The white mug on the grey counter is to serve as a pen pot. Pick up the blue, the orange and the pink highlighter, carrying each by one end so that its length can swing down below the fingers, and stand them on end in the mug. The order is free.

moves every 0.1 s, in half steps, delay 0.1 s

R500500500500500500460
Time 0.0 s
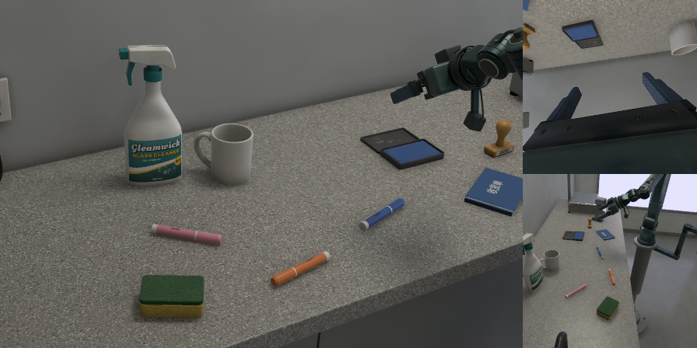C530 R580656595471559575411513455110

R487506495494504510460
R465518485485512526460
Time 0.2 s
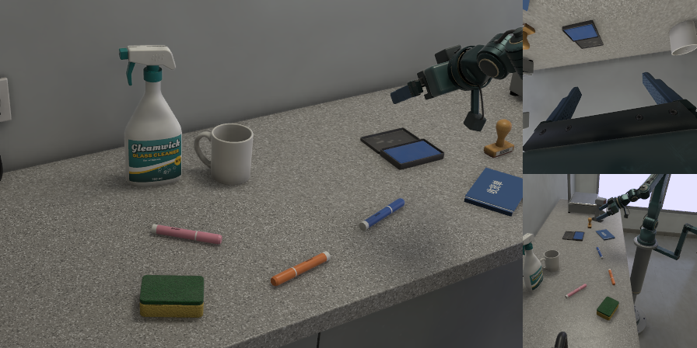C530 R580656595471559575411512456110

R440530471476520544500
R421538460466526557460
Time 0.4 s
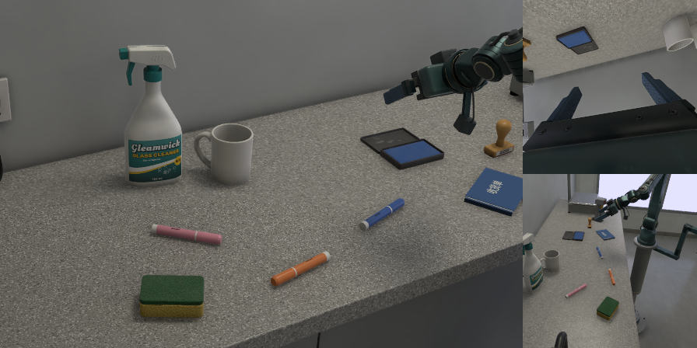C530 R573659592466561572408493462087

R409542454456532562460
R404544451450534564474
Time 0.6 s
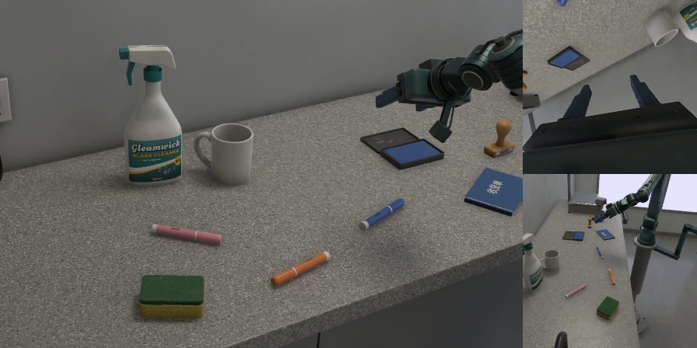C530 R564664588460563567408468476066

R404546451447536562500
R402546450443538560500
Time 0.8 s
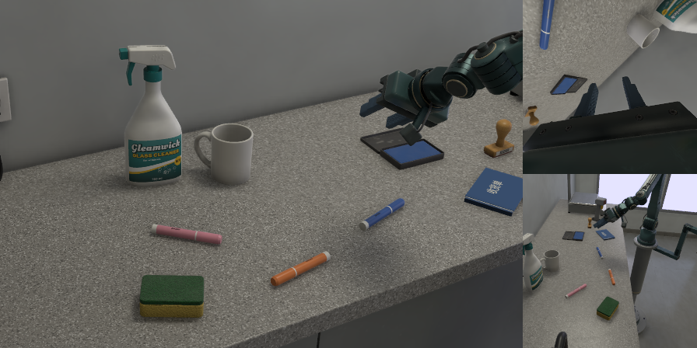C530 R557667584455565562414451490044

R404546451442540555500
R403546448439540551500
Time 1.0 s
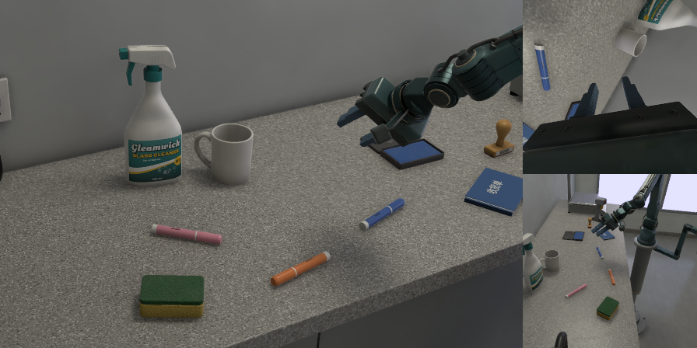C530 R547672579450567555426434513044

R403546448437540547500
R404546451435542542500
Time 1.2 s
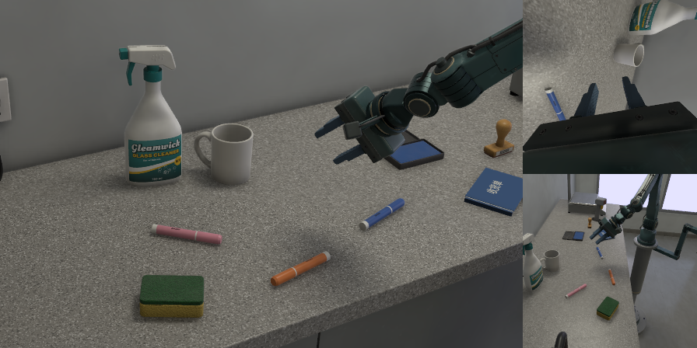C530 R534678572444569546446428543044

R403548452433544538500
R405548453433544534500
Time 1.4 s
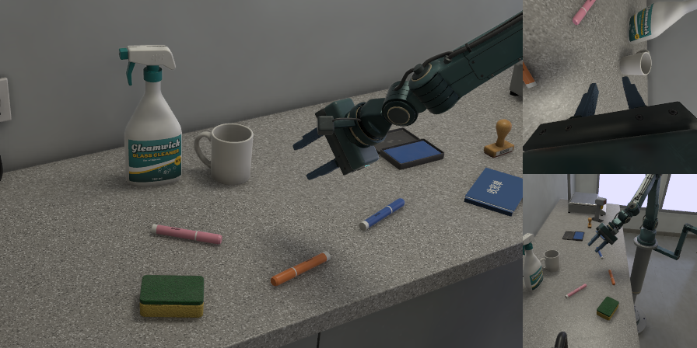C530 R526682568442571540459432561044

R404550455432546528500
R405550456431546525500
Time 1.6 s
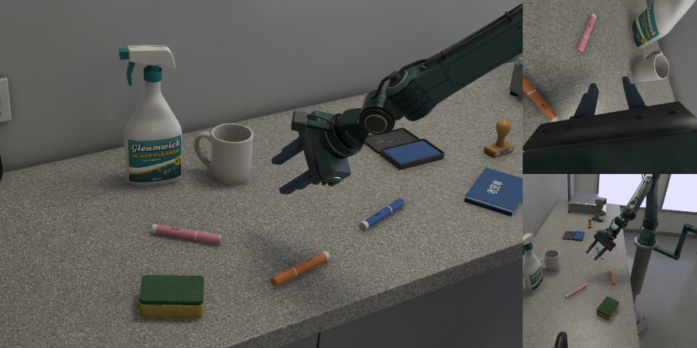C530 R516687563440573532478446581044

R410550461434546520500
R417550467441542515500
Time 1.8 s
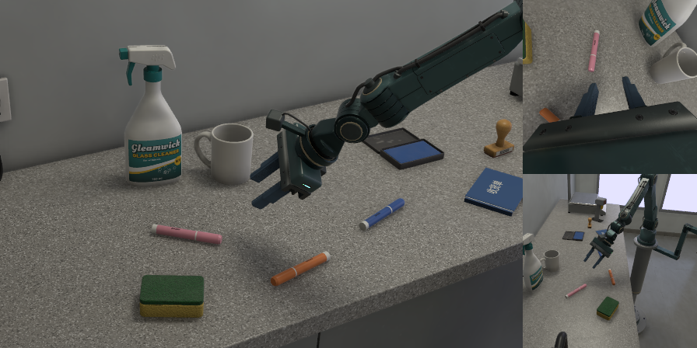C530 R507692559438575524497467594044

R433544476450534511500
R454536488464526507500
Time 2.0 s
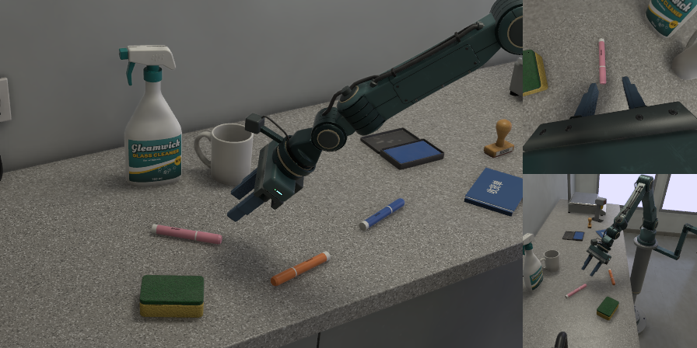C530 R498698556438576518512486598044

R474522497477516503500
R488510500
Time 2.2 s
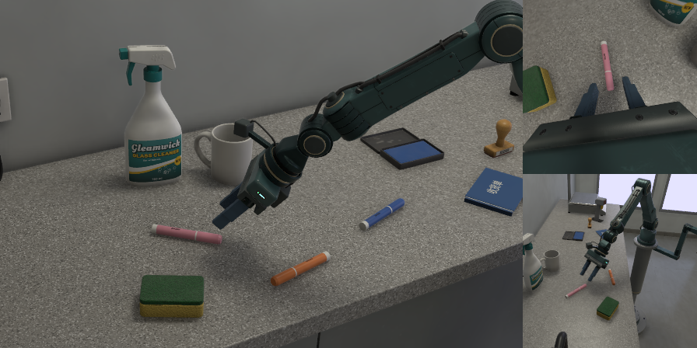C530 R494701555438577514520498598044

R497500501
hold
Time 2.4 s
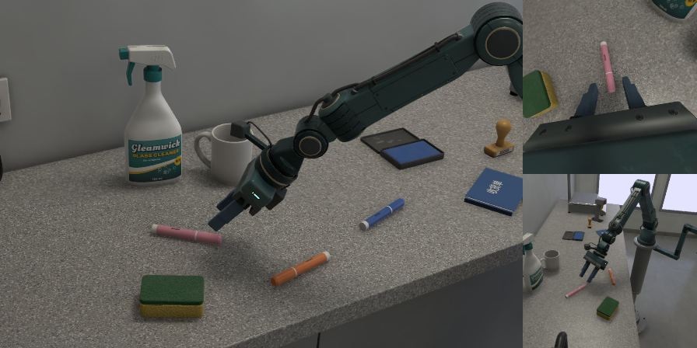C530 R493701555438577513521500598044

hold
R494518499501500503500
R488538500502500505500
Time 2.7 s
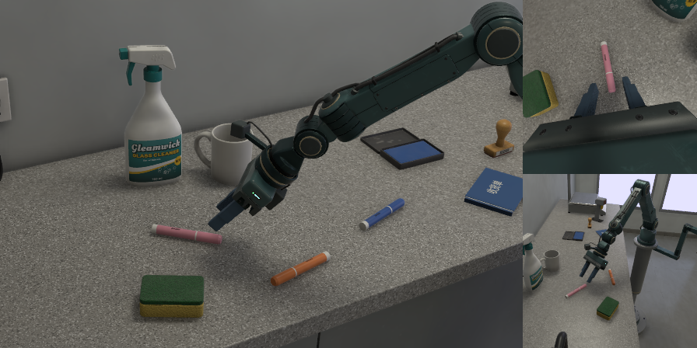C530 R493701555438577513521500598044

R488546500502500505500
R490536501
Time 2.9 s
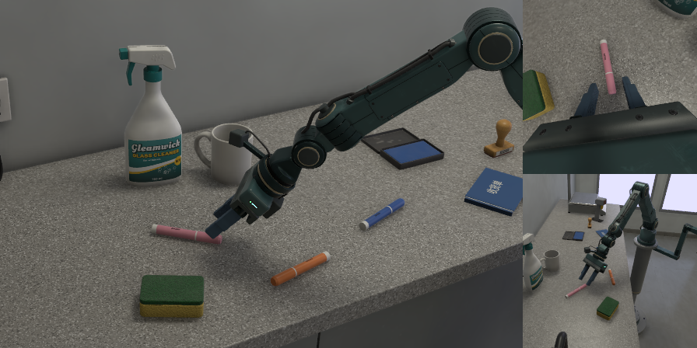C530 R492706555436576514521500598044

R496526500
R500516500
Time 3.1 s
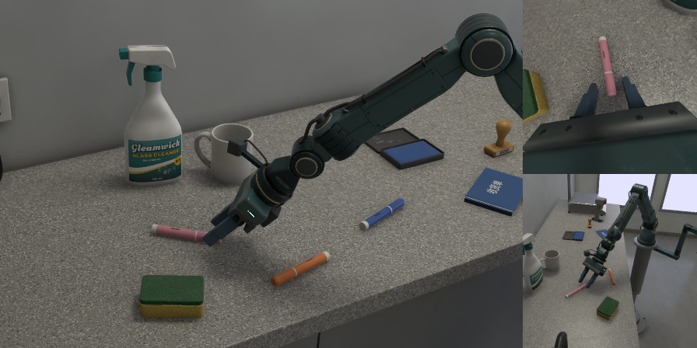C530 R491710555435575514521500598044

R500508500
hold
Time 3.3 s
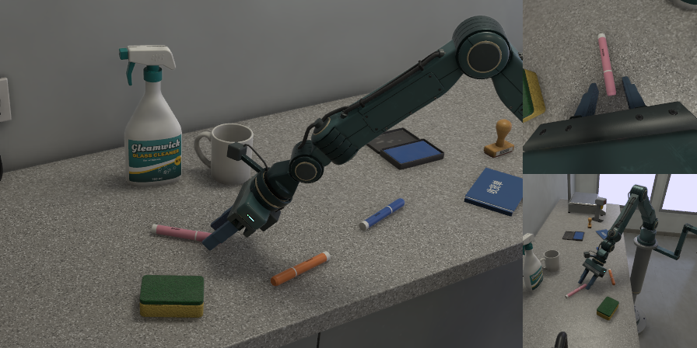C530 R491711555435575514521500598044

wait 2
R500500500500500500460
R500500500500500500460
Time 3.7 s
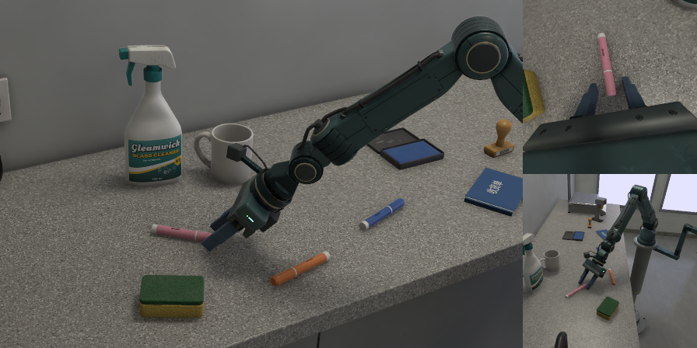C530 R491711555435575514521500598044

R500500500500500500460
R500500500500500500467
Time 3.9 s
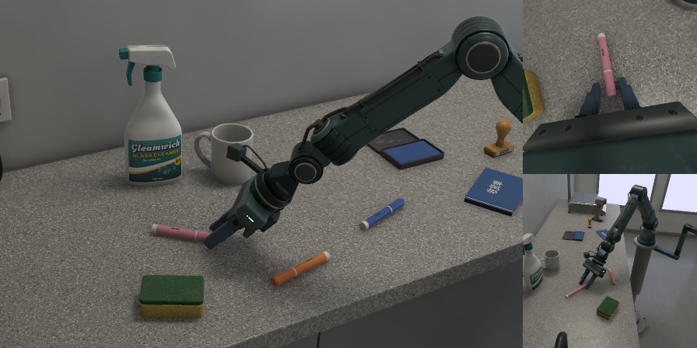C530 R491711555435575514521500598023

hold
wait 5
R501472503495506502500
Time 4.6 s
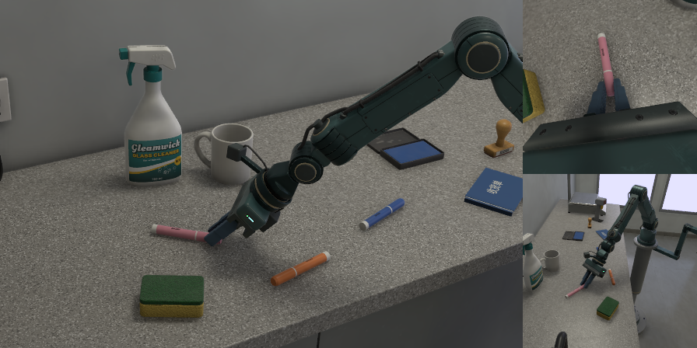C530 R491711555435575514521500598015

R502444505485514506500
R499420513465536510500
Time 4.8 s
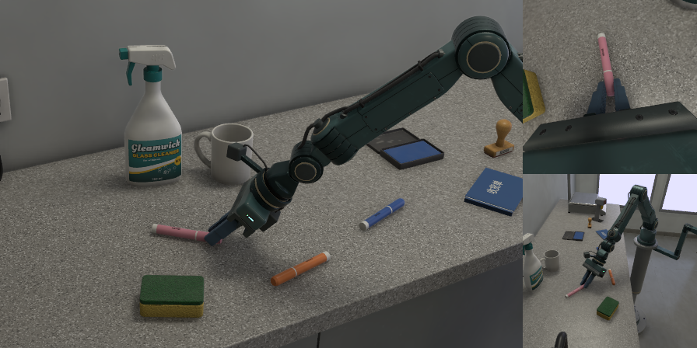C530 R491708555435575514524503597015

R500414521444556514500
R501410531434566516500
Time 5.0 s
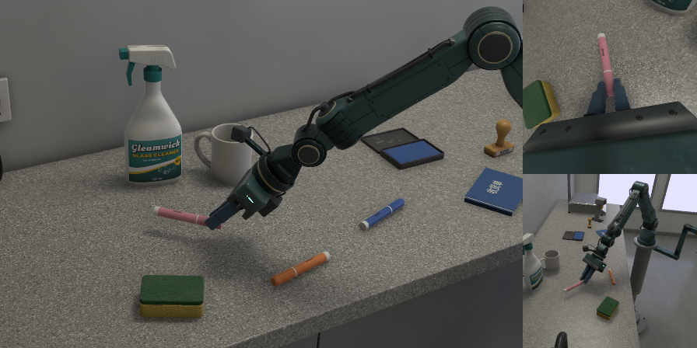C530 R491699557434574513538518591015

R502412538431566516500
R501416544430566514500
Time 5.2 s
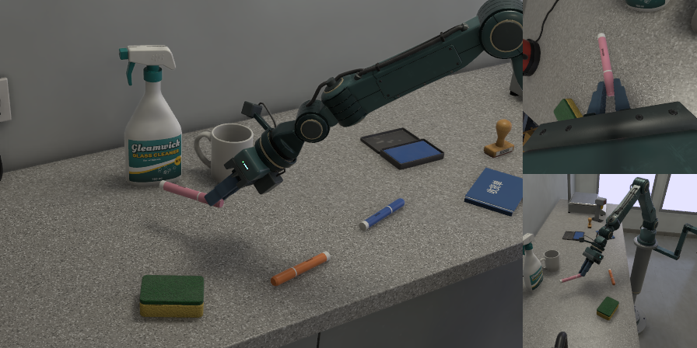C530 R491692559433573511552536578015

R501418551428566514500
R501424556427566512500
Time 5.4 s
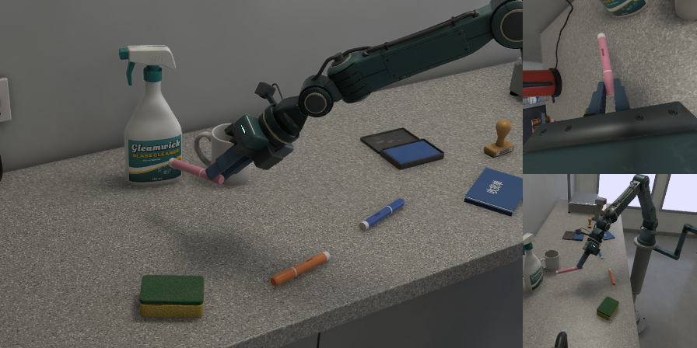C530 R491683563432572509565555552015

R502428561427566512500
R502434565428564510500
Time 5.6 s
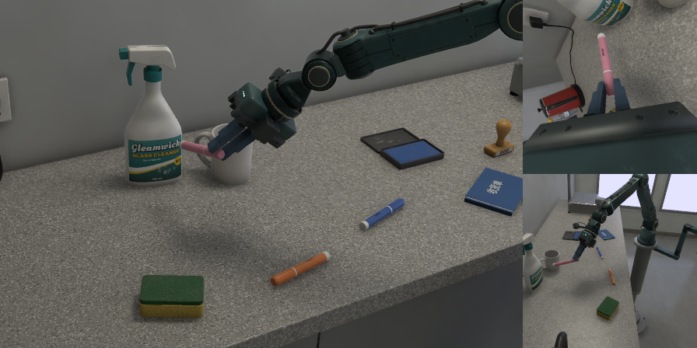C530 R491673571430571506571569511015

R503440573426564509500
R502446579424564508500
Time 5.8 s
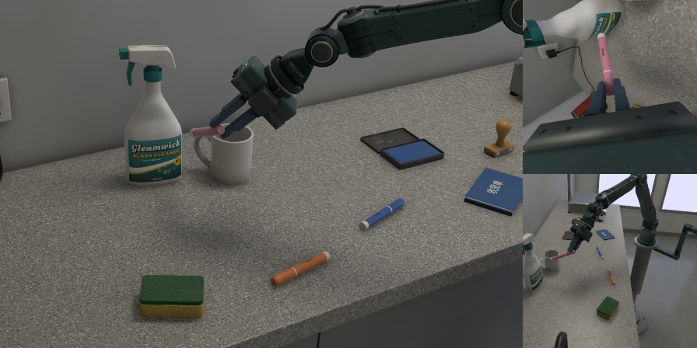C530 R492668576429570505569571485015

R502456582425562506500
R503466584425562504500
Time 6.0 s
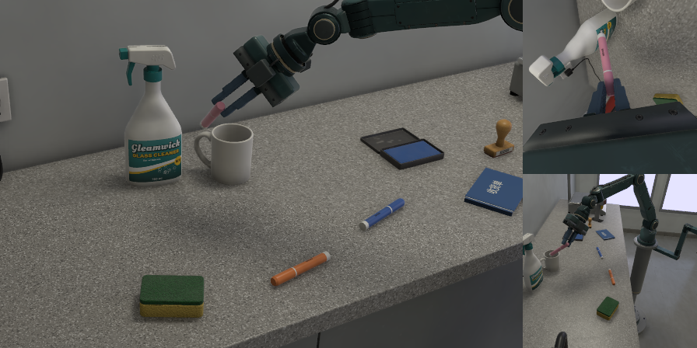C530 R492661586428569501557561445015

R502476586425560504500
R502490582430556502500
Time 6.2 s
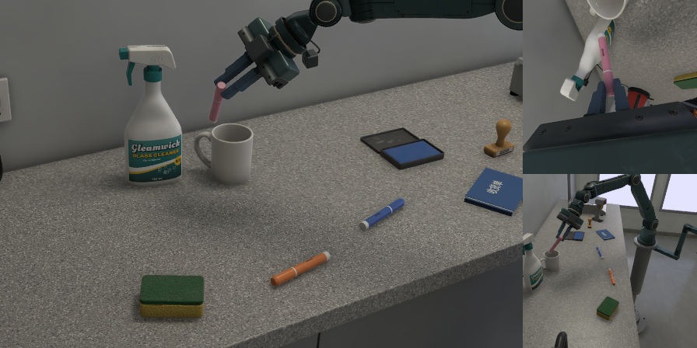C530 R492658595427568499541543420015

R504504575437550502500
R503512559450540499500
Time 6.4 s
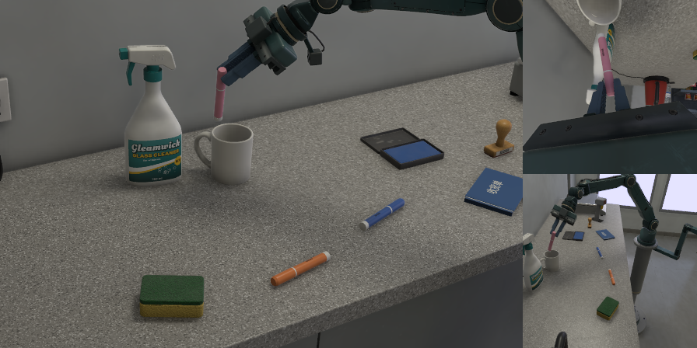C530 R493657601426567497528527408015

R502512542465528501500
R499508518481514501500
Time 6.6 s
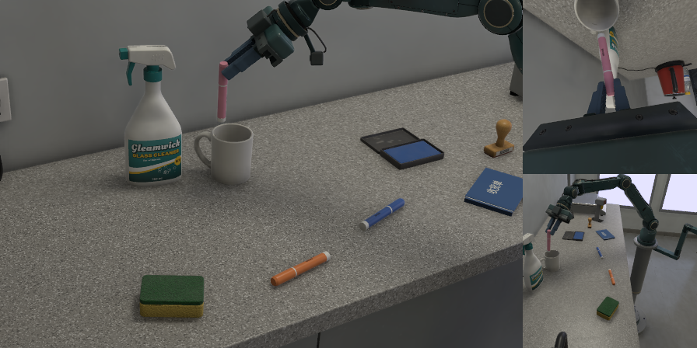C530 R493658608426567495514508401015

R501502507493506501500
hold
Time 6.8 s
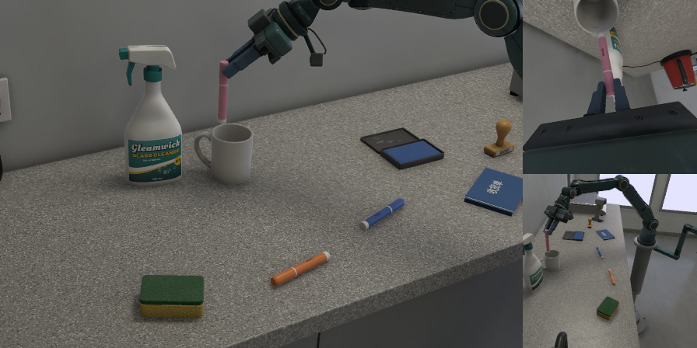C530 R493659610425566494508500400015

R500500500
hold
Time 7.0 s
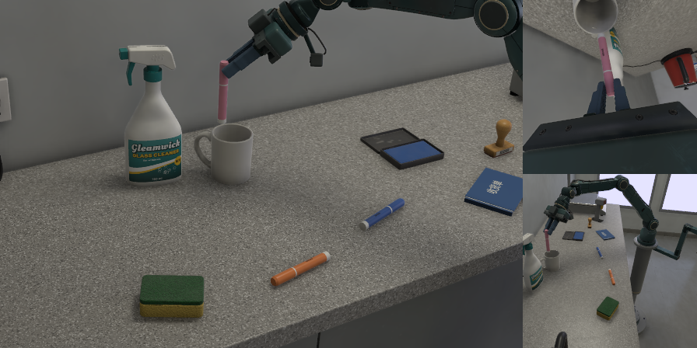C530 R493659611425566495507500400015

hold
R500518500
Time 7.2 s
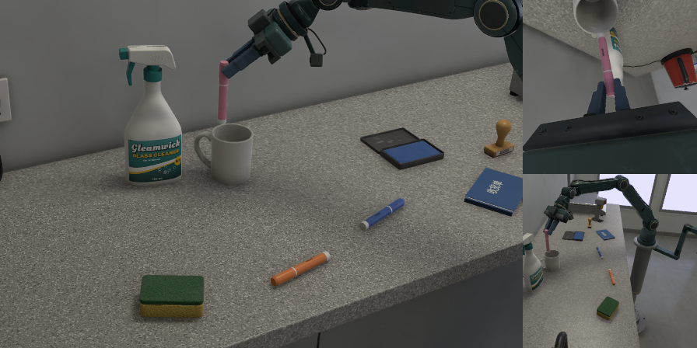C530 R493659611425566495507500400015

R500540500
R500566500
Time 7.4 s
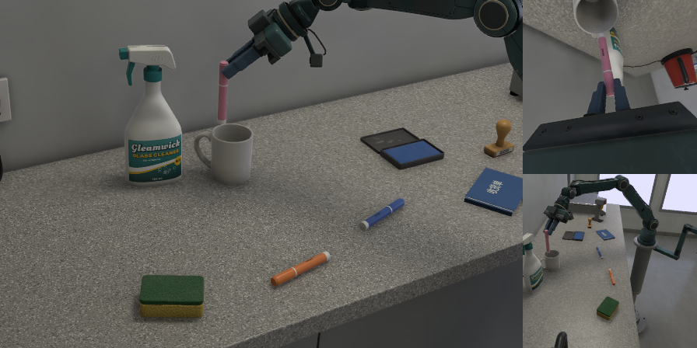C530 R493660611425566495507500400015

R500580500
R502584501
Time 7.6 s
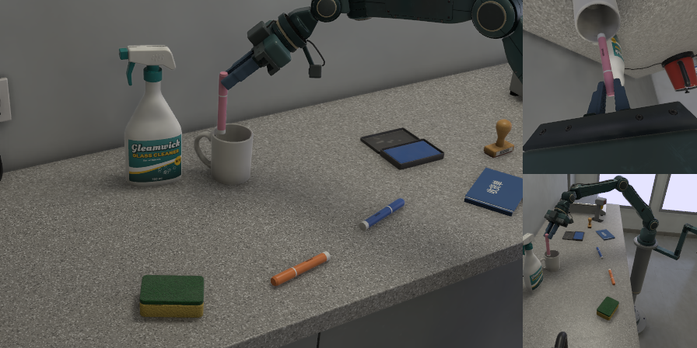C530 R493667611425566495507500400015

R500578500
R500562500
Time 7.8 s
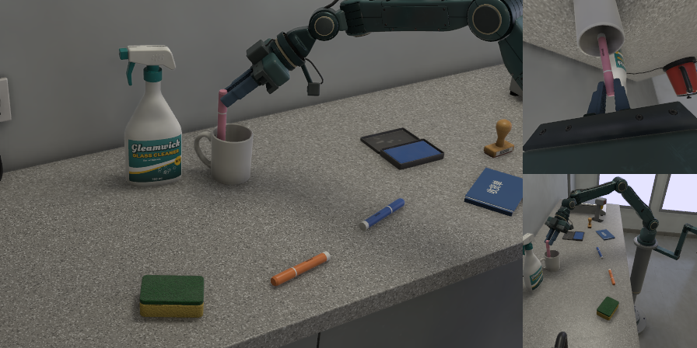C530 R493676611425566495507500400015

R500544500
R502526501
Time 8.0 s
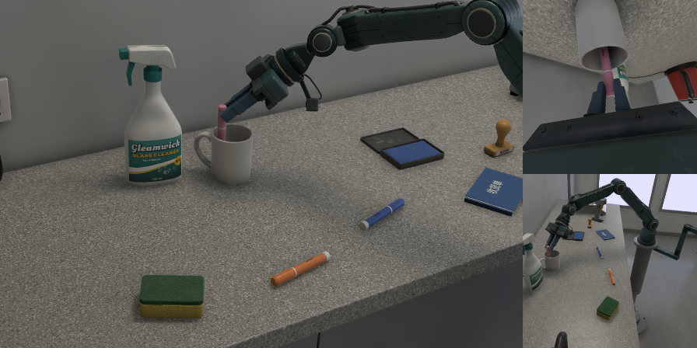C530 R493683611425566495507500400015

R500514500
R500508500
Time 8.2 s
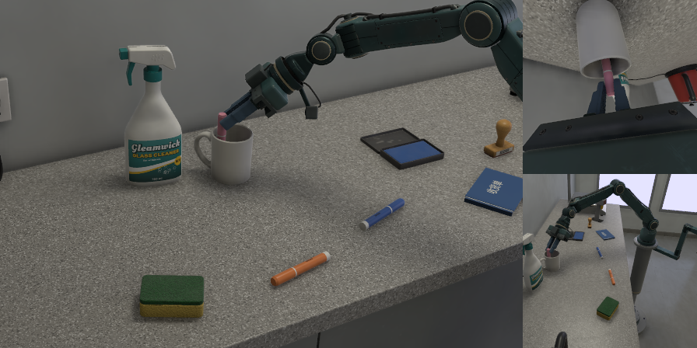C530 R493686611425566495507500400015

hold
hold
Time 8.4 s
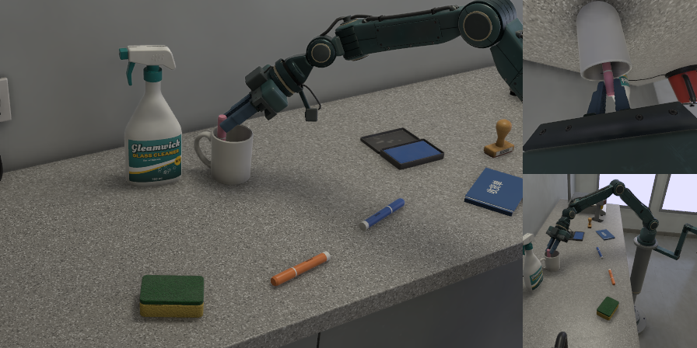C530 R493687611425566495507500400015

hold
R500500500500500500529
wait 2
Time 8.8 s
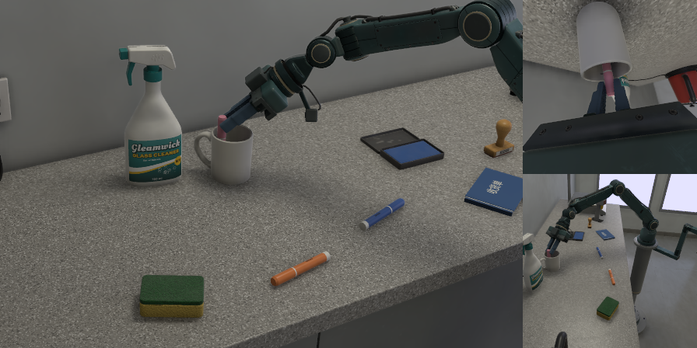C530 R493687611425566495507500400015

hold
hold
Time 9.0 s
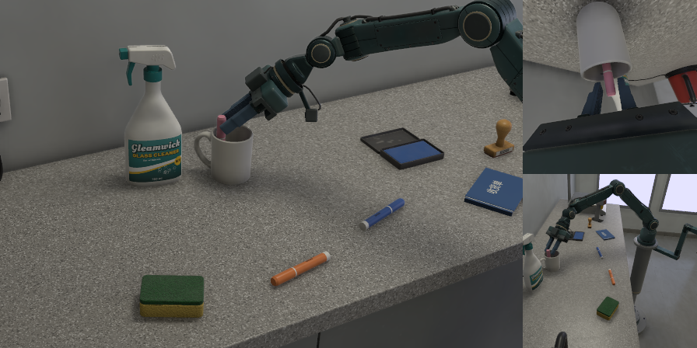C530 R493687611425566495507500400039

hold
hold
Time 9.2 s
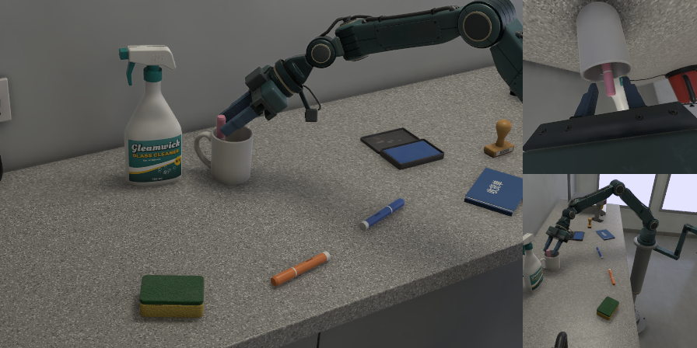C530 R493687611425566495507500400044

hold
hold
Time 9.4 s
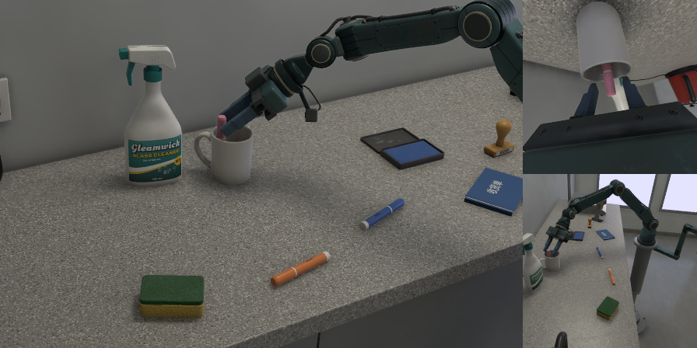C530 R493687611425566495507500400044

hold
R503498499
R521490491
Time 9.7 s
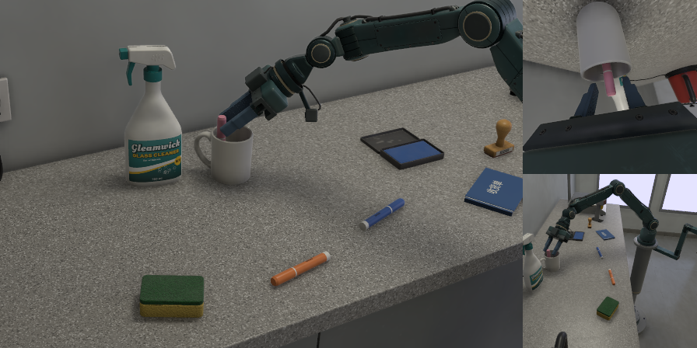C530 R493687611425566495507500400044

R543480476500498500500
R562480447500488500500
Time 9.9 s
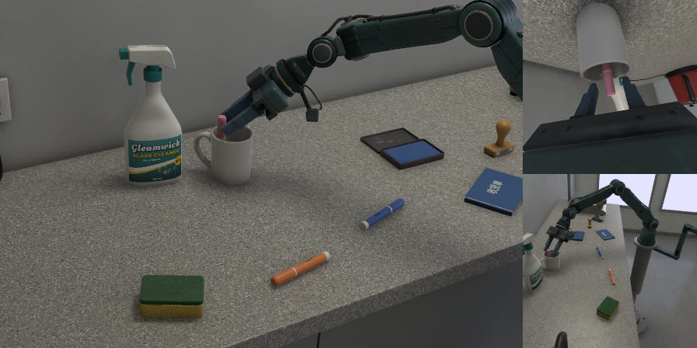C530 R495686610425566495507500400044

R573490419500478500500
R574502404500474500500
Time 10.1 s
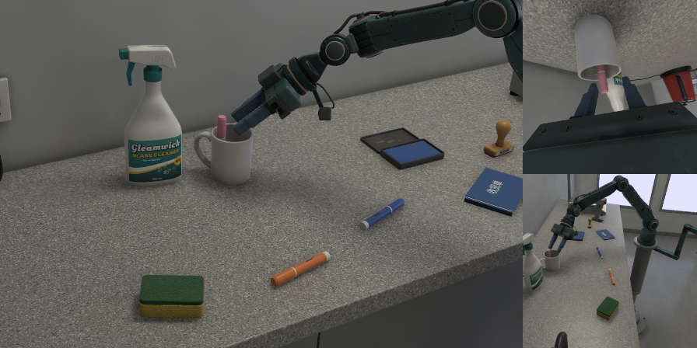C530 R503684603425566491513500401044

R571510398500472500500
R566518395498470499500
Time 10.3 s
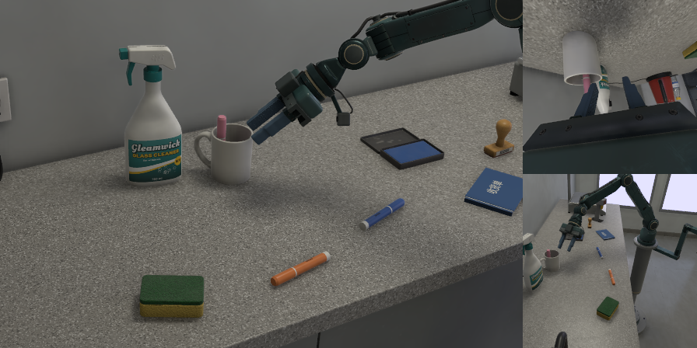C530 R509684596426566486519501402044

R564522394498470499500
R562526393501468498500
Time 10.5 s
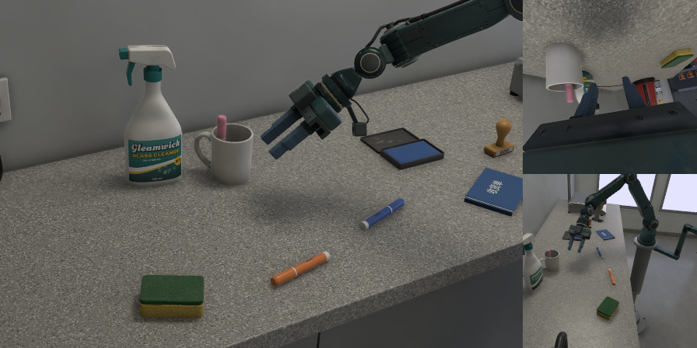C530 R516685585428566478529500404044

R558528393501468498500
R556534392498470499500
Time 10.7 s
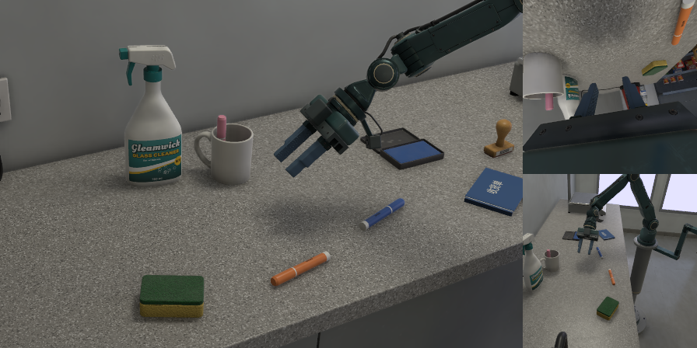C530 R522688574431566471539501408044

R554538395498470499500
R549542404500472500500
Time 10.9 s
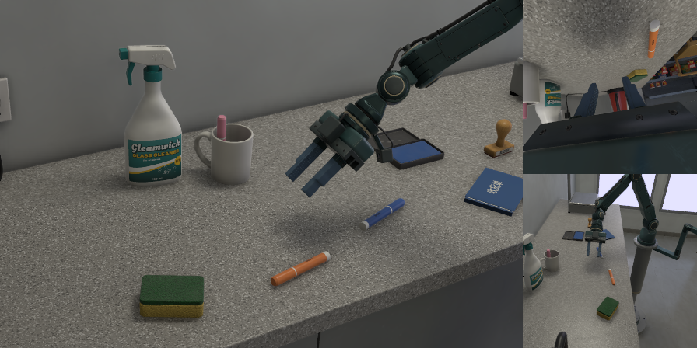C530 R528691563435566463549500413044

R542542421500476500500
R530540443498482499500
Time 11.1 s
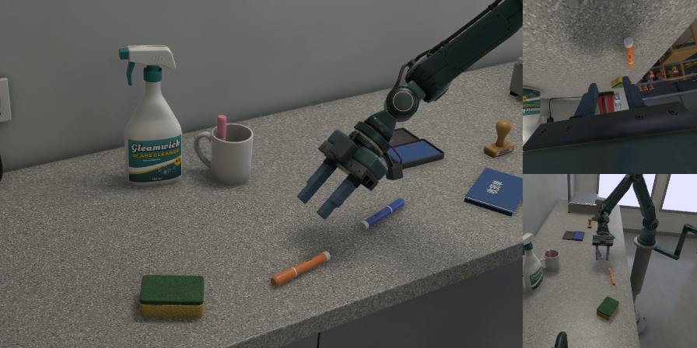C530 R533695552439566457558501418044

R517534466498488499500
R506520485500494500500
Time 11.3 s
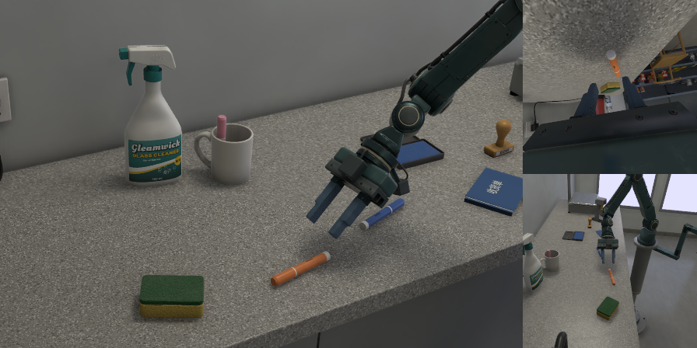C530 R537700546442566453563500423044

hold
hold
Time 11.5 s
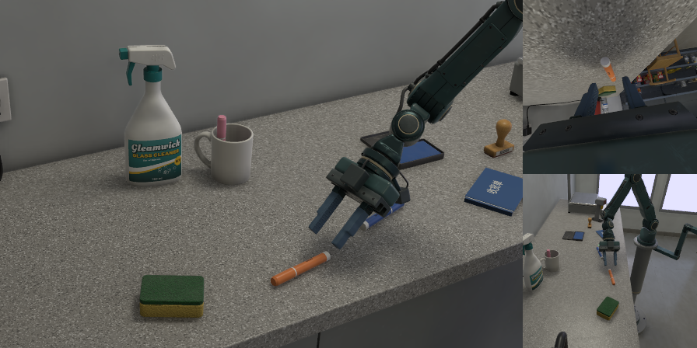C530 R538702544443566451565500424044

hold
hold
R497518498
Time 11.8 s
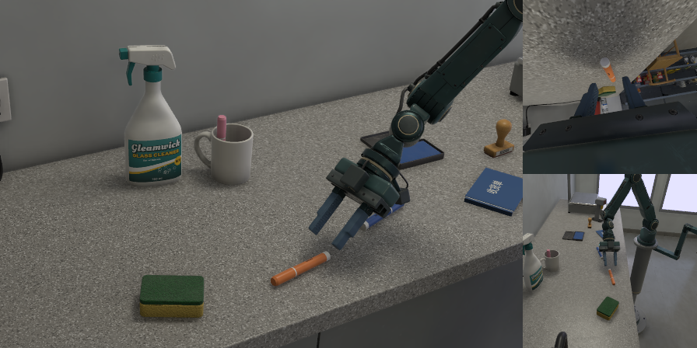C530 R538702544443566451565500424044

R494534494
R492538493
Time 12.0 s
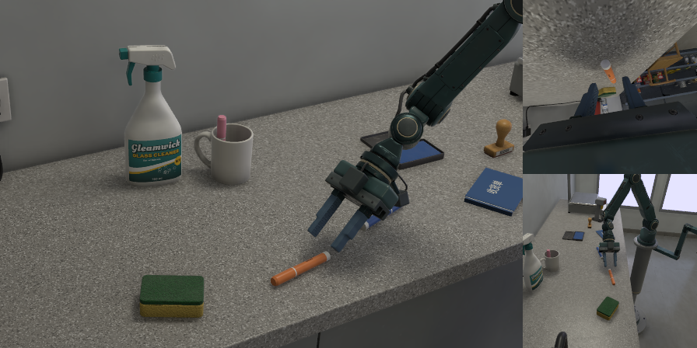C530 R537705544443566451565500424044

R494532494
R497524498500498500500
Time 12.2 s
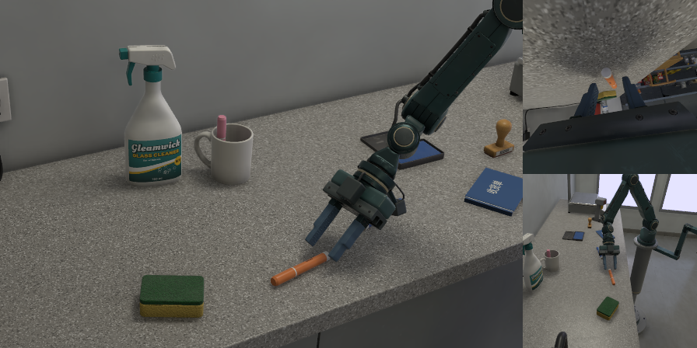C530 R536709543443566451565500424044

R500516500
hold
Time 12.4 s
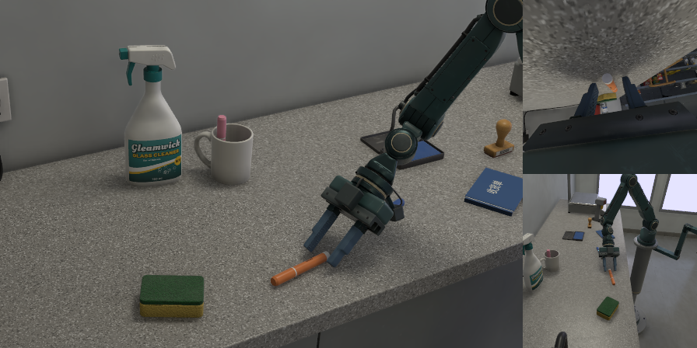C530 R536711543443566451566500425044

R500502500
hold
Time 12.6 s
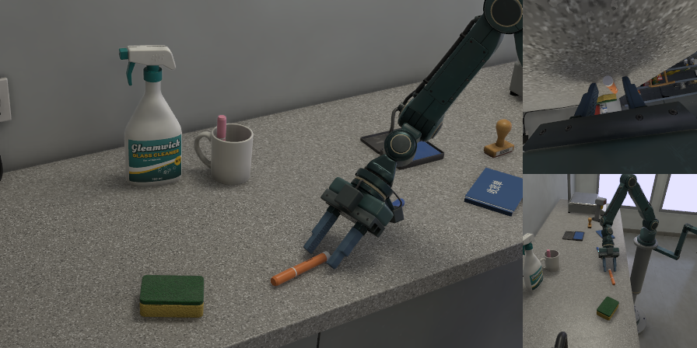C530 R536711543444566450566500425044

hold
R500500500500500500460
R500500500500500500460
R500500500500500500460
R500500500500500500460
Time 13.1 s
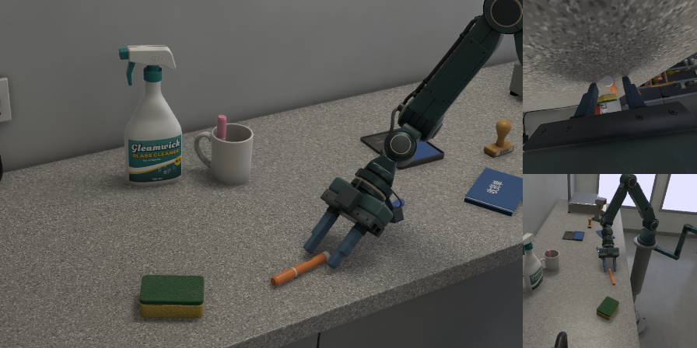C530 R536711543444566450566500425040

hold
hold
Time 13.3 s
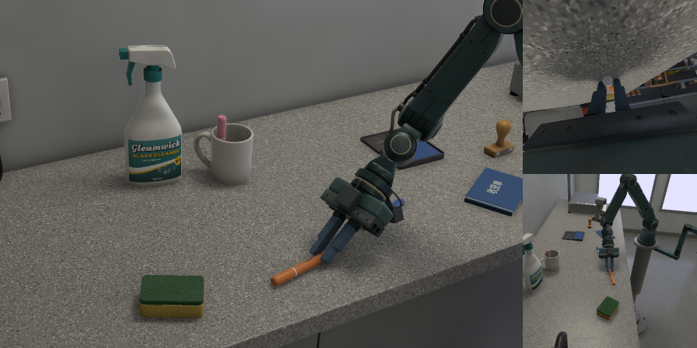C530 R536711543444566450566500425014

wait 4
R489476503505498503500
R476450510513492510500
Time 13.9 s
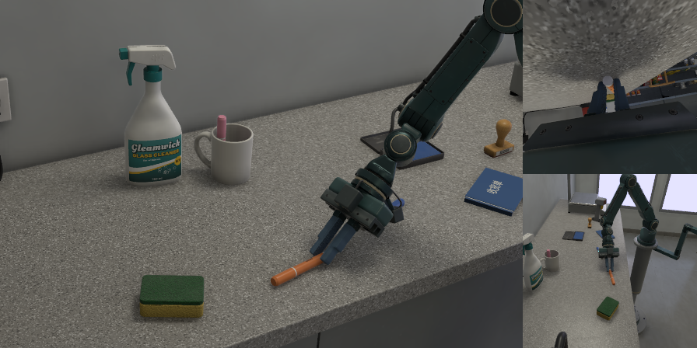C530 R536711543444566450566500425014

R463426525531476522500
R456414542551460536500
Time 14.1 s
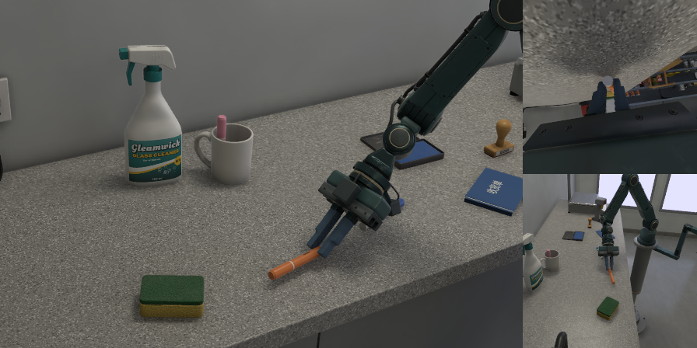C530 R534707543443567452568505426014

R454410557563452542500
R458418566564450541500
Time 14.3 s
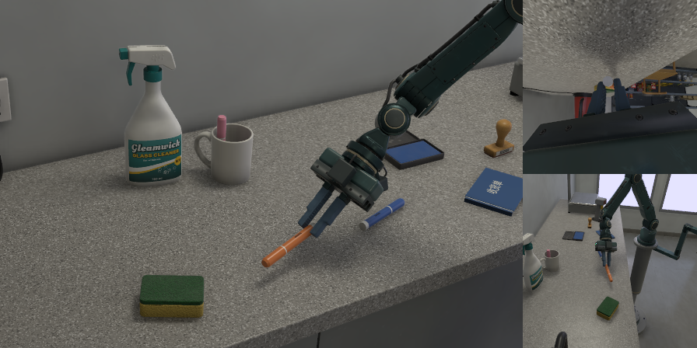C530 R530698548441568456575525439016

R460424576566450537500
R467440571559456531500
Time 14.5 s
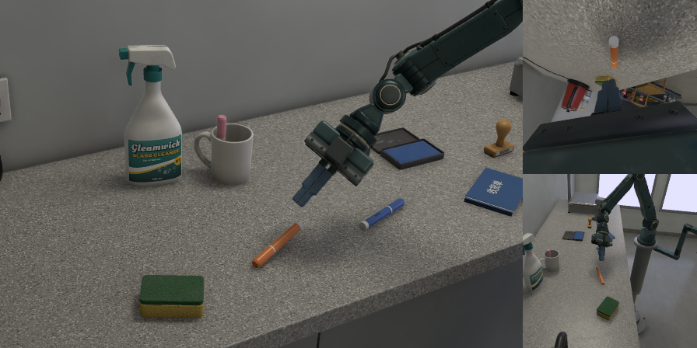C530 R525689554439568461579549462000

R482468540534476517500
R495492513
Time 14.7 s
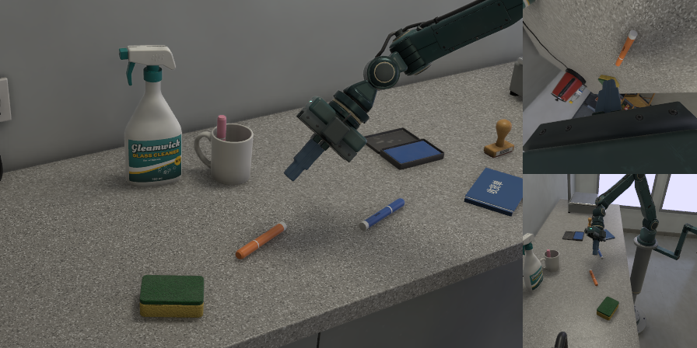C530 R521681563436569466576565491000

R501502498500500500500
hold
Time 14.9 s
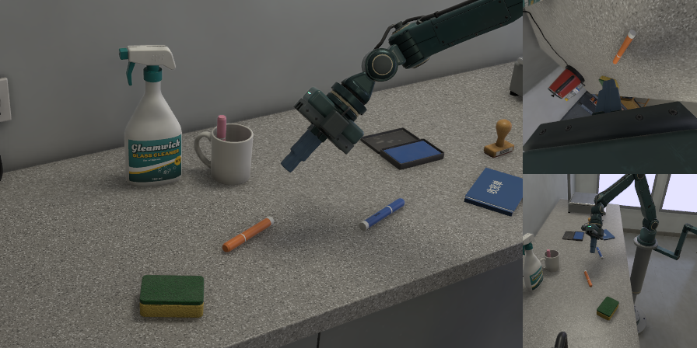C530 R521681564436570467575565493000

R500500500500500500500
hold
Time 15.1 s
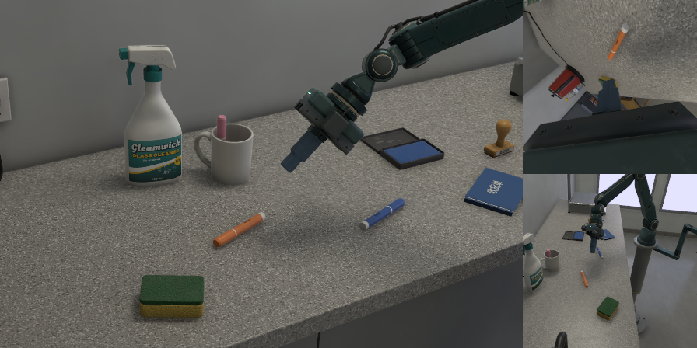C530 R521681563436570467575565493000

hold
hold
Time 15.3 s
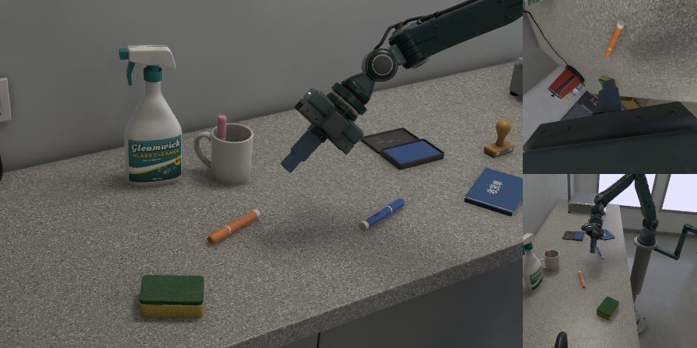C530 R521681564436570467575565493000

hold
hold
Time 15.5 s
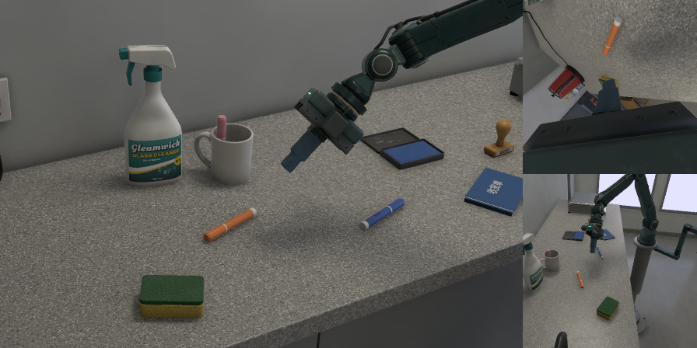C530 R521681563436570467575565493000

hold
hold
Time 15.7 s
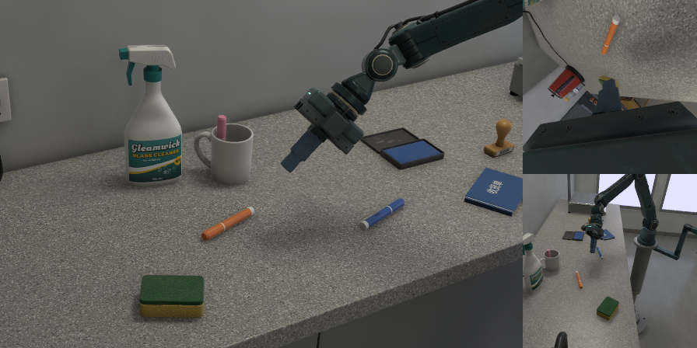C530 R521681563436570467575565493000

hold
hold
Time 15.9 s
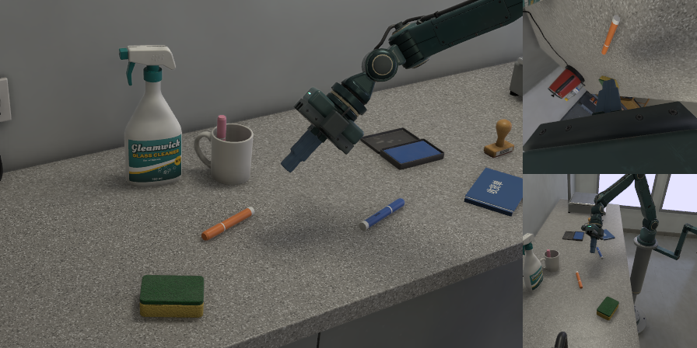C530 R521681563436570467575565493000

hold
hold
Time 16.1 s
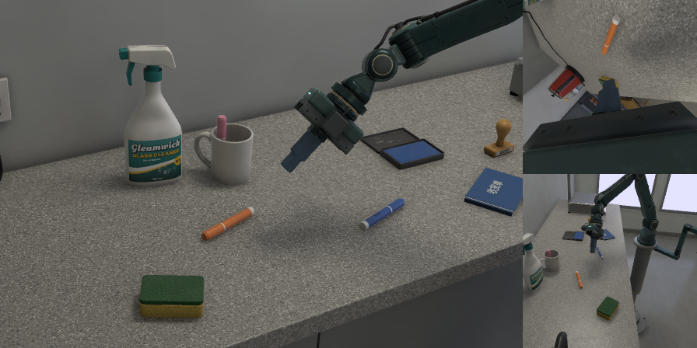C530 R521681563436570467575565493000

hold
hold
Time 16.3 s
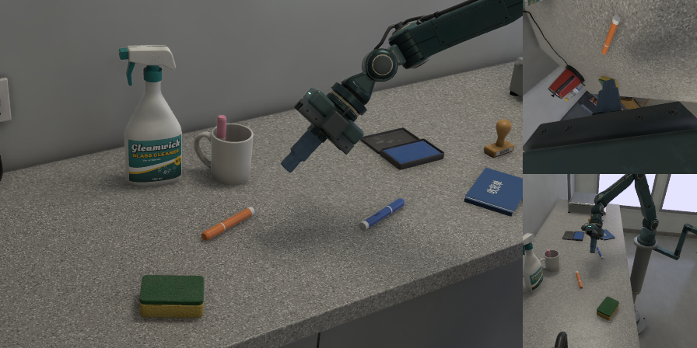C530 R521681563436570467575565493000

hold
R491516509483510493540
R480536516463522484540
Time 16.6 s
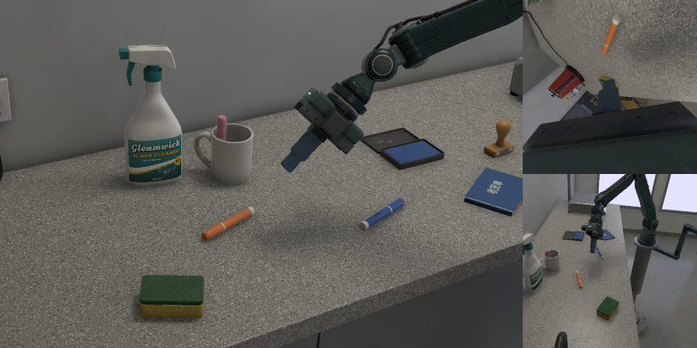C530 R521681563436570467575565493000

R467556525443534470540
R462566531432540462540
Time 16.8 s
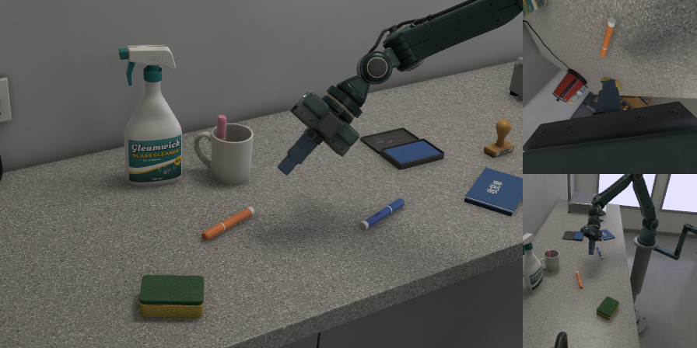C530 R519684565437569463578560480000

R462568531431540459540
R469562526440534460525
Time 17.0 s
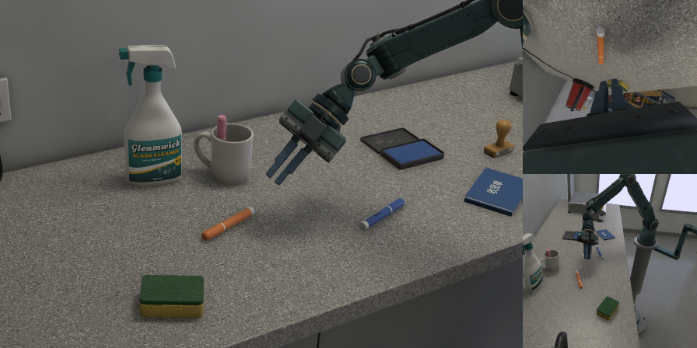C530 R515691568441567455580541456019

R479548518455526466500
R487534511470518476500
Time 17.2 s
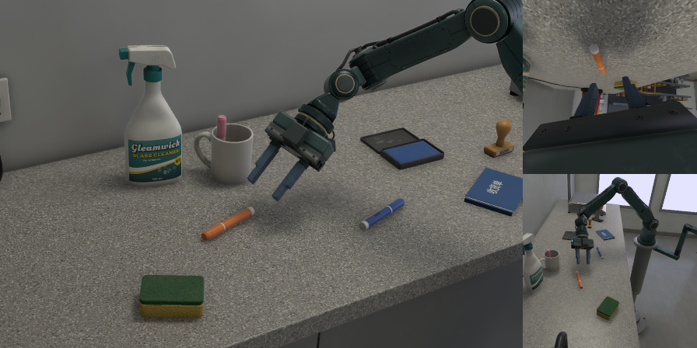C530 R512698571445565448578518440044

R493518505484510488500
hold
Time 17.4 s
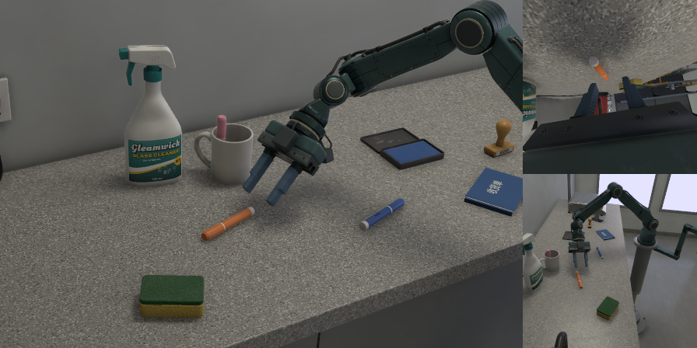C530 R510702572447564444574503433044

hold
hold
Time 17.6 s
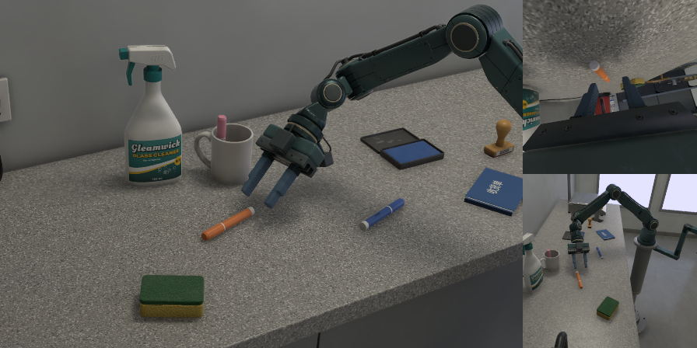C530 R510702572447563443573500432044

hold
R489504503
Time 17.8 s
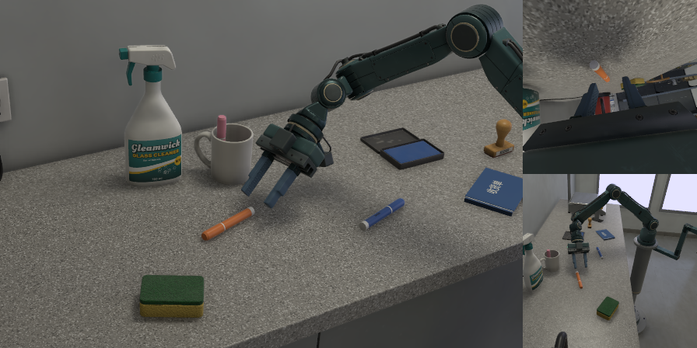C530 R510702572447563443573500432044

R481510505500498500500
R478520506
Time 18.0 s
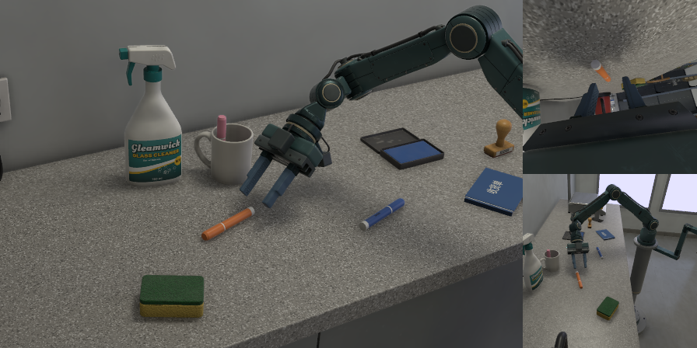C530 R508703573447563443573500432044

R483528506500498500500
R488530505
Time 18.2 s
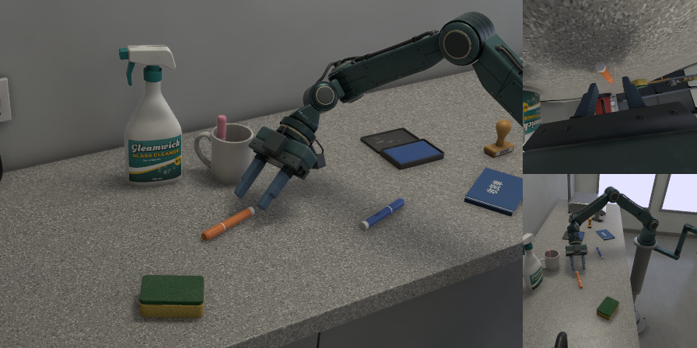C530 R506705574448563442574500433044

R494528503
R497522501
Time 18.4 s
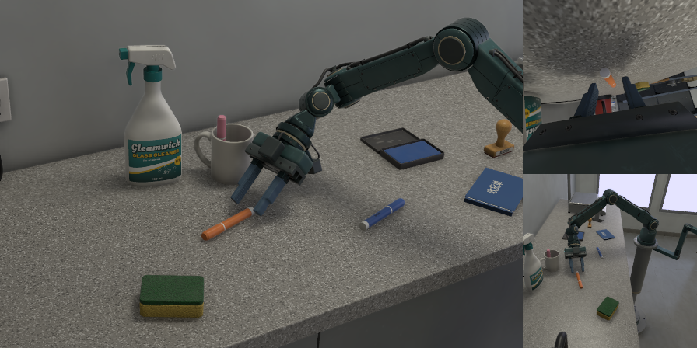C530 R505708574448563442574500433044

R500516500
R500508500
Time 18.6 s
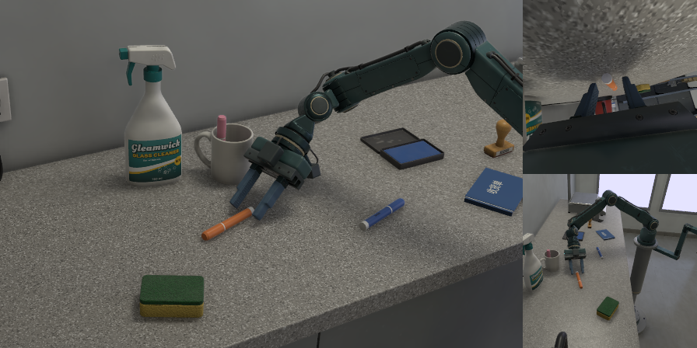C530 R505710574448563442574500433044

R500504500
hold
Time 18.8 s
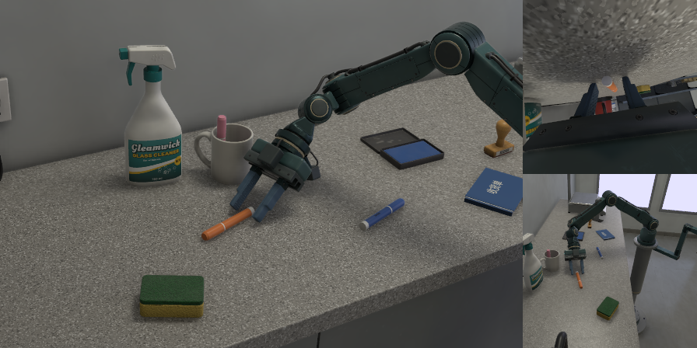C530 R505711574448563442574500433044

hold
R500500500500500500460
R500500500500500500460
R500500500500500500460
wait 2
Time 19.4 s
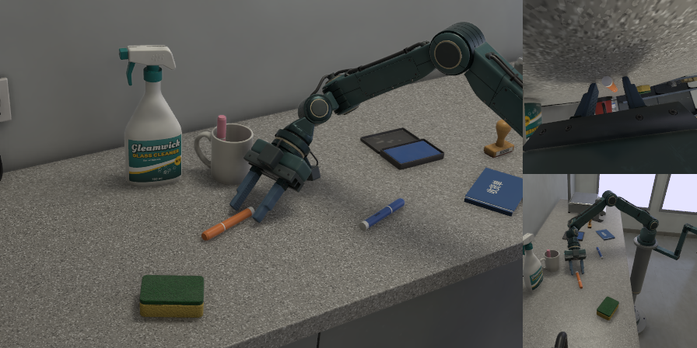C530 R505711574448563442574500433044

R500500500500500500475
hold
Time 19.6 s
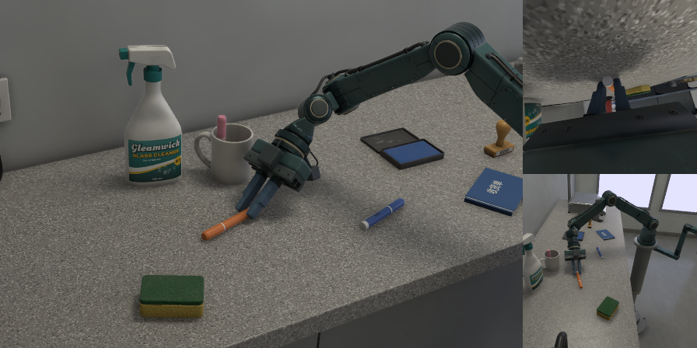C530 R505711574448563442574500433014

hold
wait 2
R501472503504496505500
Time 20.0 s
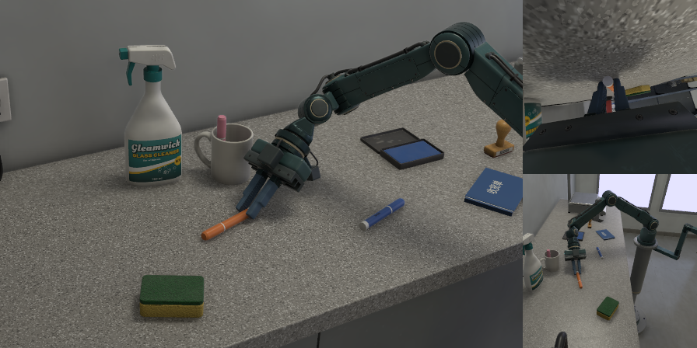C530 R505711574448563442574500433014

R500444504514490512500
R500422509536476529500
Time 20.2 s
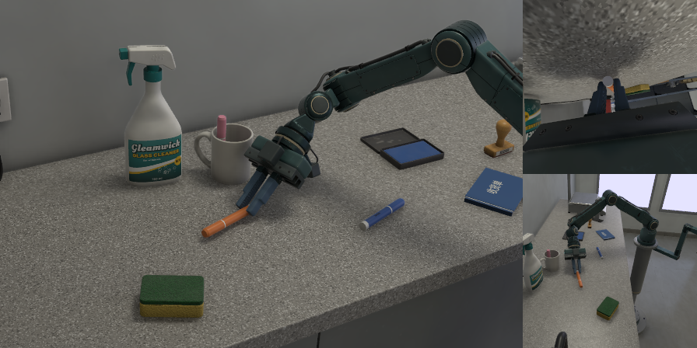C530 R505708574447563443575503434014

R500416512557462546500
R500410521569452553500
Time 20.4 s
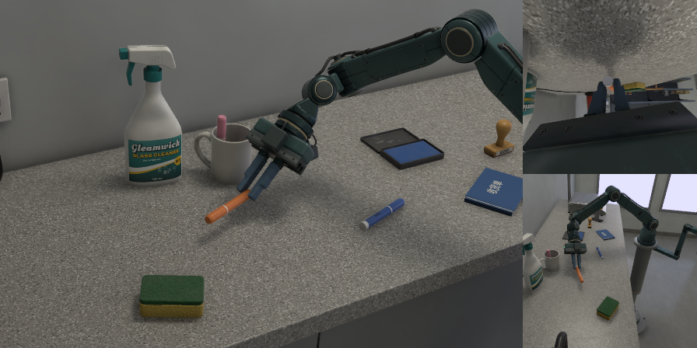C530 R505699575445565447580522444014

R500414528572450547500
R500416537574448544500
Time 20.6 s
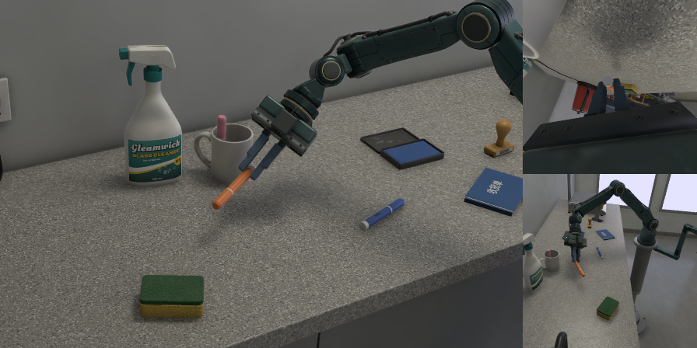C530 R505690578442567454581549467014

R499418543576448540500
R498426552576446536500
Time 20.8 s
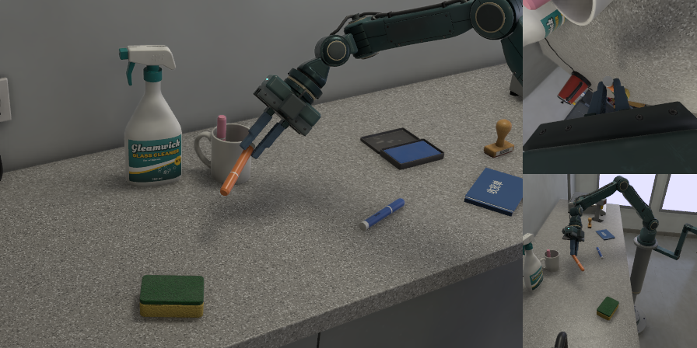C530 R505682582439569461575566498014

R497430558578444532500
R497436567578444528500
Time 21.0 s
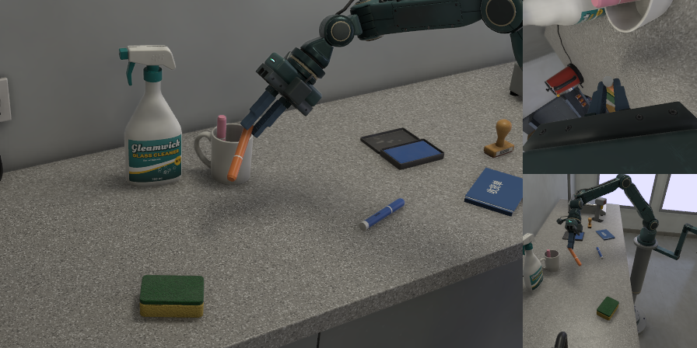C530 R505674587437571468564570531014

R496442573580442524500
R493450578582440518500
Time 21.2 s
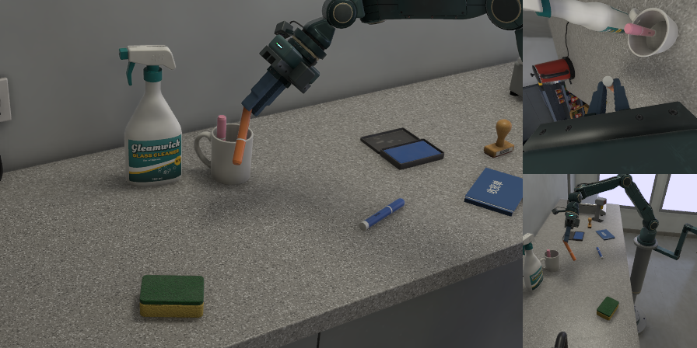C530 R505667594436573476548563561014

R489460581578440512500
R486470579573444509500
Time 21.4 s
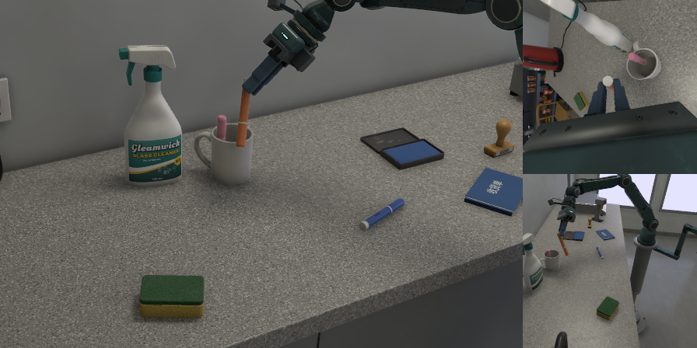C530 R504662602436575483529544585014

R481482572565448507500
R475492548549460502500
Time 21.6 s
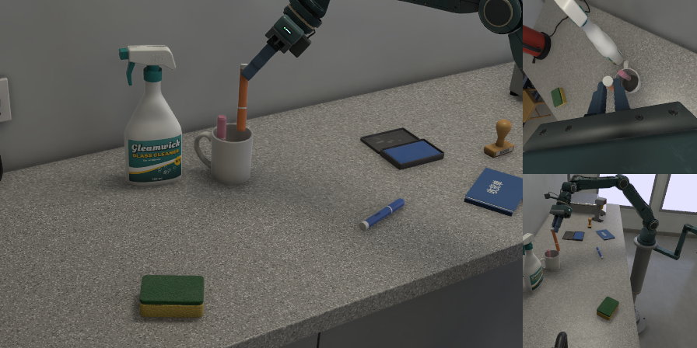C530 R502659612437577491506516599014

R474500529534472501500
R484502512518486501500
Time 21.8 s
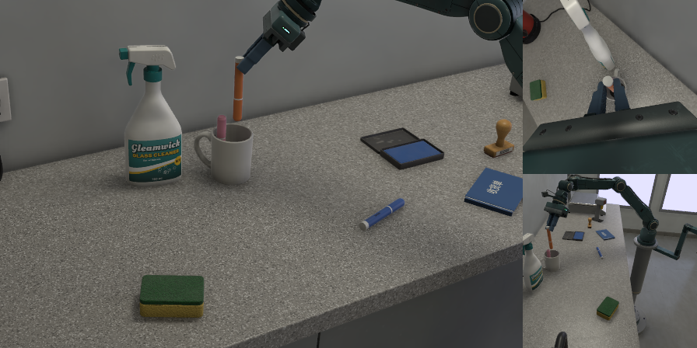C530 R500659615437578494497505600014

hold
hold
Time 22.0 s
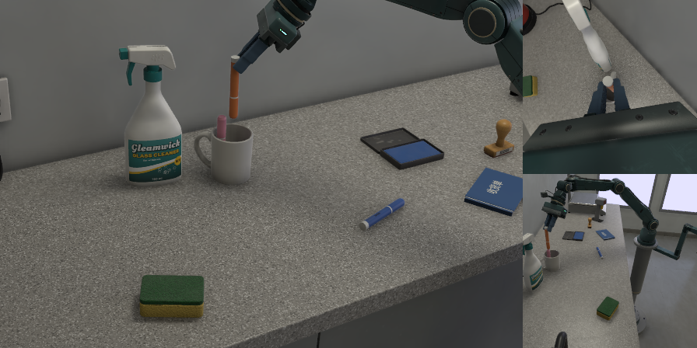C530 R498659616437578495493500600014

hold
R500518500500500500500
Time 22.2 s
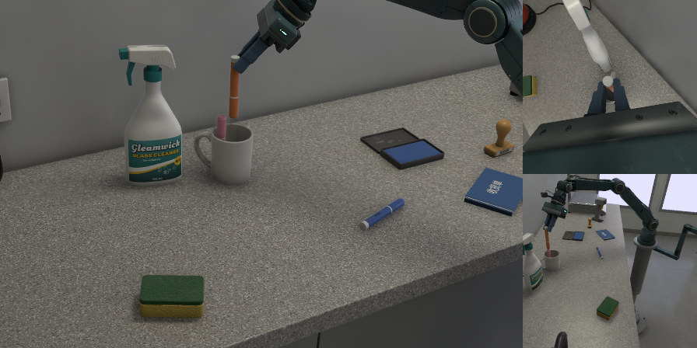C530 R499659616437578496493500600014

R500542500
R500566500
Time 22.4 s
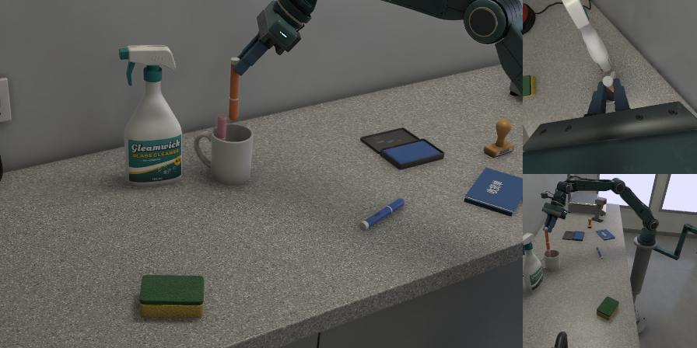C530 R498662616437578496493500600014

R500580500
R500586500
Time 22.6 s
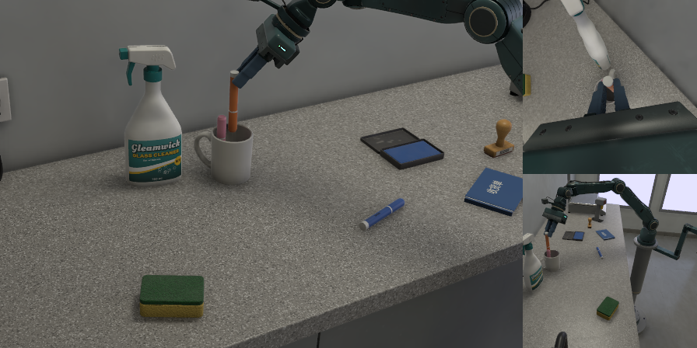C530 R498669616437578495493500600014

R500580500
R500560500
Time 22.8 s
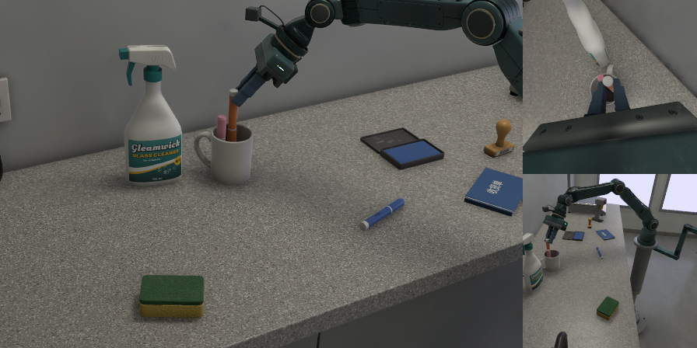C530 R498680616437578495493500600014

R500544500
R500526500
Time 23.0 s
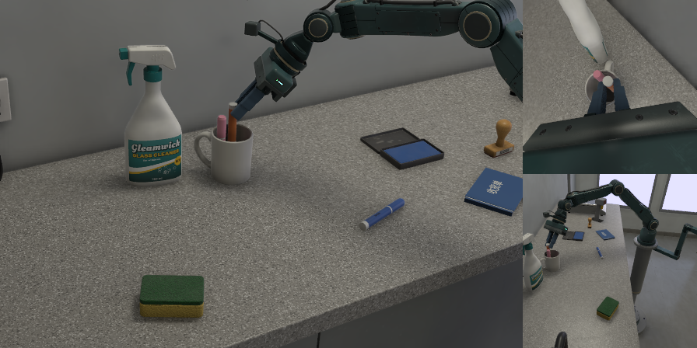C530 R498684616437578495493500600014

R502516501
R500506500
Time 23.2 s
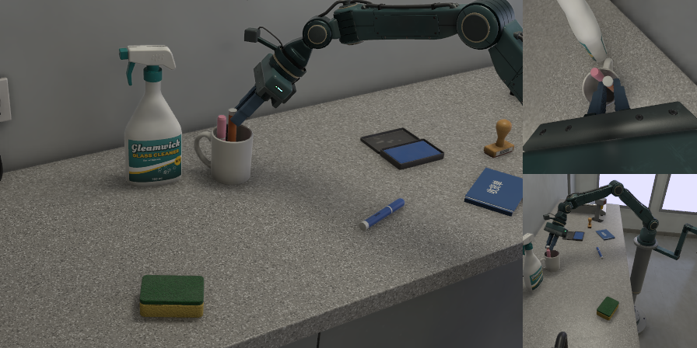C530 R498687616437578495493500600014

R500502500
hold
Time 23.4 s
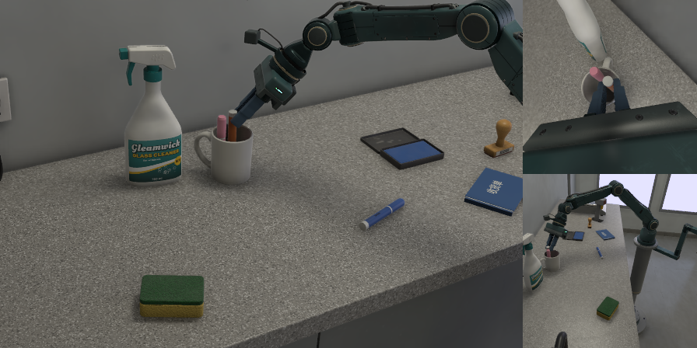C530 R498687616437578496493500600014

hold
R500500500500500500530
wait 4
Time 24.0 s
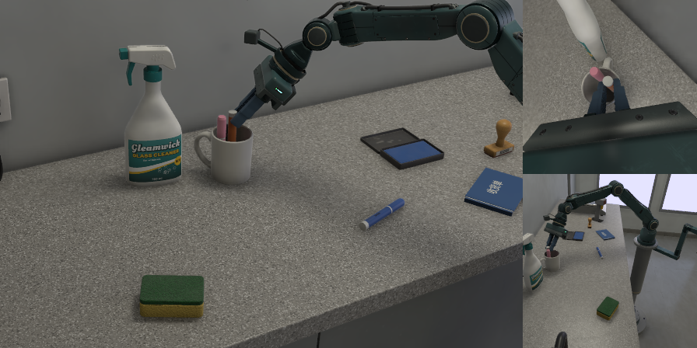C530 R498687616437578496493500600020

hold
hold
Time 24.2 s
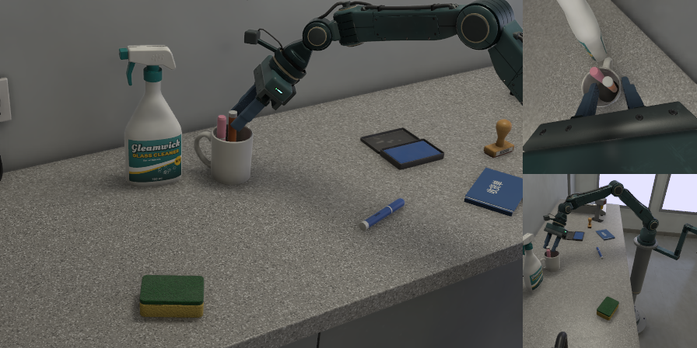C530 R498687616437578496493500600044

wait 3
R525486496
R552474493493506501500
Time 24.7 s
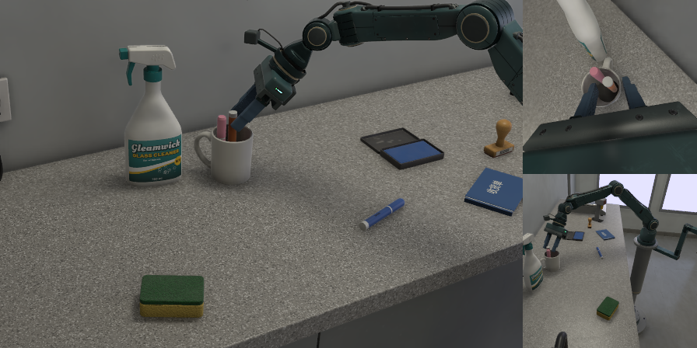C530 R498687616437578496493500600044

R580474483469526499500
R595488473441548495500
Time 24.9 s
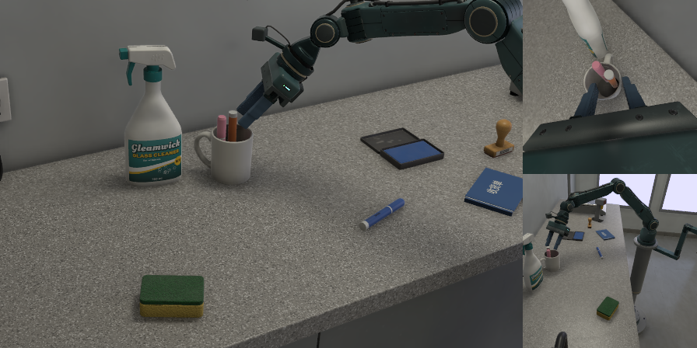C530 R503684615437577495494502600044

R604498466424562492500
R603506464422564488500
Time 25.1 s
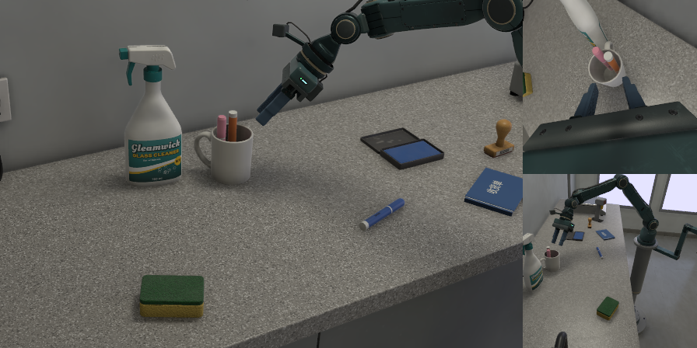C530 R513683613437577490510521597044

R603512464420564483500
R601516463420562478500
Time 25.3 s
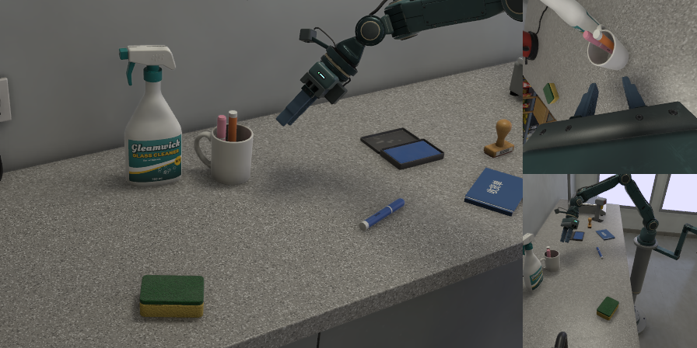C530 R524683609437576484533545583044

R599522462421562474500
R599524462421560469500
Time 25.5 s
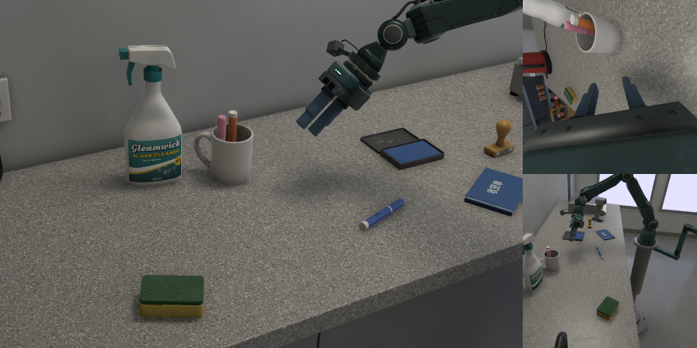C530 R534685605437574477553562558044

R599528462421560465500
R597530462423560461500
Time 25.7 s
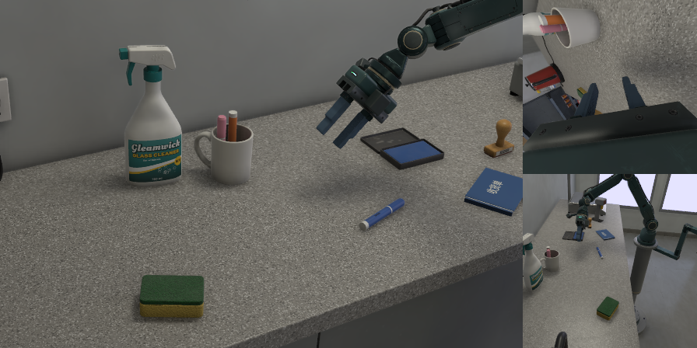C530 R547688600440573467572567517044

R595534461426558456500
R591536464430554454500
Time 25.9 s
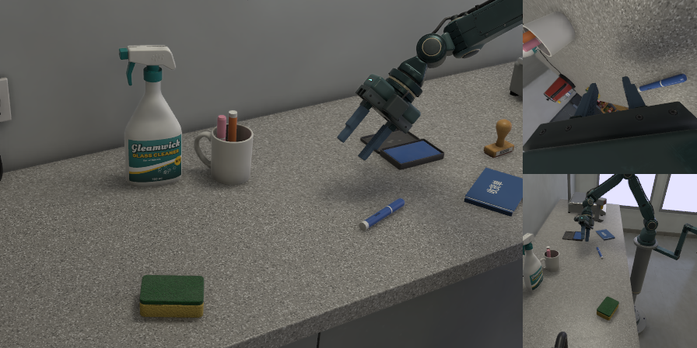C530 R557691596442571461581557483044

R583540466434550454500
R571542471442544456500
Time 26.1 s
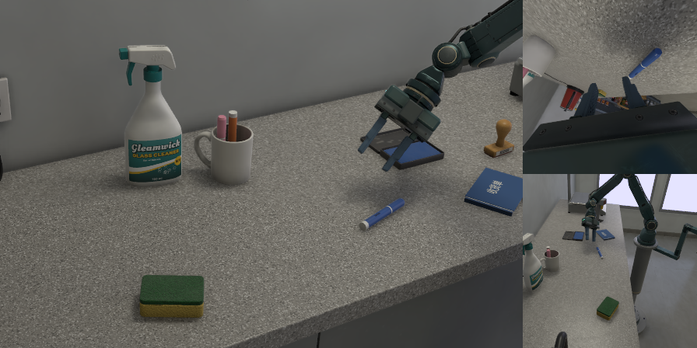C530 R564694593444570455583541462044

R548538479456534464500
R527532488472524473500
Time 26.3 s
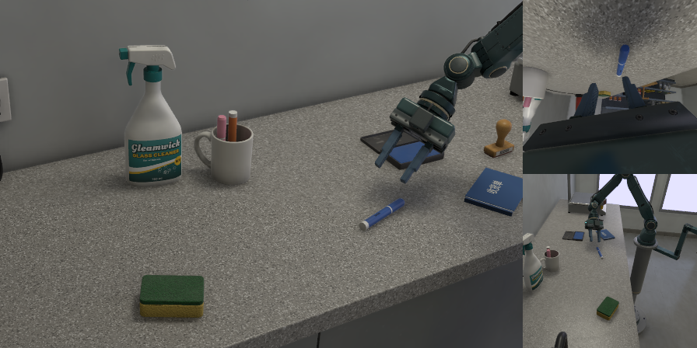C530 R572698590447568449579518442044

R512520495485512485500
hold
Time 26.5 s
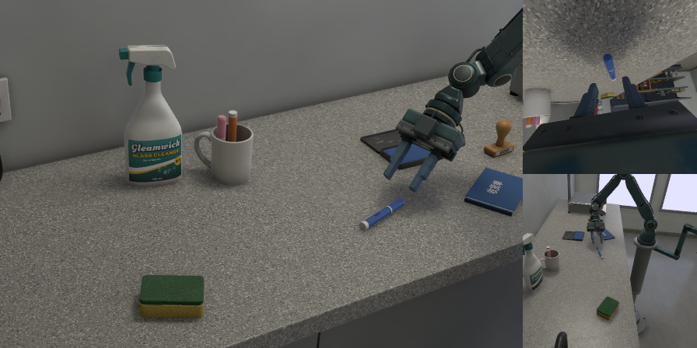C530 R575701589449568446575503433044

hold
hold
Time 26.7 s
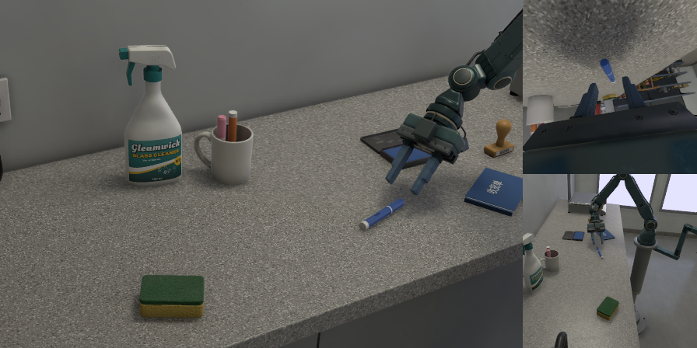C530 R576702589450568446573499432044

R497516498
R494534494
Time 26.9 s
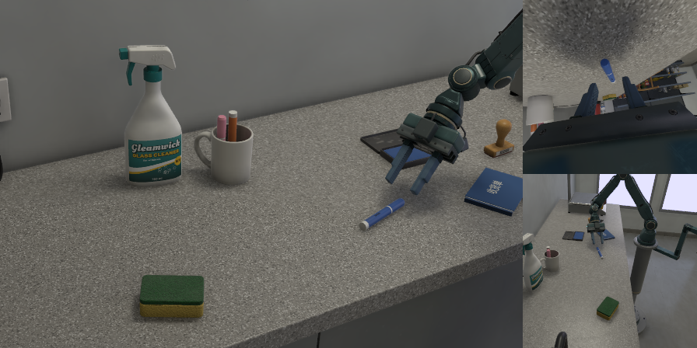C530 R576702589450568446574500432044

R493540492
R496534495
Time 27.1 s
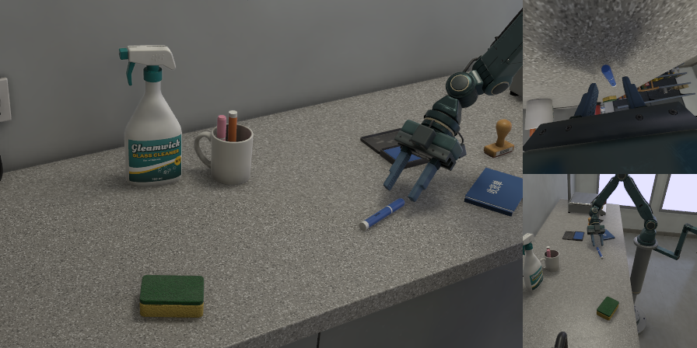C530 R575707588450568446574500432044

R498524499
R498514499
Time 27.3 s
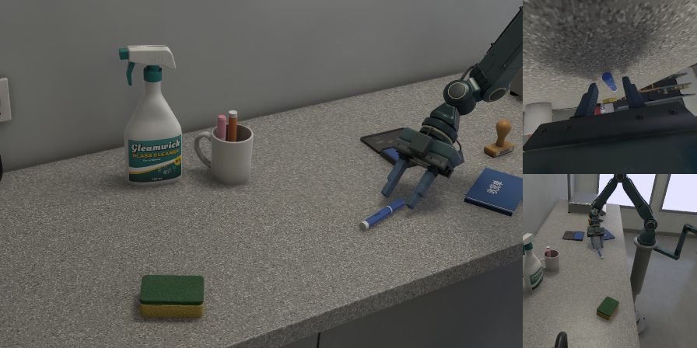C530 R575710588450568446574500432044

R498506499
hold
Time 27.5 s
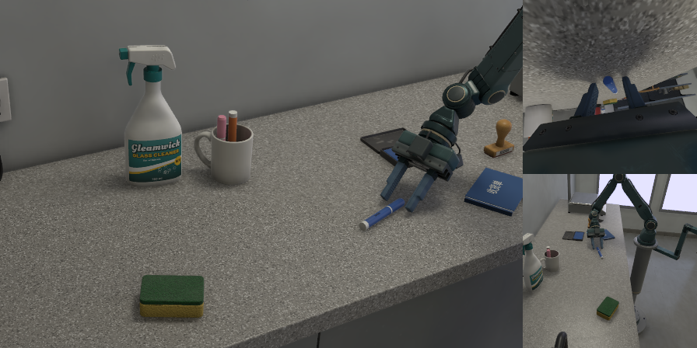C530 R574711588450568446574500432044

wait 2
R500500500500500500460
R500500500500500500460
R500500500500500500460
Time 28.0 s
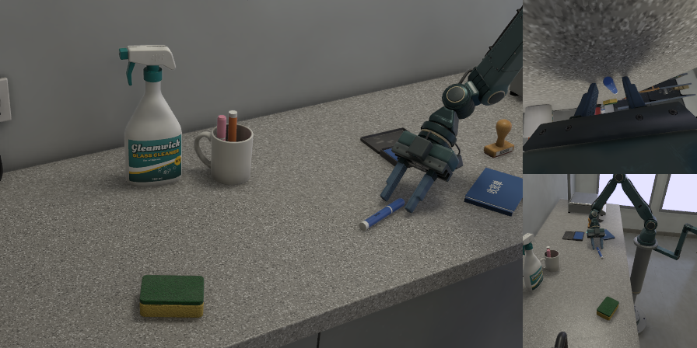C530 R574711588450568446574500432044

hold
R500500500500500500468
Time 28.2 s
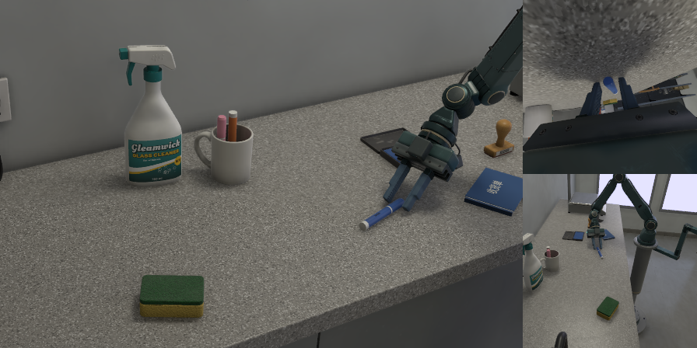C530 R574711588450568446574500432021

hold
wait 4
R486478508504496505500
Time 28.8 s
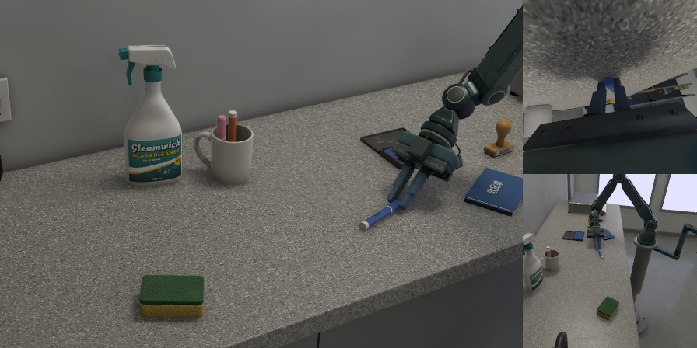C530 R574711588450568446574500432015

R470452517514488512500
R450432524533472530500
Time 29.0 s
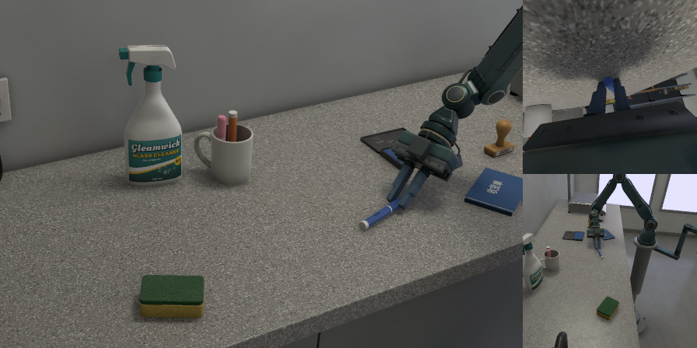C530 R573710588450568446574501433015

R433424529552458545500
R422422532565450552500
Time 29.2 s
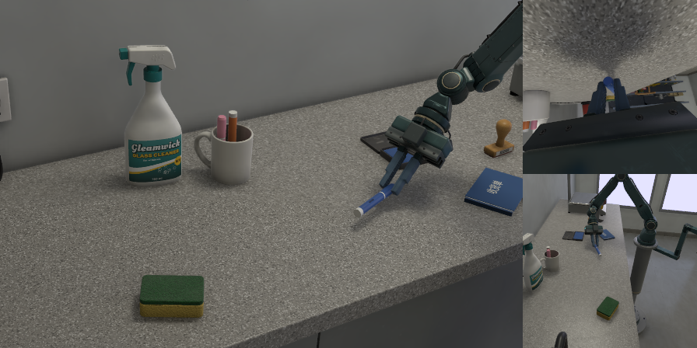C530 R569703591448569449579515441015

R420424533567446552500
R418428532569444548500
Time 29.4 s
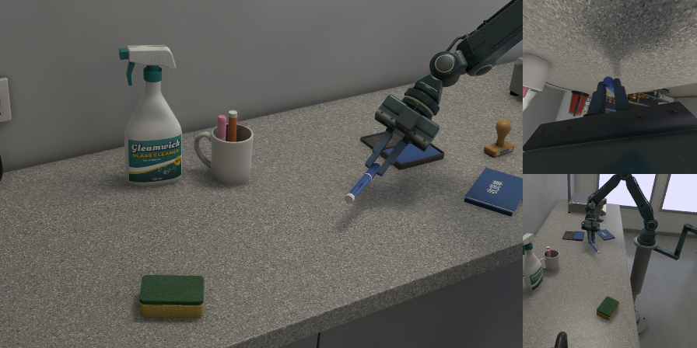C530 R559693595443570456582547468015

R413430532573444546500
R412432531574446539500
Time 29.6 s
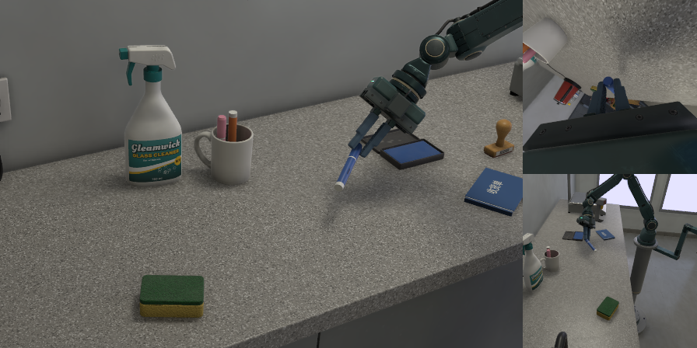C530 R552687597441570460579561491015

R412434531574446535500
R409436532576444531500
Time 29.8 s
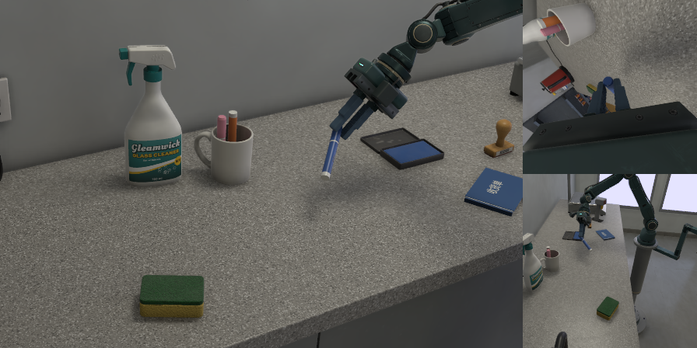C530 R541679601437571469564570531015

R407438531578444528500
R404442529581442523500
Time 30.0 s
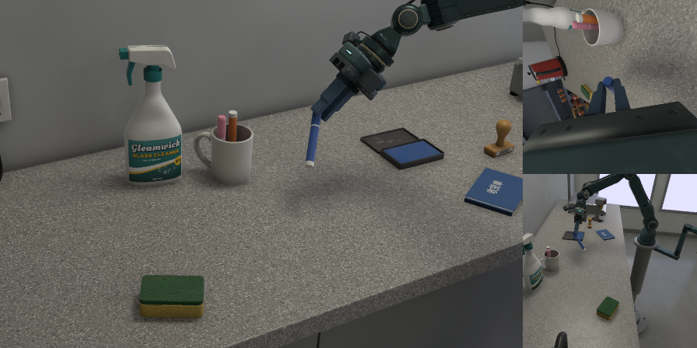C530 R534673604435572474552566554015

R405446527581442520500
R408454524573448513500
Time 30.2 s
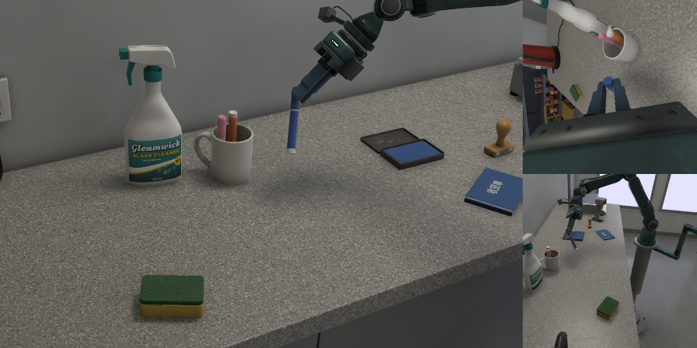C530 R521666607434573483527544585015

R418464520566454509500
R433478513552462506500
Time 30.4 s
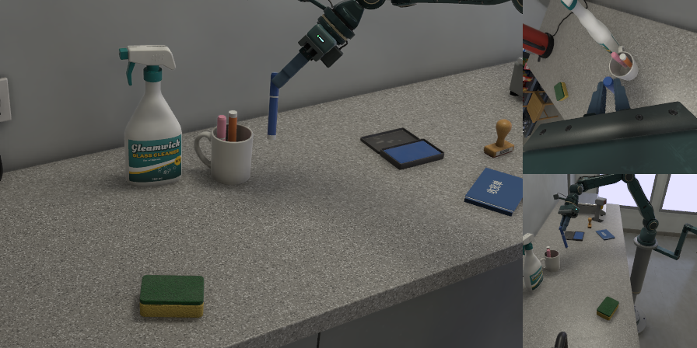C530 R514662609433573488513528595015

R455492507535474503500
R474498501518488501500
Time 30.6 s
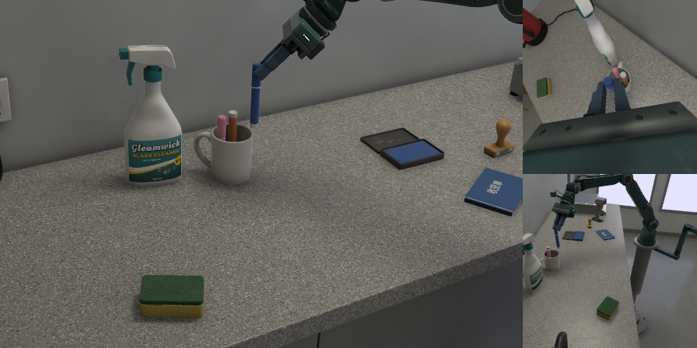C530 R507660611433574493499508600015

R491500500506496501500
hold
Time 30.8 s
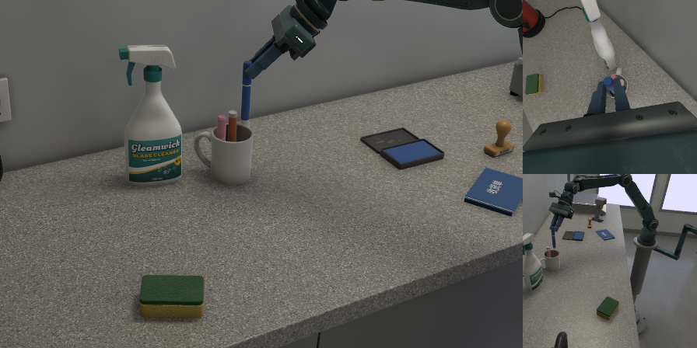C530 R504659611433574495493500600015

hold
R502518501
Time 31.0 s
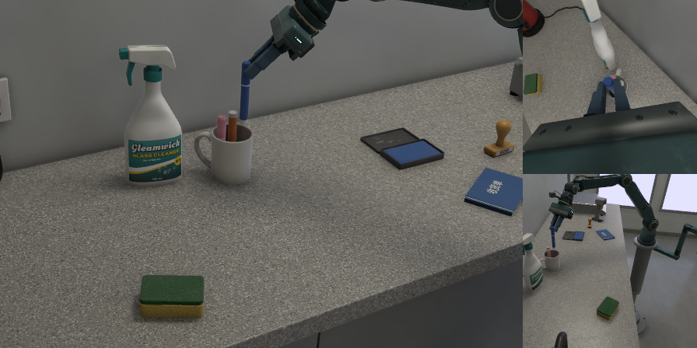C530 R503659611433574495493500600015

R501542503
R501568503
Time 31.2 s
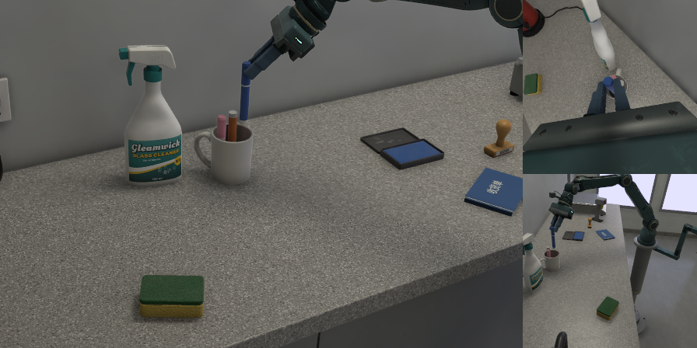C530 R504660611433574495493500600015

R502582501
R501586498
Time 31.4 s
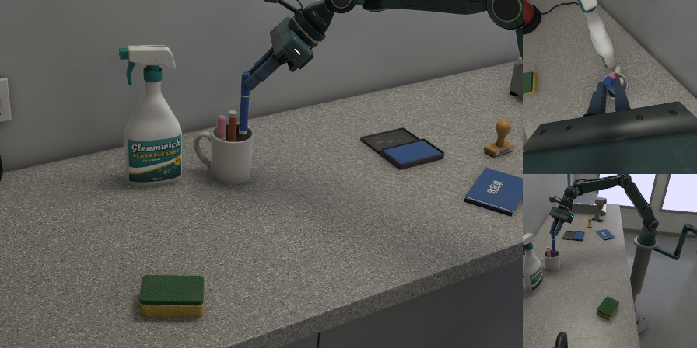C530 R504669611433574495493500600015

R500578500
R500562500
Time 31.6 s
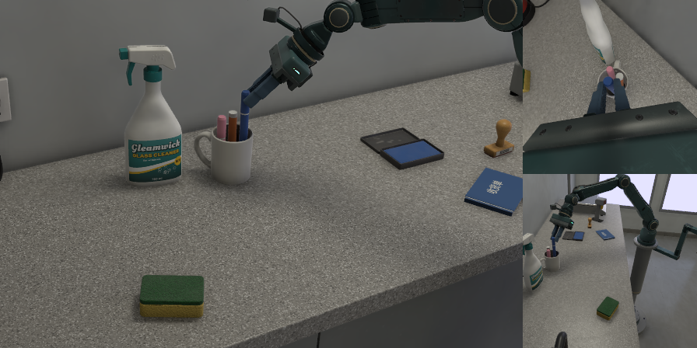C530 R504676611432573495493500600015

R500544500
R500528500
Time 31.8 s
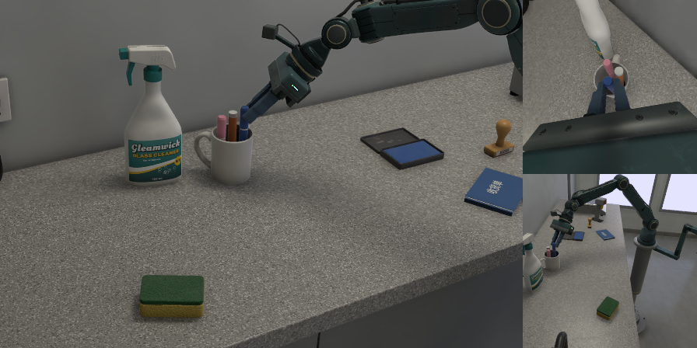C530 R504683611432574495493500600015

R500516500
R500506500
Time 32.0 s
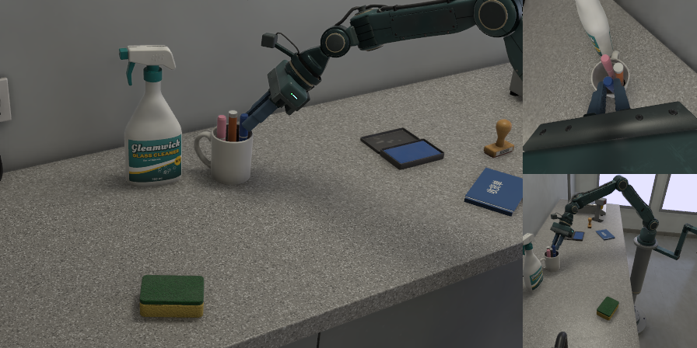C530 R504686611432574495493500600015

hold
hold
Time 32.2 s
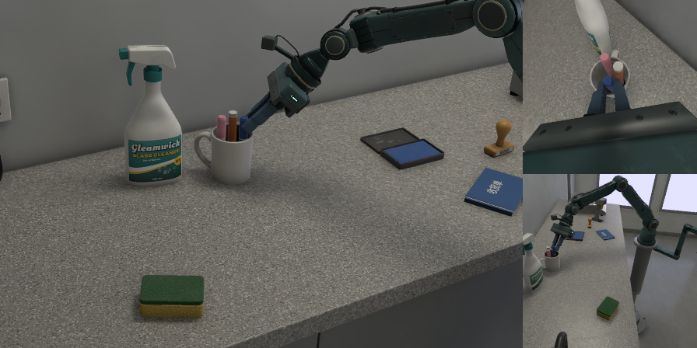C530 R504687611432574495493500600015

R500500500500500500529
hold
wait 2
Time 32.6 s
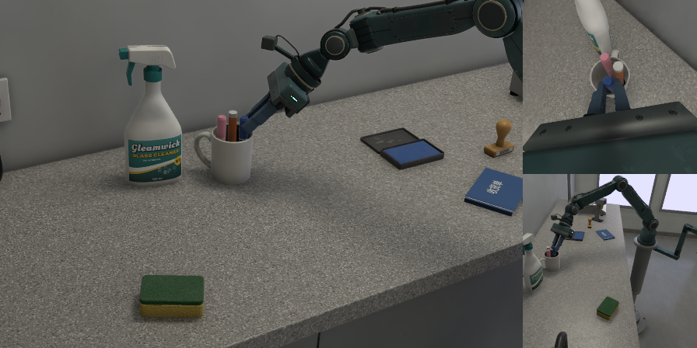C530 R504687611432574495493500600019

hold
R500500500
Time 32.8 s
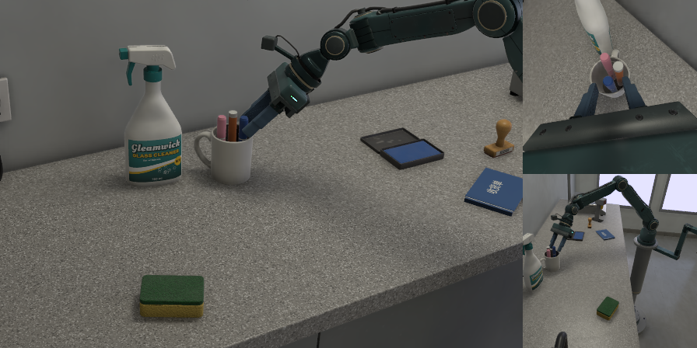C530 R504687611432574495493500600044

hold
hold
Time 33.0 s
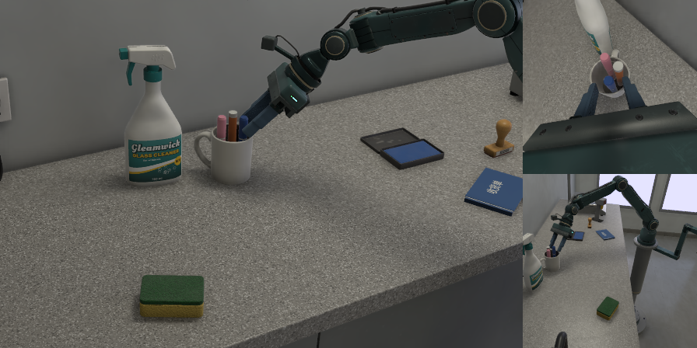C530 R504687611432574495493500600044

R513480501500500500540
R527458501500500500540
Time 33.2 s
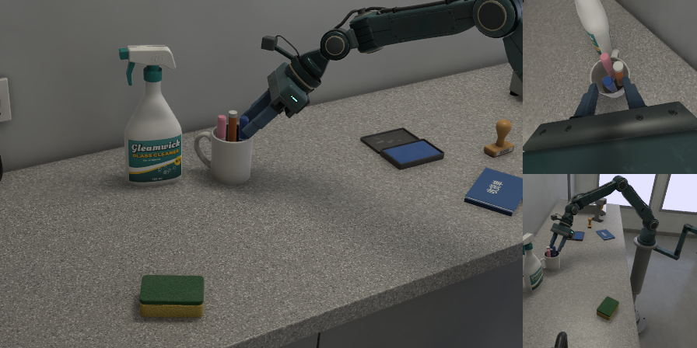C530 R504687611433574495493500600044

R539432504500500500540
R548420504500500500540
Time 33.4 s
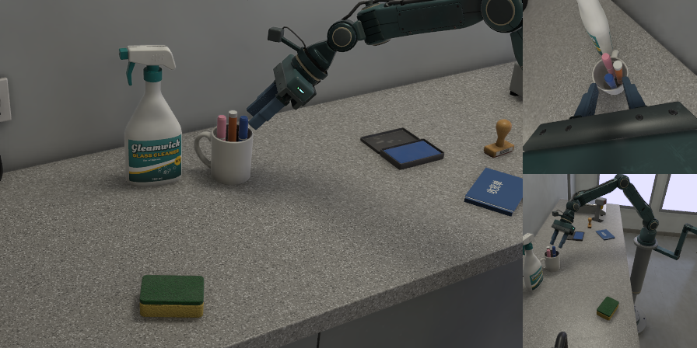C530 R507682611432574495493500600044

R553412504500500500540
R549418502500500500540
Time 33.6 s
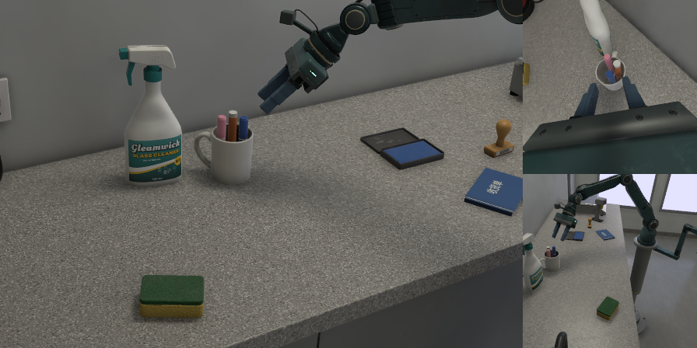C530 R512672612432573495493500600044

R537436503500500500540
R524458502500500500540
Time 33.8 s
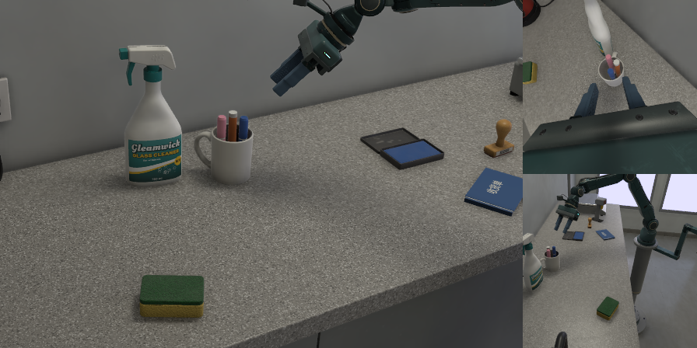C530 R517664612432573495493500600048

R512478502500500500540
R504492500500500500529
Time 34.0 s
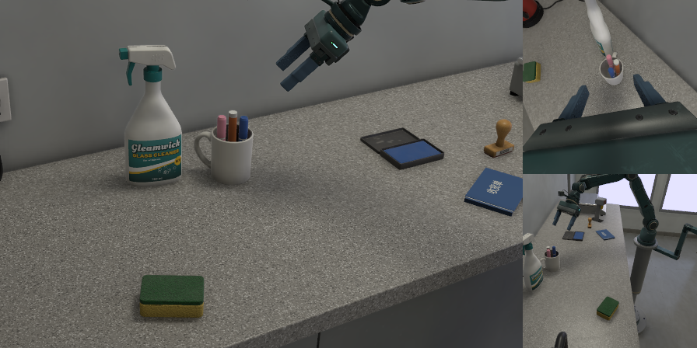C530 R520660612432573495493500600099

hold
hold
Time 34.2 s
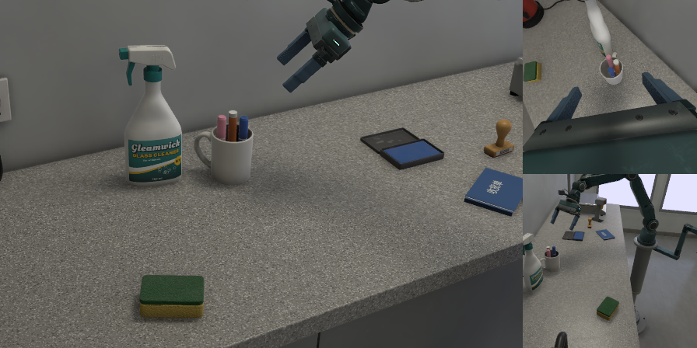C530 R520660612432573495493500600110

hold
hold
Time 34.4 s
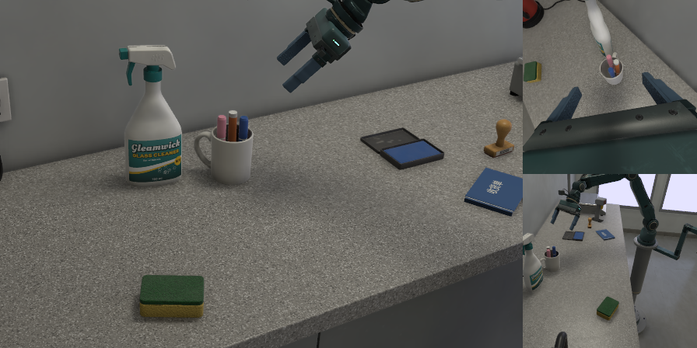C530 R520660612432573495493500600110

hold
hold
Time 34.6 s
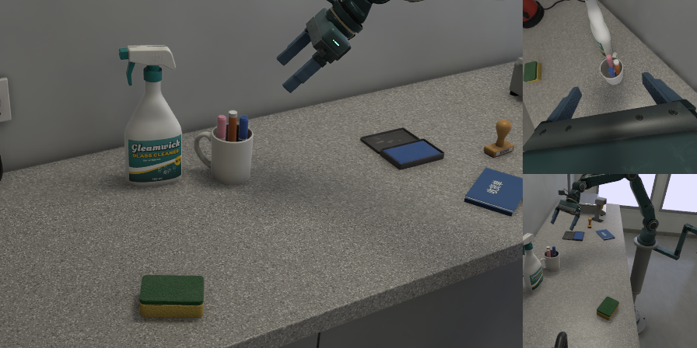C530 R520660612432573495493500600110

hold
hold
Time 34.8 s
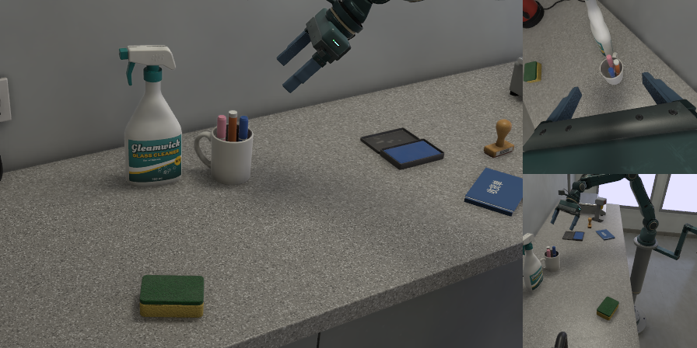C530 R520660612432573495493500600110

done
